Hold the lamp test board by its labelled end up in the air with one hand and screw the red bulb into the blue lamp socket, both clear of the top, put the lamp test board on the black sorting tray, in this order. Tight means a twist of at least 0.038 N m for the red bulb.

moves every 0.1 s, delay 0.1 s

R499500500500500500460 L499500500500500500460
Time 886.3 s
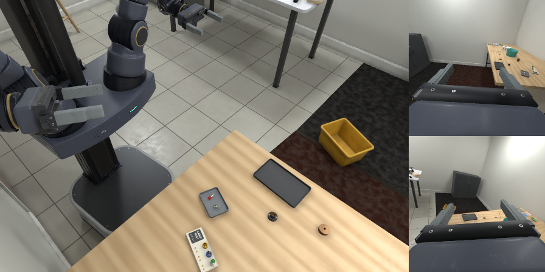C550 R455594350595507530530464412110e355558389 L512644507577507436436503423110e461566523

R504506496502503502460 L500504491503502500460
R511515491504508506460 L500510478507506501460
R517525485507512510464 L501516464512510502500
R521531481508515512500 L501521455515512503460
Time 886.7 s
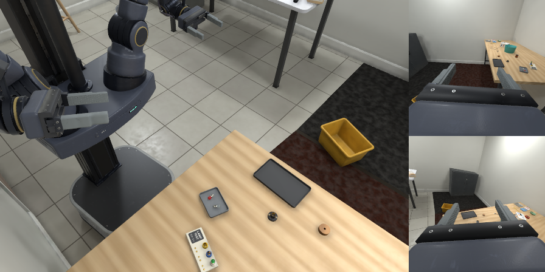C550 R458598348597512523526469408078e355558388 L512647501573512433432507427092e461565522

R524535479509517514500 L501524451517513503460
R526539478510519515500 L500525449518514503460
R525540477511520515500 L500524450518514504463
R525541477511521516500 L500525449518514504500
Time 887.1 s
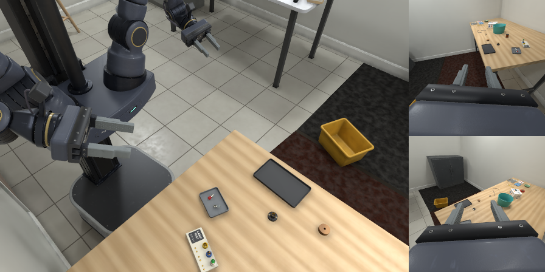C550 R469614338596529502506486401064e359559382 L512658480558532425419520445034e461563518

R525542479510522515500 L500525450518514503500
R524543482509522514500 L500524451517514503500
R520539486507519511500 L500520458515512503500
R514528491504514506500 L500514469511509502500
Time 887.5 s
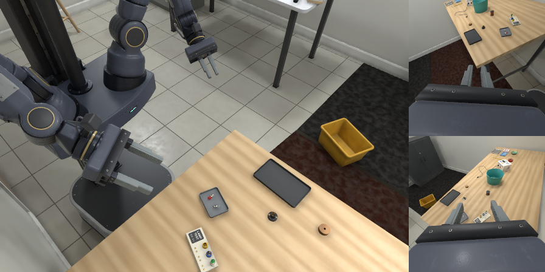C550 R479632330584550480477500403064e369561373 L513668458541554426409528470019e463563516

R508522496503510505500e506514475 L499509478508506501500
R505521498503510504500e499519466 L498508481507505501500
R505519496503509503500e502520468 L499508479507506501500
R506509496501507501500 L500511470510509501500
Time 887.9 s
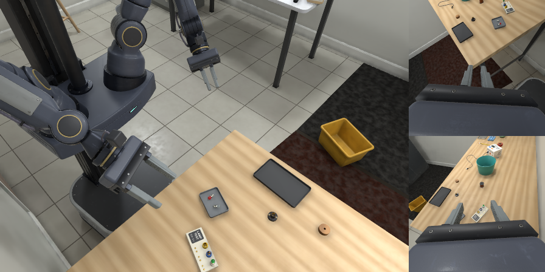C550 R483642328577557470463502407064e374566363 L512673449533563430406529482019e469565515

R503504499 L499516458514512501500
L497517452515513501500e540520488
L497516451516513501500e546529490
L497515451516513501500
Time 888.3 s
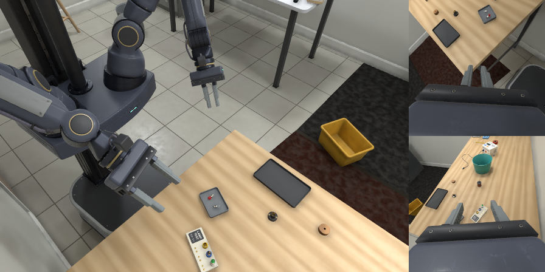C550 R485644327575558467458502409064e375569358 L512680430520577439404529504019e482571512

L497514450515513501500
L496512451515513500500
L496511450515514500500
L496509451514514500500
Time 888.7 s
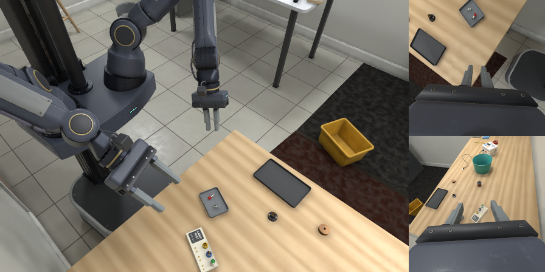C550 R485644327575558467459502409064e375569358 L511686409509589455408524530019e501585500

L496509451514513499500
L495508451514513499500
L495509450514513499500
L496508451514513499500
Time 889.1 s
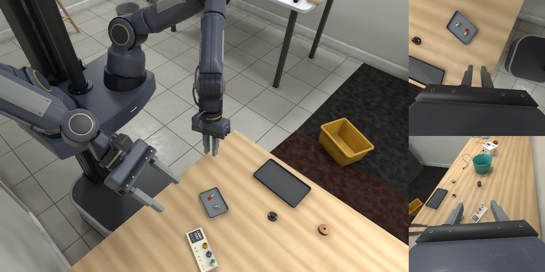C550 R484644327575558467458502409064e375569358 L509690387502597474416516552019e510598477

L497508451514513499500
L497510452513513499500
L498513455512512499500
L499520471508508499500
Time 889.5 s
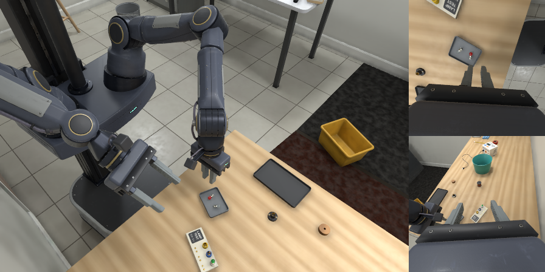C550 R484644327575558467458502409064e375569358 L507694366499600494428504569019e506611448

L499527486504504499500
L501520497
L501508500
L501500501
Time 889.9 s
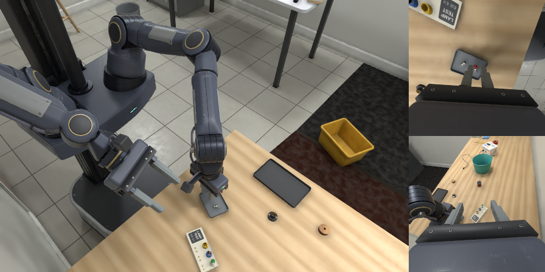C550 R484644327575558467459502409064e375569358 L507703360500600500432500573019e501621435

L501499502500500500500
hold
L500499501
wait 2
R499499502
R499498503 L499499502
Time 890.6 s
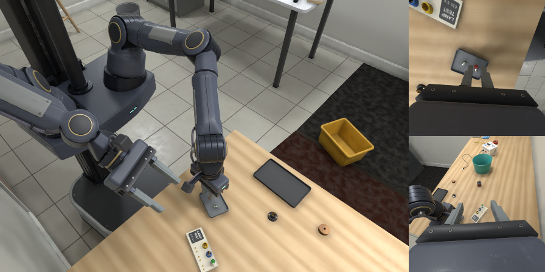C550 R484644327575558467459502409064e375569358 L507703360500600500432500573019e501622435

hold
hold
L500499501
hold
L500502501
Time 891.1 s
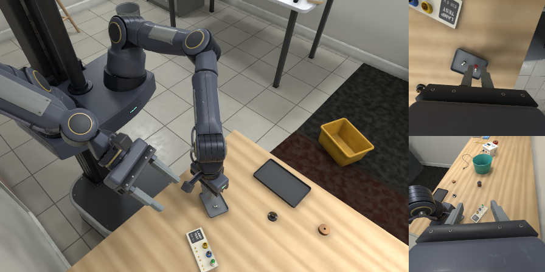C550 R484644327575558467459502409064e374569359 L507703360500600500432500573019e501621435

L500508500
L501513499
L500513500
L500510500
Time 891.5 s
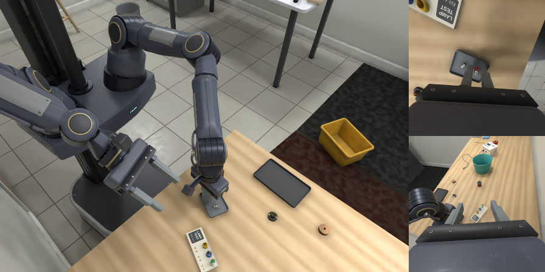C550 R484644327575558467459502409064e374569359 L507707360500600500432500573019e501624434

L499507501
L499505501
hold
hold
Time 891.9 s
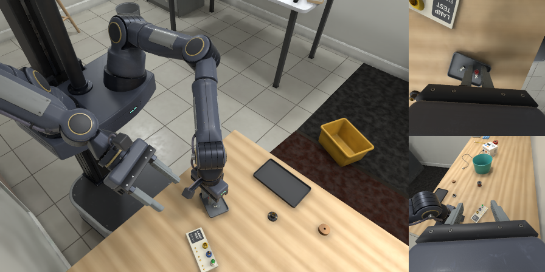C550 R484644327575558467459502409064e374569359 L507710360500600500432500573019e501626434

L500499501500500500482
hold
hold
hold
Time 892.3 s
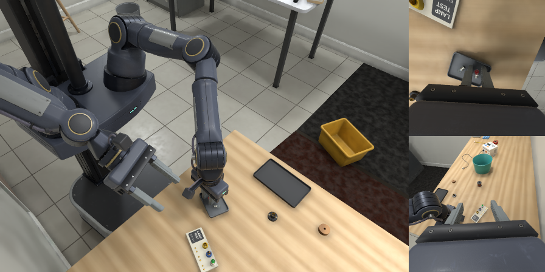C550 R484644327575558467459502409064e374569359 L507710360500600500432500573012e501626434

hold
hold
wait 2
L500492501
R501503501500502500500 L500483501499499500500
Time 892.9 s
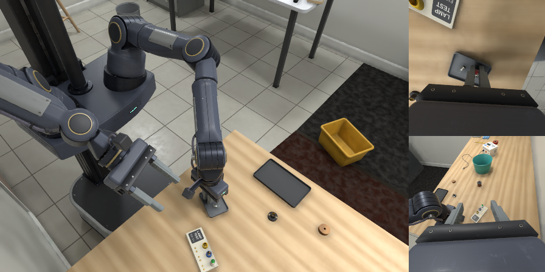C550 R484644327575558467459502409064e374569359 L507710360500600500432500573009e501626434

R506520501501509501500 L499476502495497501500
R511538502501517503500 L500475504491495503500
R514547505500521502500 L501475506487492506500
R513547509498521500500 L501478507483490507500
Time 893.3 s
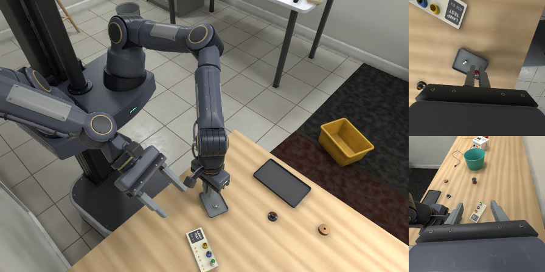C550 R488655327567560456444502417064e380574351 L507700360497600491428504569009e503620439

R510546511496520498500 L501479508480487508500
R508547513495520498500 L501478509477486509500
R507546513495520498500 L502478509477486509500
R507545514496520497500 L502477509477486509500
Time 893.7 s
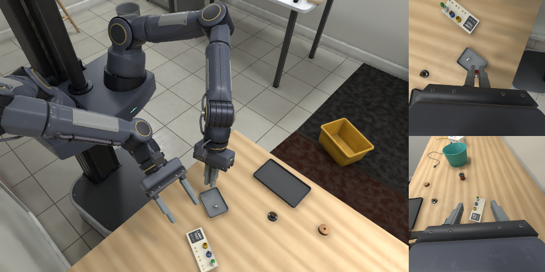C550 R492675331552556436422500437064e403591342 L508691363490592461415513552009e512614458

R507546512496519497500 L502477509476486509500
R506543509496517498500 L503476509476486509500
R504536502497510499500 L503477509477486509500
R503530496499505500500 L503476509477486509500
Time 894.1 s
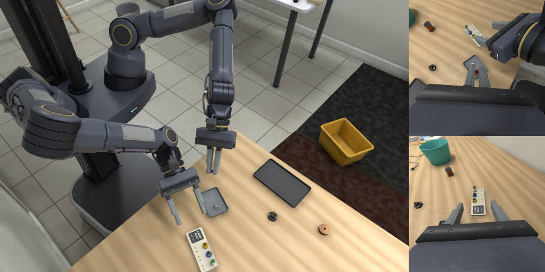C550 R495694335536550421409500459064e426610345 L509682367491571431405515527009e516612479

R501517495 L503476509477486509500
L503475509476486509500e489473510
L503475510477486508500e489476503
L505474511476485508500e494488505
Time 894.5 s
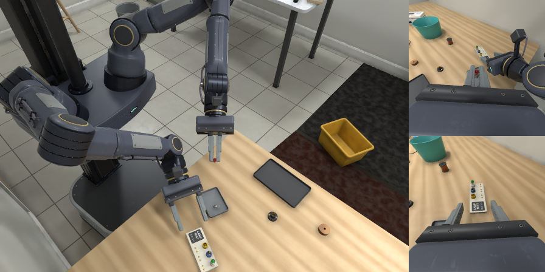C550 R496700334533550420408500461064e431618345 L511672371499543410400506504009e514604489

L506477512477485508500
L506478512479487507500
L505480510482489506500
L504483508485491505500
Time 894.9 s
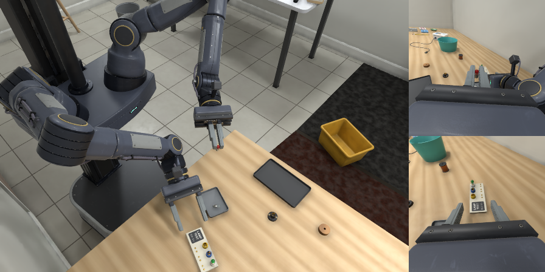C550 R496700334534550420408500461064e431618345 L514662376515515402402492484009e512602492

L501490505490494503500
hold
hold
hold
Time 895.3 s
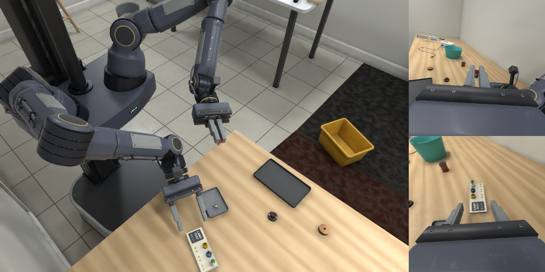C550 R496700334534550420408500461064e431618345 L515659378522504403404486478009e514606493

hold
hold
R499500499 L498499499
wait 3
R500507497
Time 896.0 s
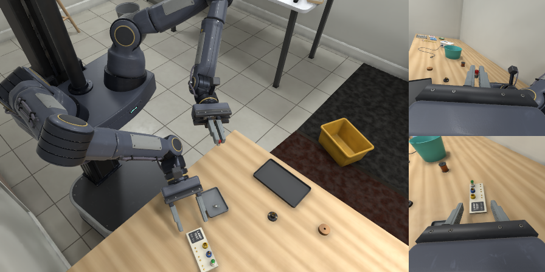C550 R496700334534550420408500461064e430618345 L514659377522504402403486478009e514606493

R501515493
R502517493
R501514494
R500509497
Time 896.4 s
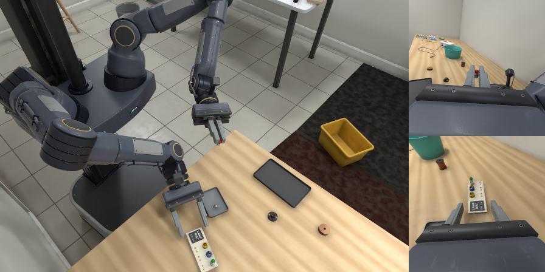C550 R497706331533550420408500461064e431622345 L515659377522504402403486478009e514606493

R500506498 L498499500
R500504499
hold
hold
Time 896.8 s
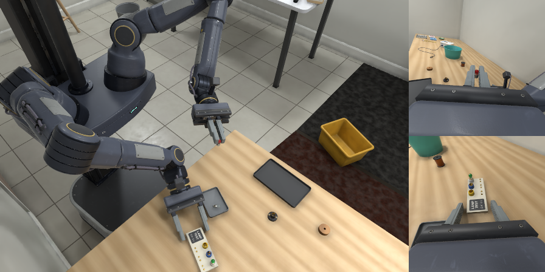C550 R497709330534550420408500461064e432624345 L514659377522504402403486478009e514606493

R499499500500499500460
R499499500500500500460
R499499500500500500460
hold
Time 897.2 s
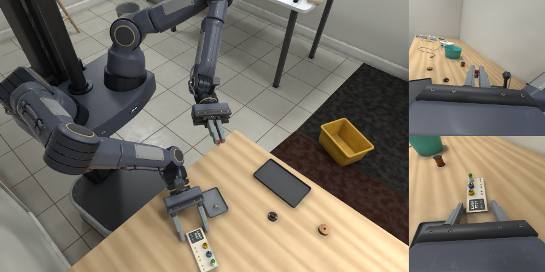C550 R497709330534550420408500461064e432624345 L514659377522504402403486478009e514606493

R499499500500500500460
R499499500500500500460
R499499500500500500490
R499499501500500500490
R499499501500500499490
hold
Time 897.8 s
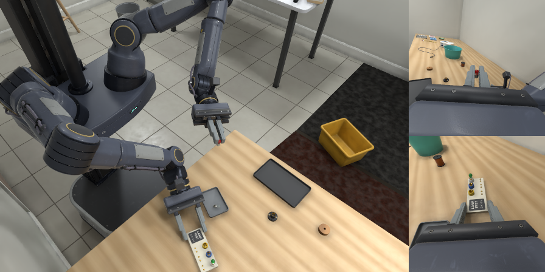C550 R497709330534550420408500461049e432624345 L514659377522504402403486478009e514606493

hold
hold
hold
R499491500 L498502495
R499483500 L497505490
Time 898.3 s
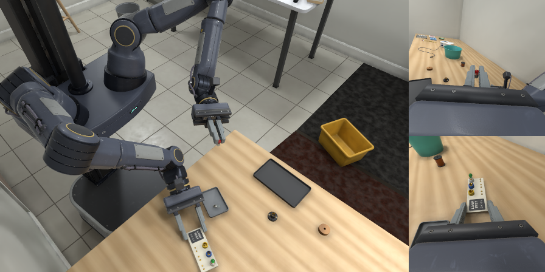C550 R497709330534550421408500461049e432624345 L514659377522504402403486478009e514606493

R499477504500496501500 L496507486
R498475509500491502500 L495507485
R497476514500485502500 L494509483
R496480518500480503500 L495509481
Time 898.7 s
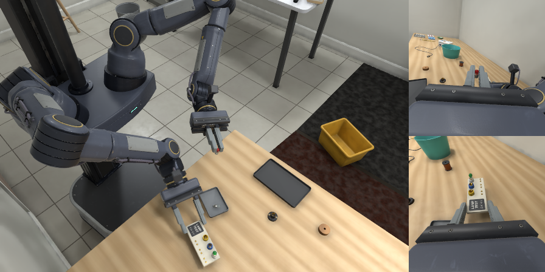C550 R497699333540551424412499453049e428617344 L513662371522504402403486478009e516609487

R495482523500476504500 L494510480e505516481
R494482525500474504500 L495510480e504515481
R494482527500472504500 L494510482
R493483528501472504500 L495511484
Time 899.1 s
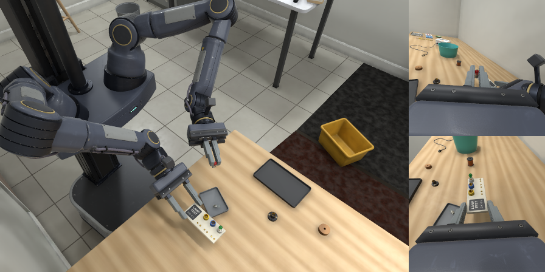C550 R495692343561554443434495425049e419605342 L511667362522504402403486478009e517615479

R493484527501474504500 L496511488
R493484525501476504500 L497511491
R494486522500478503500 L498510494
R495489518500482502500 L499509496
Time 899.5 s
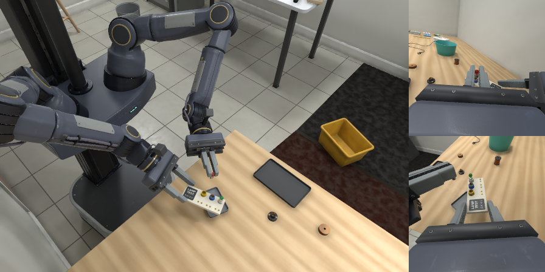C550 R493685353575559469467492406049e407594341 L509672357522504402403486478009e518620472

R497493511500490501500 L499508497
L499506498
hold
R499499500500500500500
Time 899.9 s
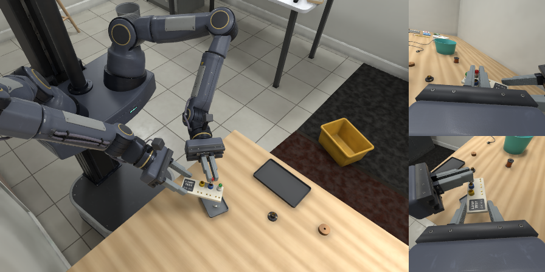C550 R492683357577560479479492403049e401590341 L509675356522504402403486478009e518623470

L499499501
hold
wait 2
R500499500
R501499500 L500499501
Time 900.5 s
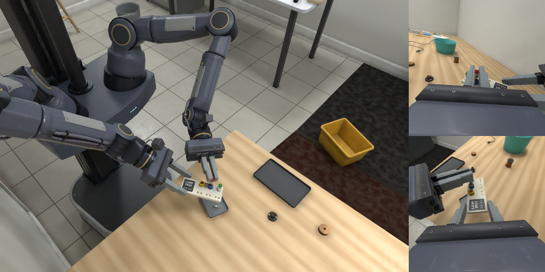C550 R492683357577560479479492403049e401590341 L509675356522504402403486478009e518623470

hold
hold
hold
L499501500
L499503500
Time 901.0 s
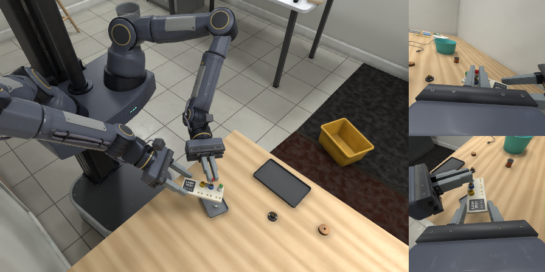C550 R492683357577560479479492403049e401590341 L510675356522504402403486478009e518623470

L499503500
R499499501 L499503500
L499503500
L498503500499501500500
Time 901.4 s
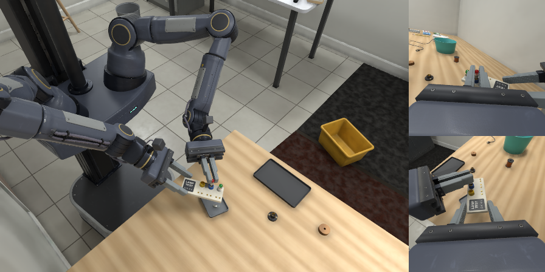C550 R492683357577560479479492403049e401590341 L510677356522504402403486478009e518624470

L498501500498508500500
L498500501498516499500
L499499501497519499500
L499499501497519499500
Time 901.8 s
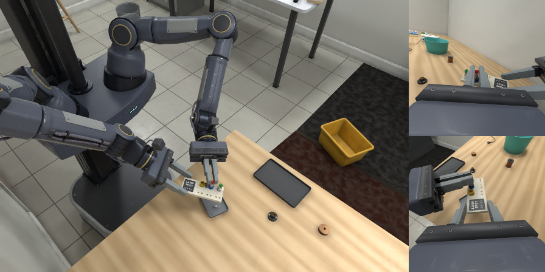C550 R492683357577560479479492402049e401590341 L509678356506501400401486494009e519627473

L499499501498518498500
L498498501498518498500
L498498501499511499500
hold
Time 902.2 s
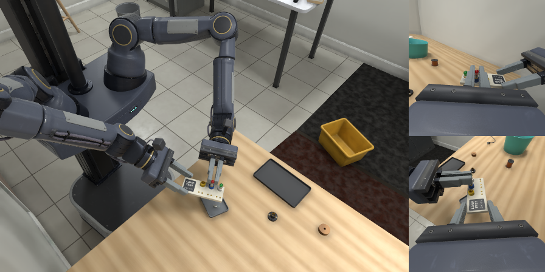C550 R492683357577560479479492402049e402591341 L509677356480498402403488520009e519629474

L499497501
hold
hold
hold
L499499501500500500510
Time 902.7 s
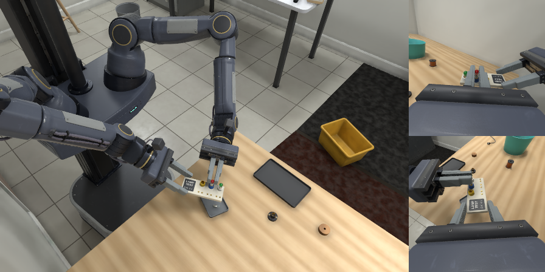C550 R492683357577560479479492402049e401591341 L509677356479499402403488521009e519628473

L499499501500500500507
hold
hold
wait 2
L499499500504501499500
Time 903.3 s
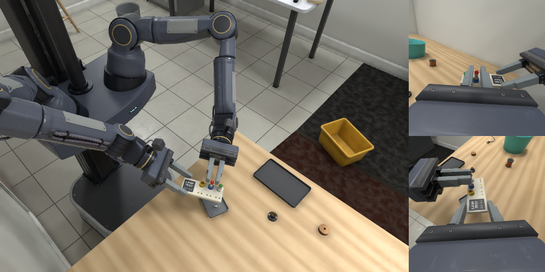C550 R492683357577560479479492403049e401590341 L509677356479498402403488521016e519627473

L499500500511501497500
L499500501516501497500
L499500502518500497500
L500500502519500497500
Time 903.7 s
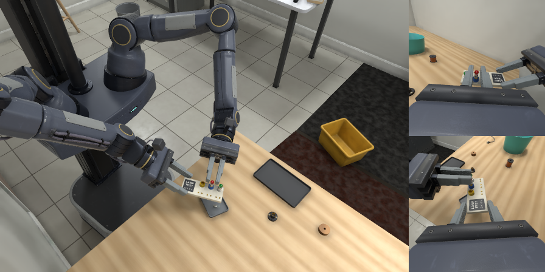C550 R492683357577560479479492403049e401590341 L509677356478512403403488520016e517619472

L499500502520500497500
L499499502519499497500
L499499502519498497500
L500500502519498497500
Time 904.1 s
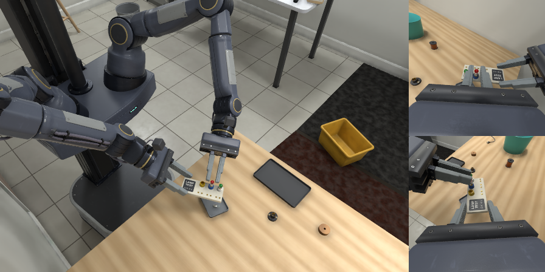C550 R492683357577560479479492403049e401590341 L509677356480539410402487517016e510602466

L500499502519498498500
L500499503519497499500
L499498502520497499500
L499499501520496499500
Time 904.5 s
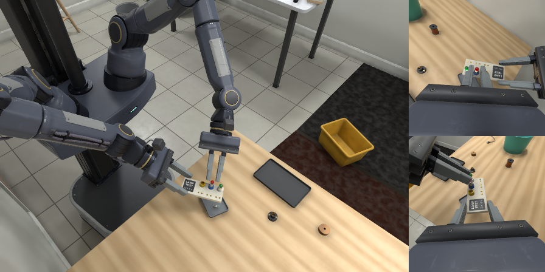C550 R492683357577560479479492403049e401590341 L509677357484563424401487510016e495587454

L499499500519496499500
L499499500519495500500
L499500501520494501500
L499500501520494501500
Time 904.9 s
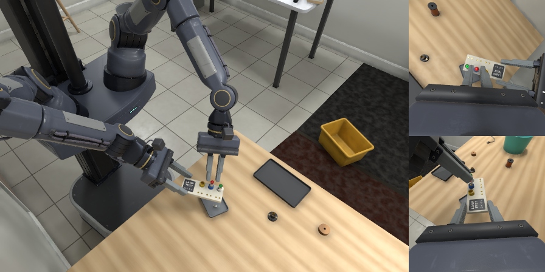C550 R492683357577560479479492403049e401590341 L509677357489582443401487501016e478581440

L499500500520493502500
L500500500520492503500
L499500500520491503500
L500501501520488505500
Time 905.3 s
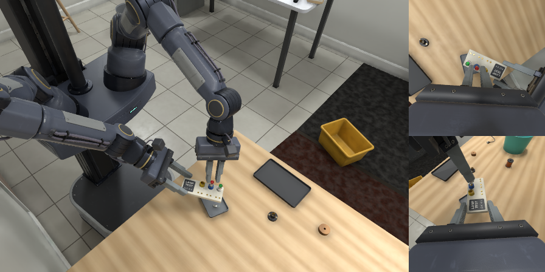C550 R492683357577560479479492403049e401590342 L509677357491595469402486487016e467587427

L499501500520483506500
L499501501516484505500
L499500502508492503500
hold
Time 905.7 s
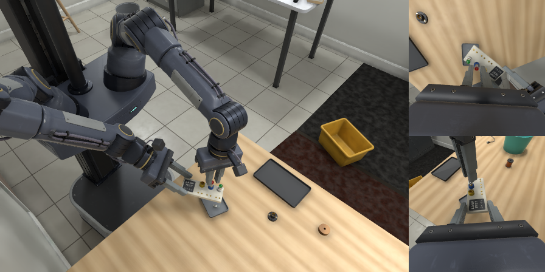C550 R492683357577560479479492403049e401590341 L509678356488599493408486463016e467599418

hold
hold
L499502500
L498504500
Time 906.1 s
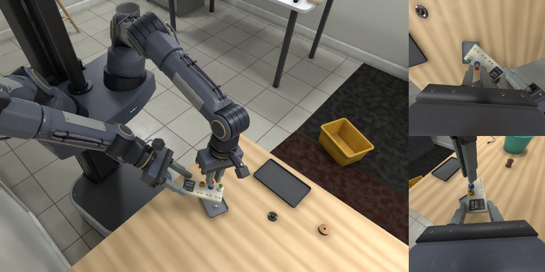C550 R492683357577560479479492403049e401590341 L509678357487599495409486461016e467601418

L498504501
L499503501
hold
hold
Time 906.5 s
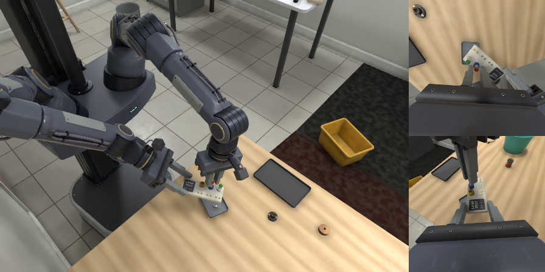C550 R492683357577560479479492403049e401590341 L509679356487599495409486461016e467601417

L500499501500499500484
hold
hold
hold
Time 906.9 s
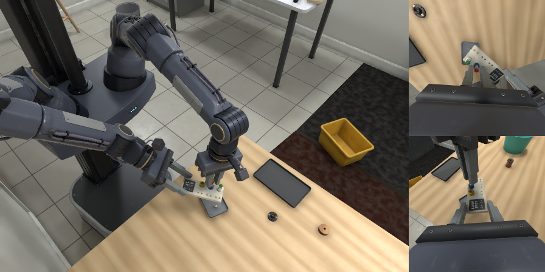C550 R492683357577560479479492403049e401590341 L509680356487599495409486460016e467602417

hold
hold
L499499502499504499500
L499499502496523498500
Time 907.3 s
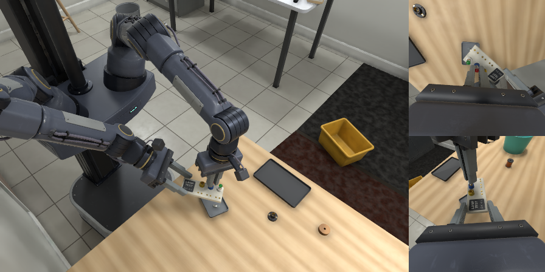C550 R492683357577560479479492403049e401590341 L509680356487599495409486460009e467602417

L499500501494544498500
L499500501493554498500
L500500502493557497500
L500499502492557497500
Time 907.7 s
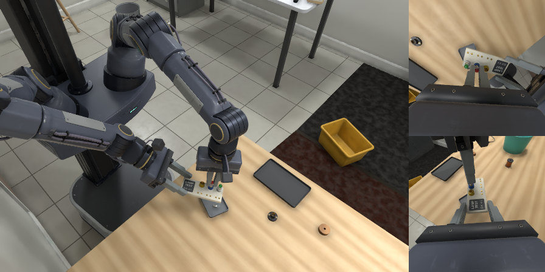C550 R492683357577560479479492403049e401590342 L509680356487599495402487513009e469601419

L500499502492557497500
L500500501492555497500
L500500501493556497500
L500499501493557497500e506503502
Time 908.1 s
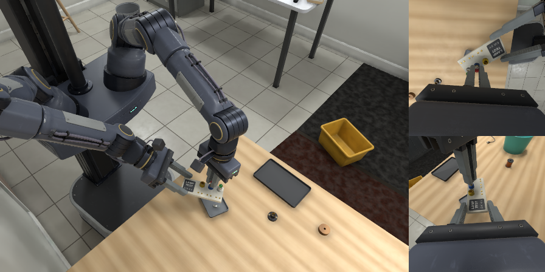C550 R492683357577560479479492403049e401590342 L509680356487599495443497582009e473600421

L500499502492557497500
L500499501492555497500
L500499501492556497500
L500500501492557497500
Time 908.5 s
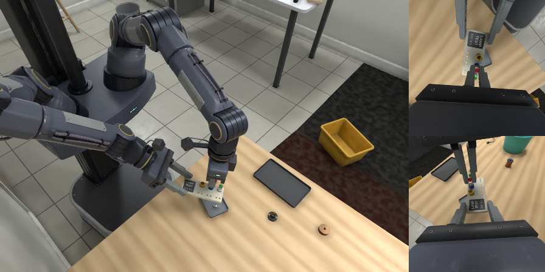C550 R492683357577560478479492403049e402590341 L509680356487599495522508597009e475599423

L500500501492556497500
L500499501492557497500
L500499501492556497500
L500499500492557497500
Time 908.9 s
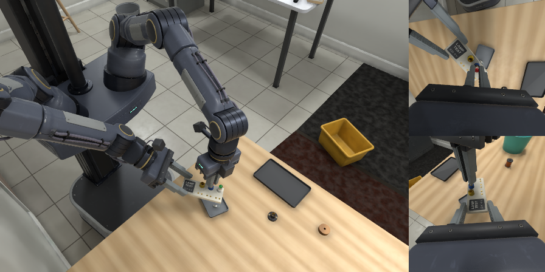C550 R492683357577560478478492403049e402590342 L509680356487599495586514549009e479599425

L500499500492556497500
L499499500492557497500
L499499501492557497500
L499499501492556497500
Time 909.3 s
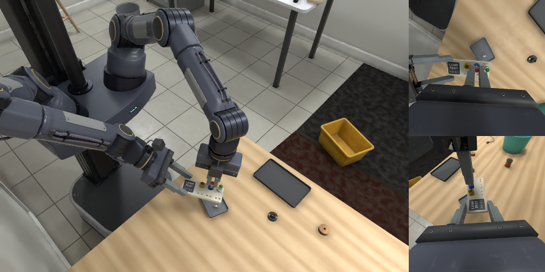C550 R492683357577560478478492403049e402590342 L509680356487599495594511467009e483600427

L499499500492556497500
L499499500492557497500
L499499501493556497500
L498499501493556498500
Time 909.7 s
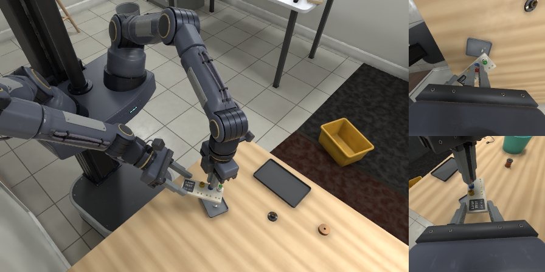C550 R492683357577560478478492403049e401590341 L509680356487599495539500408009e486602429

L498500501493552498500
L499500501495535499500
L499499501
hold
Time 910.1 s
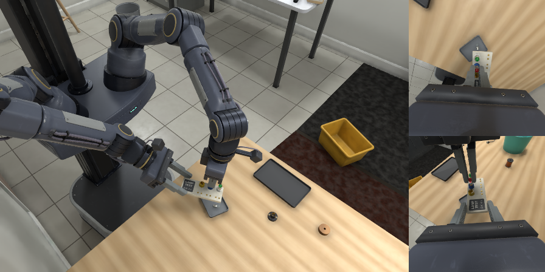C550 R492683357577560479479492403049e401590341 L509680356487599495471492405009e489603431

hold
L498499501500500500510
L499499501500500500507
hold
hold
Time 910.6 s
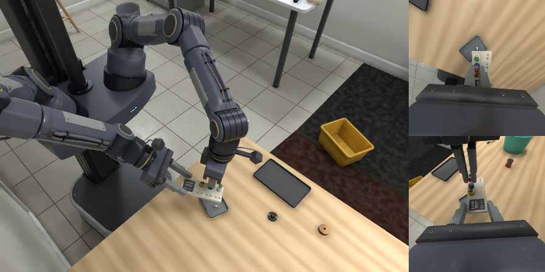C550 R492683357577560479479492403049e401590341 L509680356487599495469491405017e489603430

L500498502501488500500
L500496502504466501500e493496496
L500494501506450503500e490496494
L500494501507444503500e491497494
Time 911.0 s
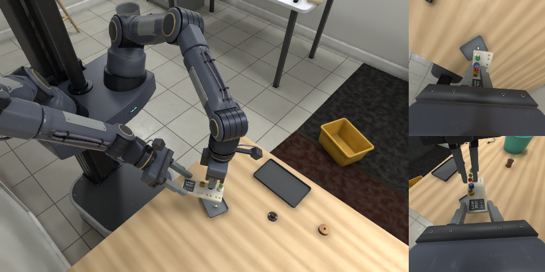C550 R492683357577560479479492403049e401590342 L509679356487599495491494401016e488602430

L500496501508443503500e492498495
L499498501508443503500
L499500501507445503500
L500500502507445502500
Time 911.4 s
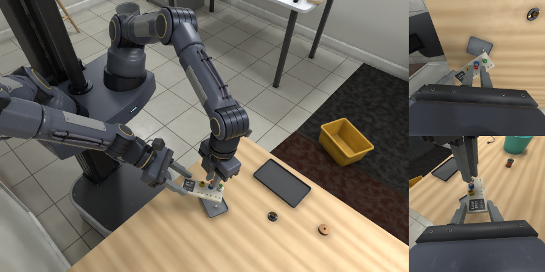C550 R492683357577560479479492403049e401590342 L509678356487599495568505427016e484600428

L500499502508443503500
L499499502508444503500
L499500501508443503500
L499499501507444503500
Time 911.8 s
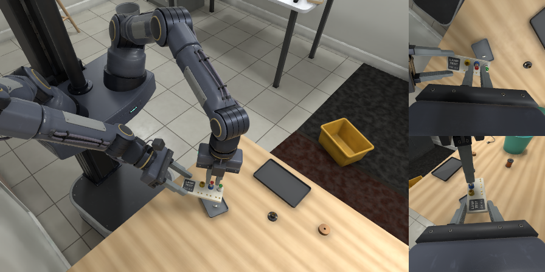C550 R492683357577560479479492403049e401590341 L509678357487599495599513501016e481599426

L500499501507443503500
L500498501507444502500
L499499501508443503500
L499499502507443503500
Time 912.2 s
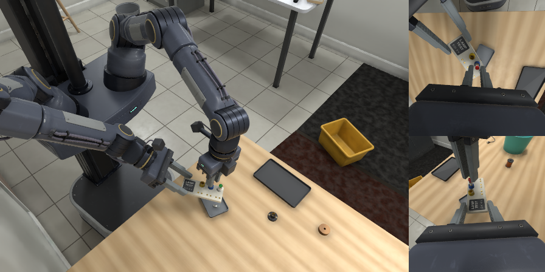C550 R492683357577560479479492403049e401590341 L509678356487599495566512574016e478599424

L500500501507443503500
L500499501508443503500
L500500502508443503500
L499499501507443502500
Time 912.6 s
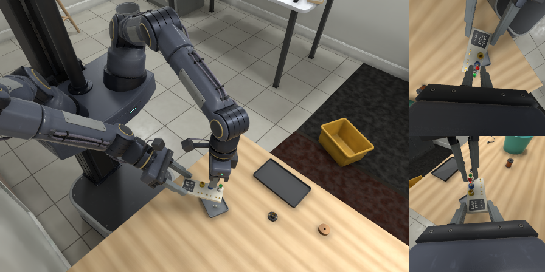C550 R492683357577560479479492403049e401590341 L509678356487599495490504599016e475599422

L499499502507443502500
L500499502507444503500
L500500501507444503500
L499502501508444503500
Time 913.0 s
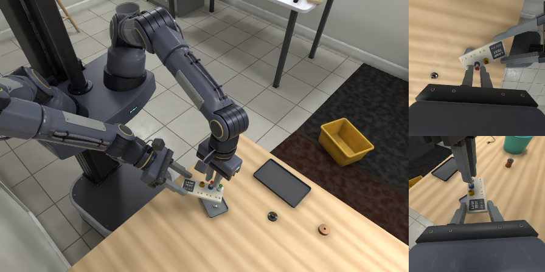C550 R492683357577560479479492403049e401590341 L509678356487599495419493559016e471599421

L499504501508443503500
L499504501507443503500e491507492
L499502501505457502484
L499501501503478501500
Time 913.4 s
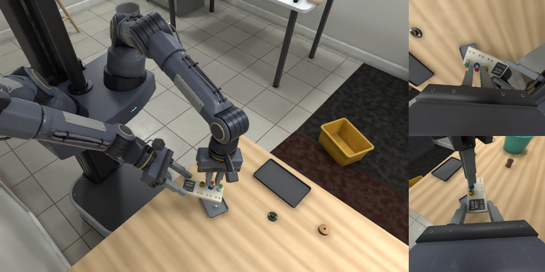C550 R492683357577560479479492403049e401590341 L509680356487599495403486479016e468601418

hold
hold
hold
hold
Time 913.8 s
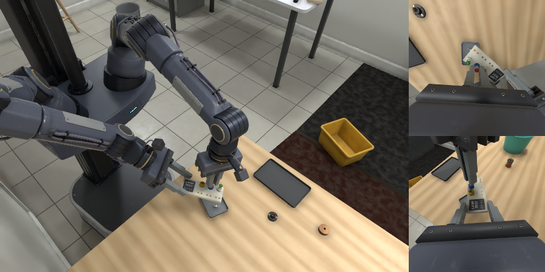C550 R492683357577560479479492403049e401590342 L509680356487599495409486461010e467602417

hold
hold
L499499502497523499500
L499499502494546497500
L499499502492555497500
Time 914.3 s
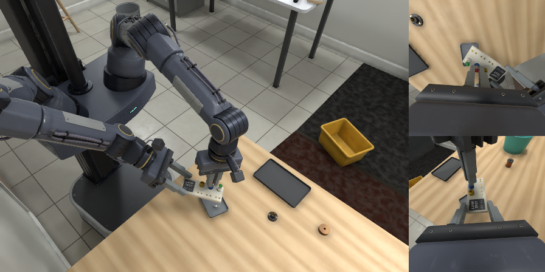C550 R492683357577560479479492403049e401590341 L509680356487599495402486483009e468602417

L500500502492555498500
L500500501493556498500
L500499501492557497500
L500499502492556497500
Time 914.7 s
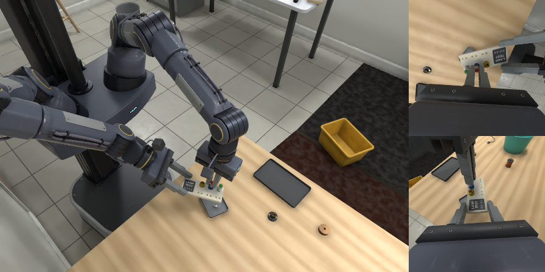C550 R492683357577560479479492403049e401590342 L509680356487599495421492561009e471601420

L500499502492556497500
L500500501493557497500
L500499501492557497500
L500499501492556497500
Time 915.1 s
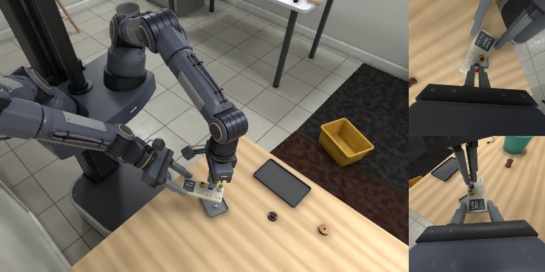C550 R492683357577560478479492403049e401590342 L509680356487599496492503600009e474600422

L500499501492556497500
L500500501492556497500
L501499501492557497500
L500499501492556497500
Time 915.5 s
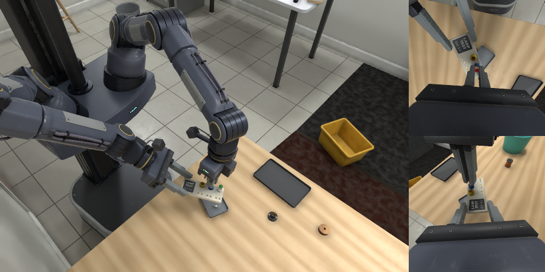C550 R492683357577560478478492403049e402590342 L509680356487599495567513573009e478600424

L500499501492557497500e505503502
L500499501492555497500
L500499500492556497500
L500499500492556497500
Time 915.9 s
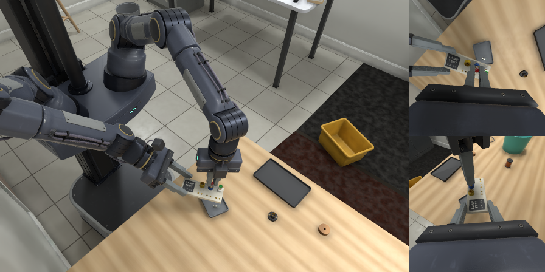C550 R492683357577560478478492403049e401590342 L509680356487599495599513498009e481600426

L499499500492556497500
L499499501492557497500
L499499501492556497500
L499499501492557497500
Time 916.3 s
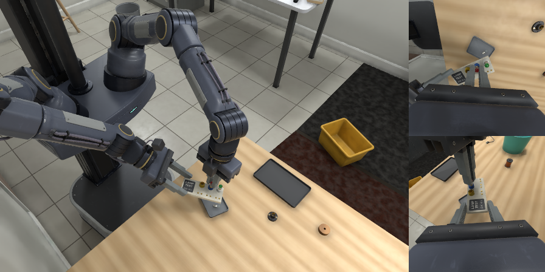C550 R492683357577560478478492403049e401590342 L509680356487599495565505424009e484601428

L499499501492556497500
L499499501493556497500
L499499501493553498500
L499499500495533499500
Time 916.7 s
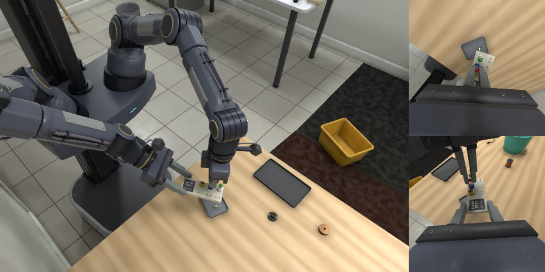C550 R492683357577560478479492403049e401590342 L509680356487599495488494401009e487602430

L499499501498512500500
hold
hold
L499499501500499500510
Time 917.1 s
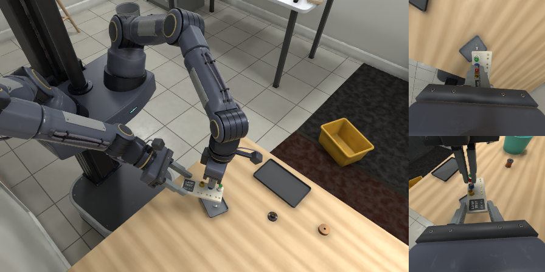C550 R492683357577560479479492403049e401590342 L509680356487599495469491405009e489603430

L499499501500500500507
hold
hold
L499499501500496500500
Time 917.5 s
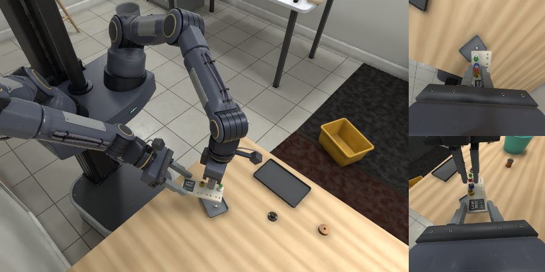C550 R492683357577560479479492403049e401590342 L509680356487599495469491405019e489603430

L500497501503477501500
L500495502506456502500
L500494502507445503500
L500495501507444503500
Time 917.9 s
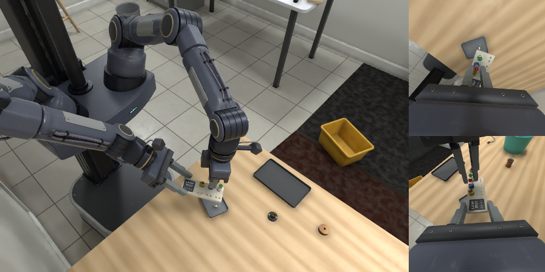C550 R492683357577560479479492403049e401590342 L509679356487599495512496401016e487602430

L500497501508444503500
L500499501508444503500
L499500501508443502500
L499499502508443502500
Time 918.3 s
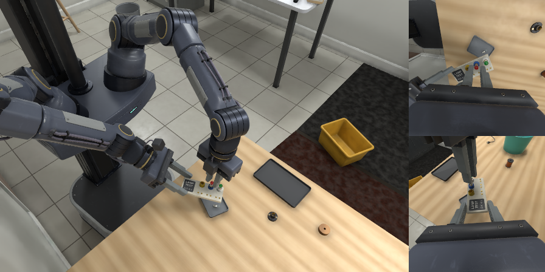C550 R492683357577560479479492403049e401590342 L509678356487599495581508442016e484601428

L499499502507444503500
L500499501507443503500
L500499501507444503500
L499499501508443503500
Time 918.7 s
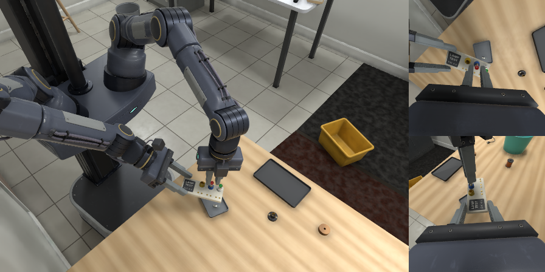C550 R492683357577560479479492403049e401590342 L509678356487599495597514520016e481600427

L499499502508442503500
L500500501507444503500
L500499501507445502500e490501493
L500499501507444502500
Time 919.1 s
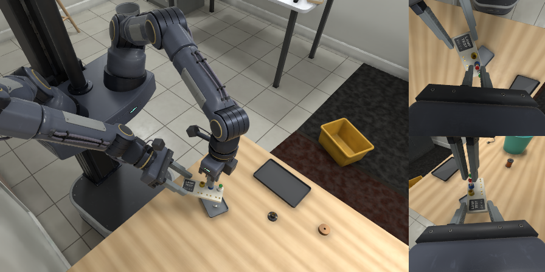C550 R492683357577560479479492403049e401590342 L509678356487599495549511586016e478599425

L499499501507443503500
L499500502507443503500
L499499502508443503500
L499499501507444503500
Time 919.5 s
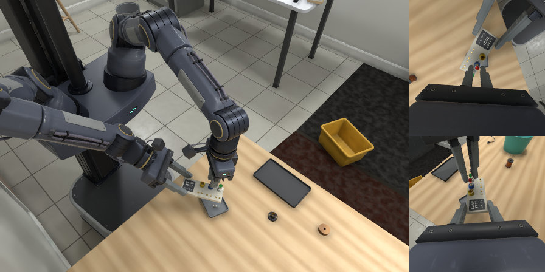C550 R492683357577560479479492403049e401590342 L509678356487599495469501595016e474599422

L500499501507443503500
L500500501507443503500
L499501501507444503500
L498503501508443503500
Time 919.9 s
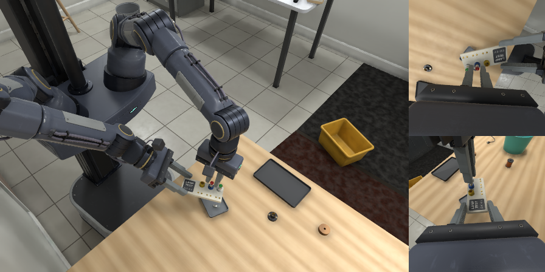C550 R492683357577560479479492403049e401590342 L509679356487599495409490540016e471600420

L499504501508444503500
L499504501507447502484
L499501501504468501500
hold
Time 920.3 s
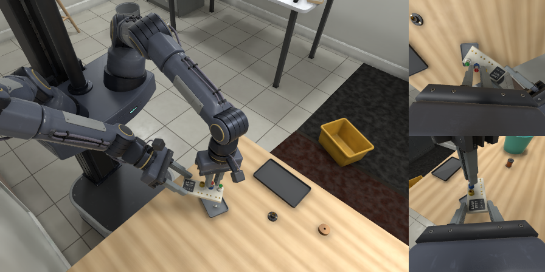C550 R492683357577560479479492402049e401590342 L509680356487599495407486465016e468601418

L500500502500498500500
hold
hold
hold
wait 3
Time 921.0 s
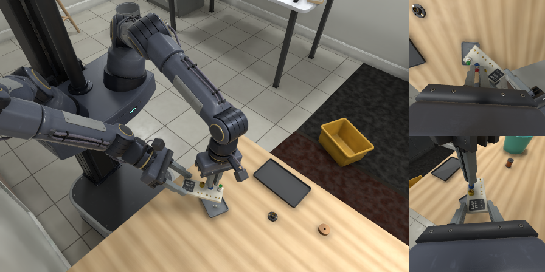C550 R492683357577560479479492403049e401590342 L509680356487599495409486461009e468601418

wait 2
L499500502497523499500
L499500502494546498500e504500502
L500500502492556497500
L500500502492556497500
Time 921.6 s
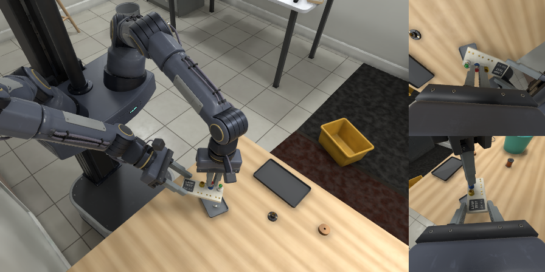C550 R492683357577561479479492402049e401590342 L509680356487599495401487503009e469601418

L500500502493556497500
L500499501493556497500
L500500501493555497500
L500500502492556497500
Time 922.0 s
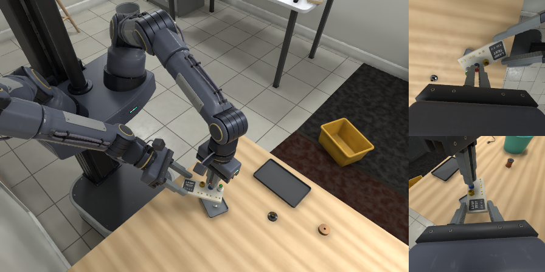C550 R492683357577561479479492402049e401590342 L509680356487599495435495576009e472600420

L500500502492556497500
L500499502492557497500
L500500501493556497500
L500500501493556497500
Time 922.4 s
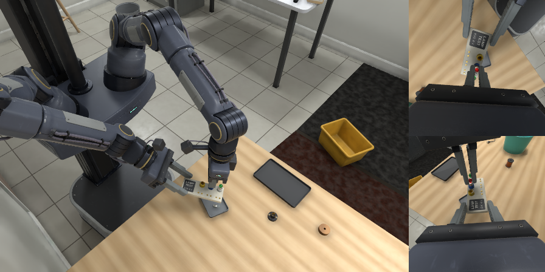C550 R492683357577560479479492403049e402590342 L509680357487599495512507599009e475599423

L500500501492557497500
L500499501492556497500
L500500501493556497500
L500499501493556497500
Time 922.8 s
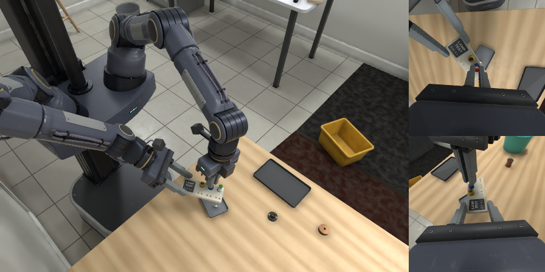C550 R492683357577561478479492403049e402590342 L509681357487599495581514557009e479600425

L500500501492556497500e506503502
L500500501492556497500
L499500501492556497500
L499499501492557497500
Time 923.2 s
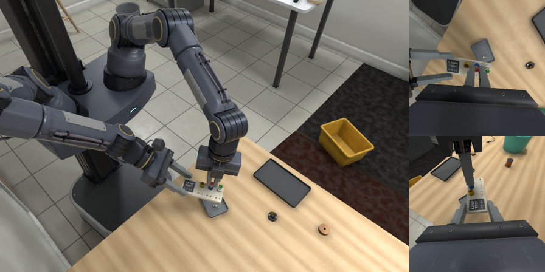C550 R492683357577561478479492403049e402590342 L509681356487599495597512477009e482600427

L499499501492557497500
L499499501492556497500
L499500501492556497500
L499500501492557497500
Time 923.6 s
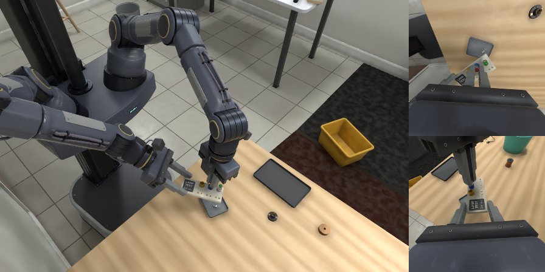C550 R492683357577560478479492403049e401590342 L509681357487599495548502412009e486601429

L499500501493556497500
L499500501493553497500
L499499501495534498500
L499499501498512500500
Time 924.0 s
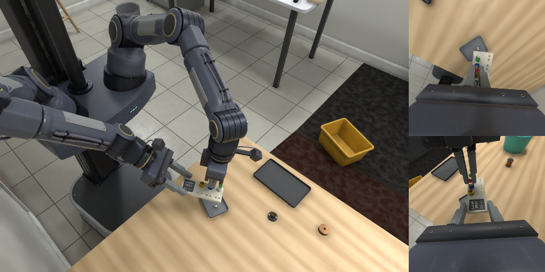C550 R492683357577561479479492403049e401590342 L509681356487599495473492404009e489603431

hold
hold
L499500501500500500510
L499500501500500500507
hold
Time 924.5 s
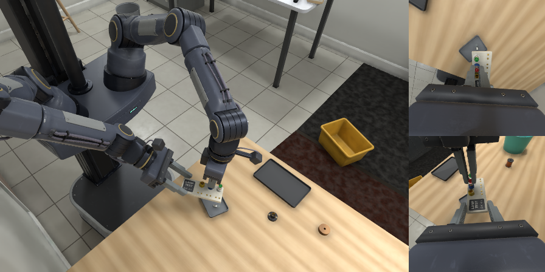C550 R492683357577561479479492403049e401590342 L509681356487599495469491405009e489603431

hold
hold
hold
L500498502501496500500
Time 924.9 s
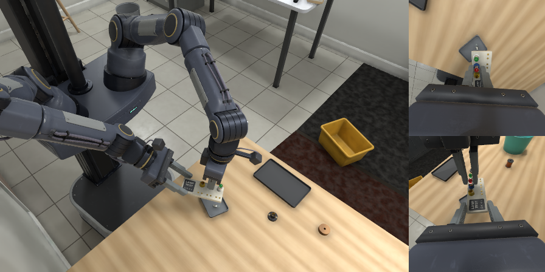C550 R492683357577560479479492403049e401590341 L509681356487599495469491405016e489603431

L500496502503477501500
L500494501506456502500
L500494501507446502500
L500496501507443503500
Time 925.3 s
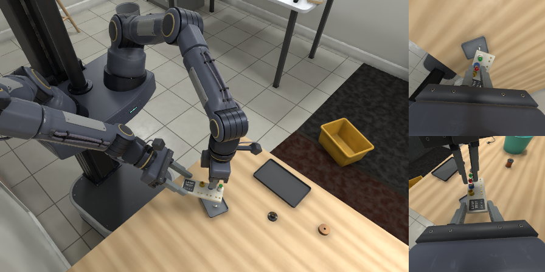C550 R492683357577560479479492403049e401590341 L509679356487599495512497401016e488602430

L500497502507444503500
L500499502508445503500
L499499501508443503500
L499500501507444503500
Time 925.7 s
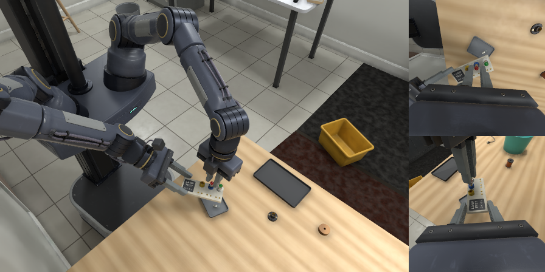C550 R492683357577560479479492403049e401590341 L509679357487599495581508442016e485601429

L500499502507444502500
L499499502508443503500
L499499501508443503500
L500500501507444503500
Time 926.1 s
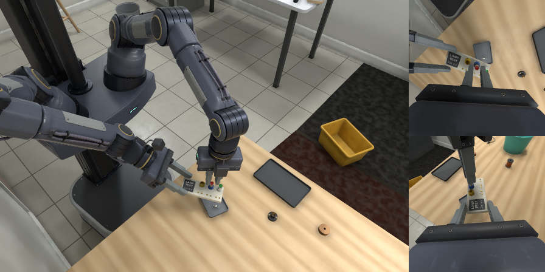C550 R492683357577560479479492403049e401590341 L509679357487599495597514521016e482599427

L499499501507443503500
L499499502508443503500e490502492
L499499501508443503500
L499499501507443503500
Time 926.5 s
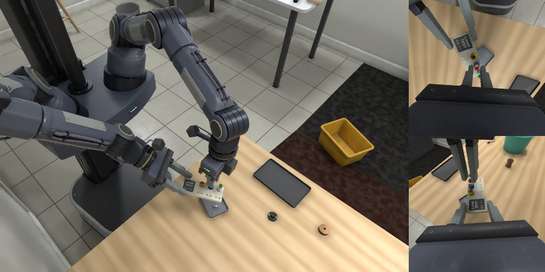C550 R492683357577560479479492403049e401590341 L509679357487599495549511587016e478599424

L500499501507444502500
L500499502508443503500
L500500501507444503500
L500500501507444502500
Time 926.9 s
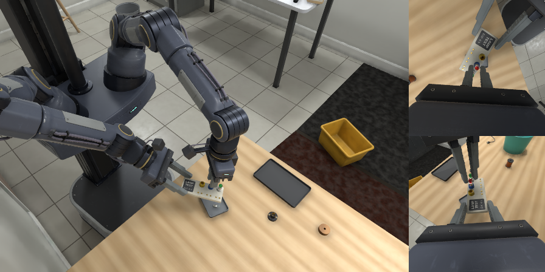C550 R492683357577560479479492403049e401590342 L509679357487599495468500595016e474599422

L499499501507445503500
L499499502507443503500
L500501501508443503500
L499503501508443503500
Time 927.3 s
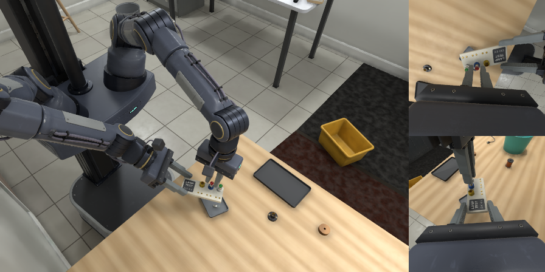C550 R492683357577560479479492403049e401590342 L509679357487599495409490541016e471599420

L499504501508443503500
L499503501507447502494
L499502501504466501500
L500501502501487500494
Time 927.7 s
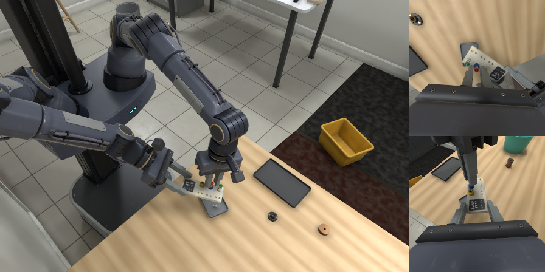C550 R492683357577560479479492403049e401590342 L509681356487599495407486465016e469601418

L500499502500498500496
hold
L499499501500500500497
L499500501500500500497
L499500502500500500497
L500499502500500500497
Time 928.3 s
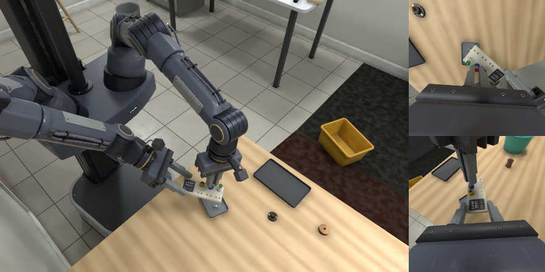C550 R492683357577560479479492403049e401590341 L509681356487599495409486460009e468601418

L500499502500500500497
R500499501 L500499501500500500497
L499500501500500500497
L499499501499504500497
L499499502497523499497
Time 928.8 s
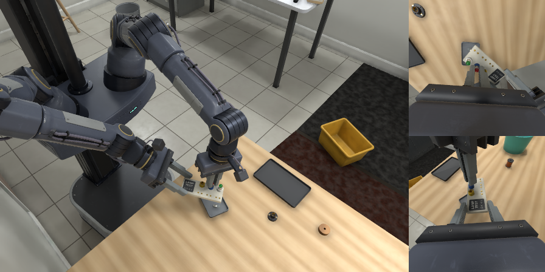C550 R492683357577560479479492403049e401590341 L509681356487599495409486461009e468601418

L499499502494543498497e504501501
L500499501493552497497
L500499501493554497497
L500499501492556497497
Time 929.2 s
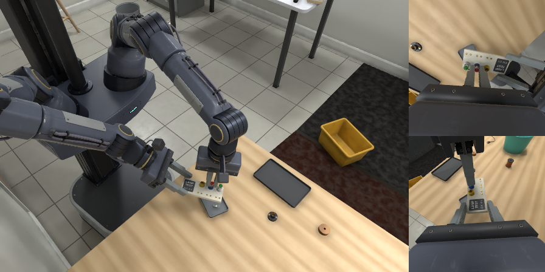C550 R492683357577560479479492403049e401590342 L509681356487599495403488521009e469601419

L500500502492556497500
L500500502493555497500
L500500502493555497497
L500499501493555497500
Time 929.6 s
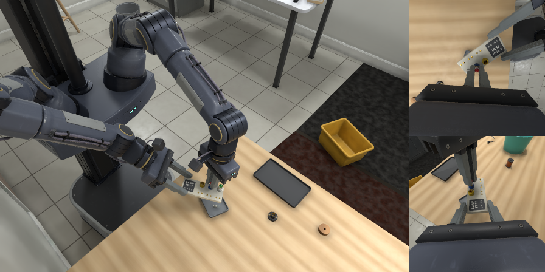C550 R492683357577560479479492403049e402590342 L509681356487599495449498586009e473600421

L500499502493556497500
L500499501492556497500
L500499501492555498500
L500500501493554497500
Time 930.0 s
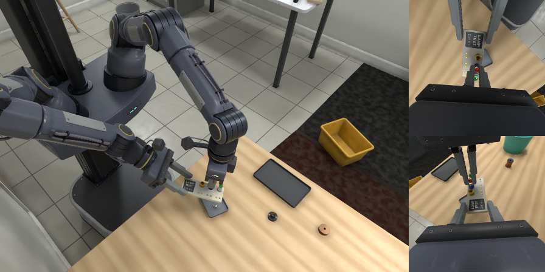C550 R492683357577560478479492403049e401590342 L509681356487599495527509596009e476599423

L500500501493556497500
L500499501493555497500
L500499501492555497500
L500499501492555497500
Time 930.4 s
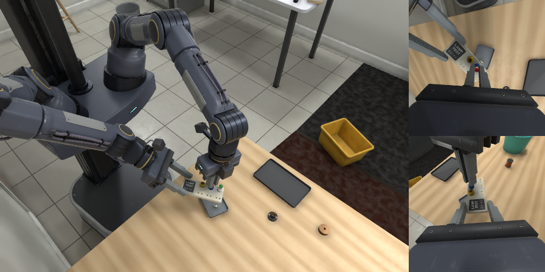C550 R492683357577560478479492403049e402590342 L509681356487599495589514544009e480600425

L500499501493555497500
L499499501493554497500
L499500501492555497500
L499499501492555497500
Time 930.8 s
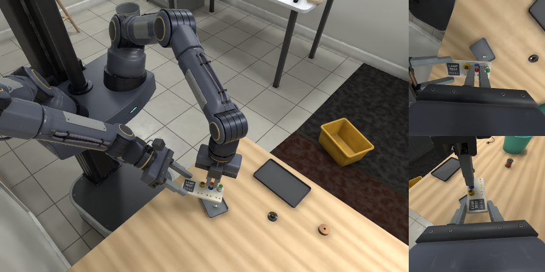C550 R492683357577560478479492403049e402590342 L509681357487599495593511466009e483601427

L499499501492556497500
L499499501493555497500
L499499500493555498500e504506501
L499499500492555498500
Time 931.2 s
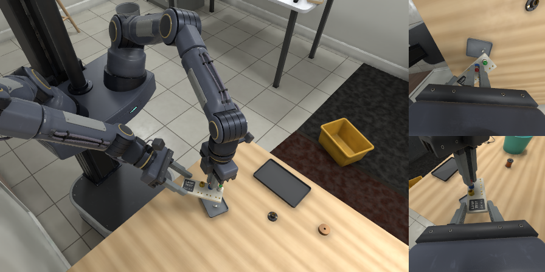C550 R492683357577560478479492403049e401590342 L509681357487599495538501408009e487602429

L499500501492554497500
L499500502492555497500
L499499501493551498500
L500499501496534499500
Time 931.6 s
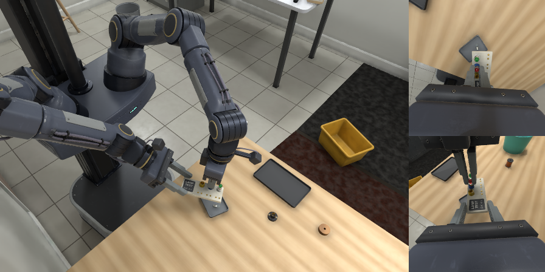C550 R492683357577560478479492403049e401590342 L509681356487599495461490408010e489603431

L500499501498513499500
hold
hold
hold
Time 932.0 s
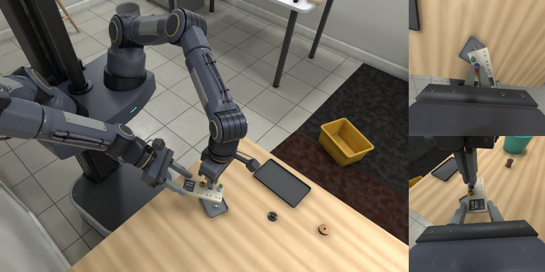C550 R492683357577560478479492403049e401590342 L509681356487599495443488418009e490604431

hold
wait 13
L499499501499507500500
L499499501498513499500
L499499501498516499500
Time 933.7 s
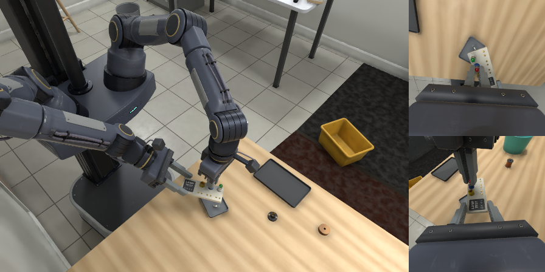C550 R492683357577560478479492403049e401590342 L509681356487599495438488422009e490604431

L500499501498516499500
L500500501498516499500
L499500501498515499500
L499499502498510500500
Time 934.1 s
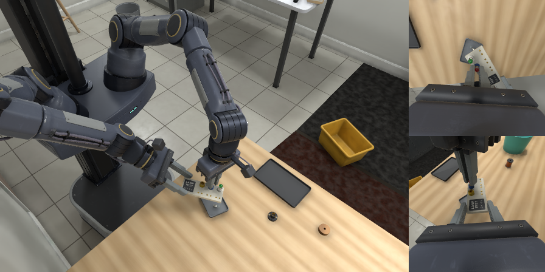C550 R492683357577560478479492403049e402590342 L509681356487599495422487439009e491605432

L499499501499504500500
hold
hold
hold
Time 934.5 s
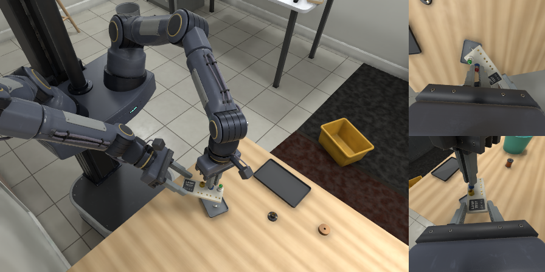C550 R492683357577560478479492403049e401590342 L509681356487599495418487444009e491605432

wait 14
L499499502500500500510
L499499502500500500506
hold
hold
L500499501
L501489501
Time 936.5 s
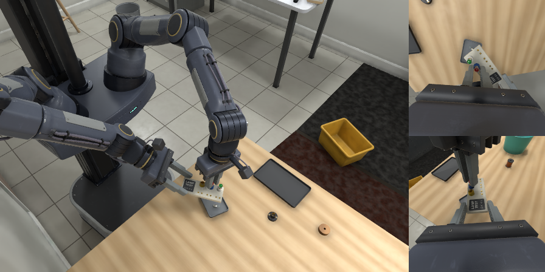C550 R492683357577560479479492403049e401590342 L509681356487599495418487444015e491605432

L503475503
L506462509500498500500
L510455517501494501525
R509500505500502499500 L512454524501490501500
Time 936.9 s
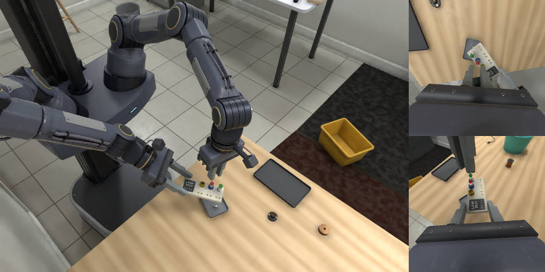C550 R492683357577560479479492403049e401590341 L511670359487599495420487442015e491601434

R523502510500506498500 L514454528502487501500
R536504515500509498500 L515456531502486501500
R542506518500511498500 L515457531502486501500
R546506520500511497500 L514456531502486500500
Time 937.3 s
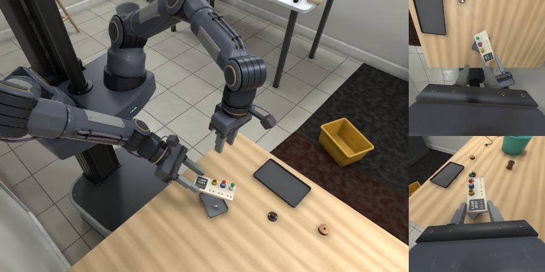C550 R503685361576559472470493405049e412594344 L517651370487599494432487428040e491591443

R547505520500511496500 L513457529502487500500
R548505520500512496500 L512461527502488501500
R547505520500512497500 L510468523502490501500
R547506520500512497500 L506479515501493501500
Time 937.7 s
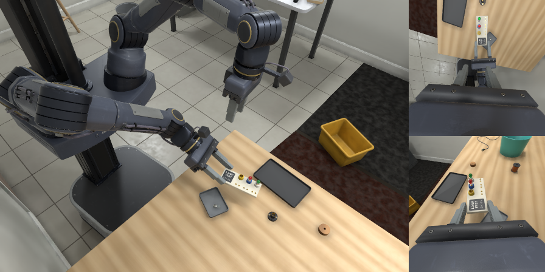C550 R524688369572556459453495412049e432603354 L523634382487599495447488416040e490584451

R547505519500512496500 L502491506
R547505519500512496500
R547505519500511496500 L498500500
R545507519500511496500
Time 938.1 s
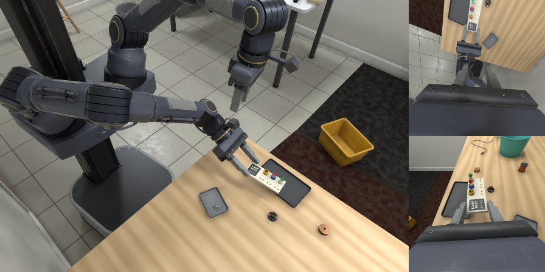C550 R544691377566553446438497421049e449615370 L525630384486599495451489414040e490583453

R541508517500510497500
R532513514500508497500
R518521507499504498500
R507522502499501498500
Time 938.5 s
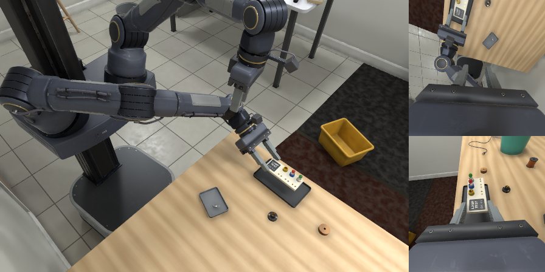C550 R560696383560551438428499430049e459632390 L525630384487599495451489414040e490583453

R501512499
R499501499500500499500
hold
hold
R499499500500500500500
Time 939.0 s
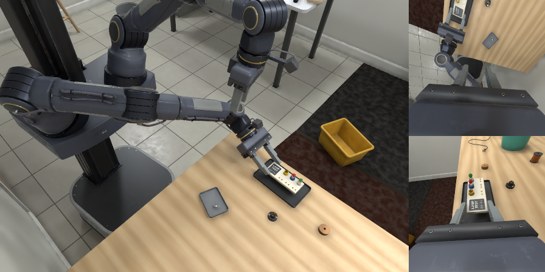C550 R561701383560550437428500431049e459639394 L524630384487599495451489414040e490583453

hold
L498499499
hold
hold
L498499500
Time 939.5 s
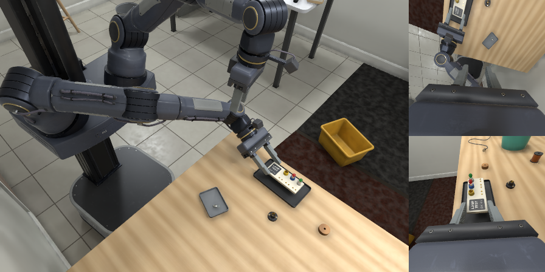C550 R561702383560550437428500431049e460639394 L524630384486599495451489414040e490583453

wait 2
R499505499
R499511499
R498512499
R498508499
R498506499
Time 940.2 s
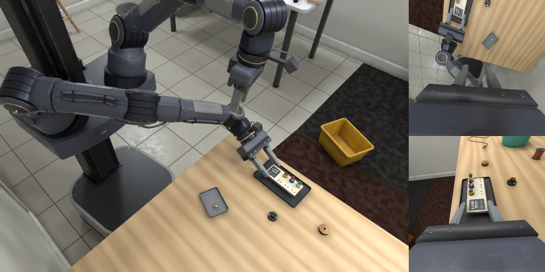C550 R561705383560550437428500431049e460642395 L524630384486599495451489414040e490583453

R499505500500500500510
R499503500
hold
hold
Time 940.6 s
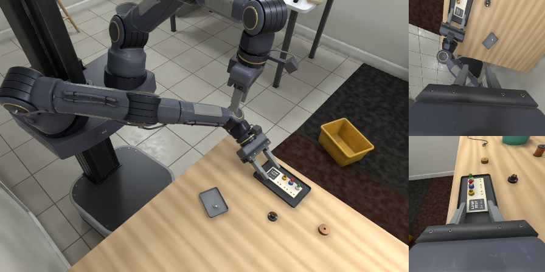C550 R561708383560550437428500431057e460644396 L524630384487599495451489414040e490583453

hold
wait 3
R497498500
hold
hold
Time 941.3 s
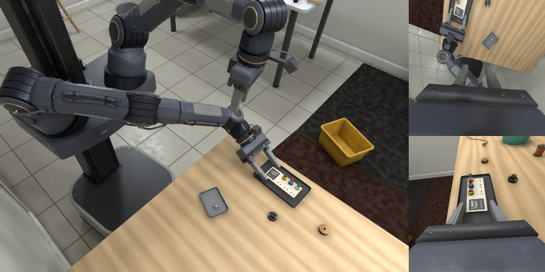C550 R561708383560550437428500431059e459644396 L524630384486599495451489414040e490583453

hold
R495486504
R491471508
R486459512
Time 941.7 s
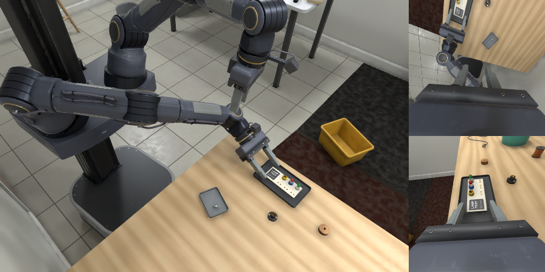C550 R560704384560550437428500431059e459642395 L524630384486599495451489414040e490583453

R482459517
R482462517
R484469515
R490482509
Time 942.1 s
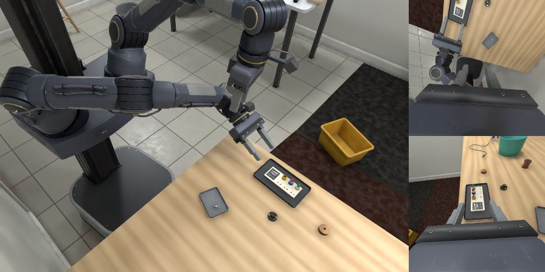C550 R554688391560550438428500431059e458626391 L524630384486599495451489414040e490583453

R496493503
hold
hold
R498499500
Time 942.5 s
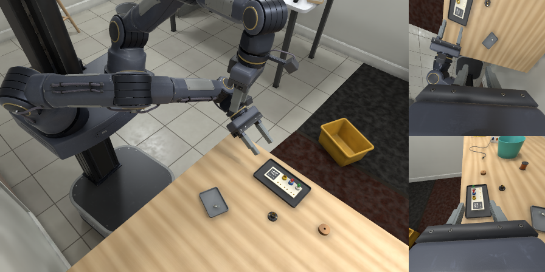C550 R552685392560550437428500431059e457622390 L524630384486599495451489414040e490583453

hold
hold
hold
hold
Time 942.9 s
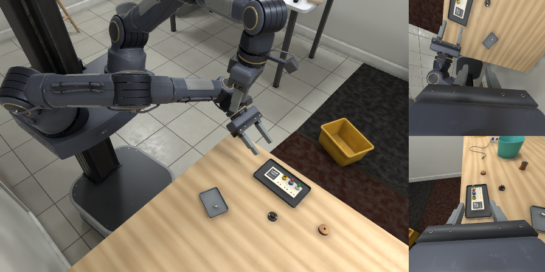C550 R552685392560550437428500431059e457622390 L524630384487599495451489414040e490583453

hold
hold
hold
hold
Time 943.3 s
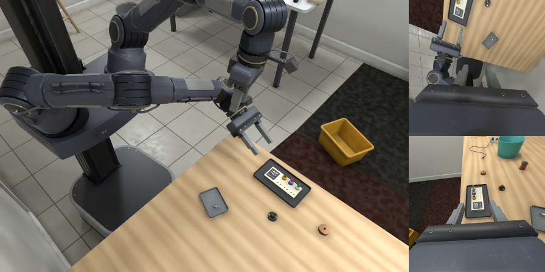C550 R552685392560550437428500431059e457622390 L524630384487599495451489414040e490583453

done
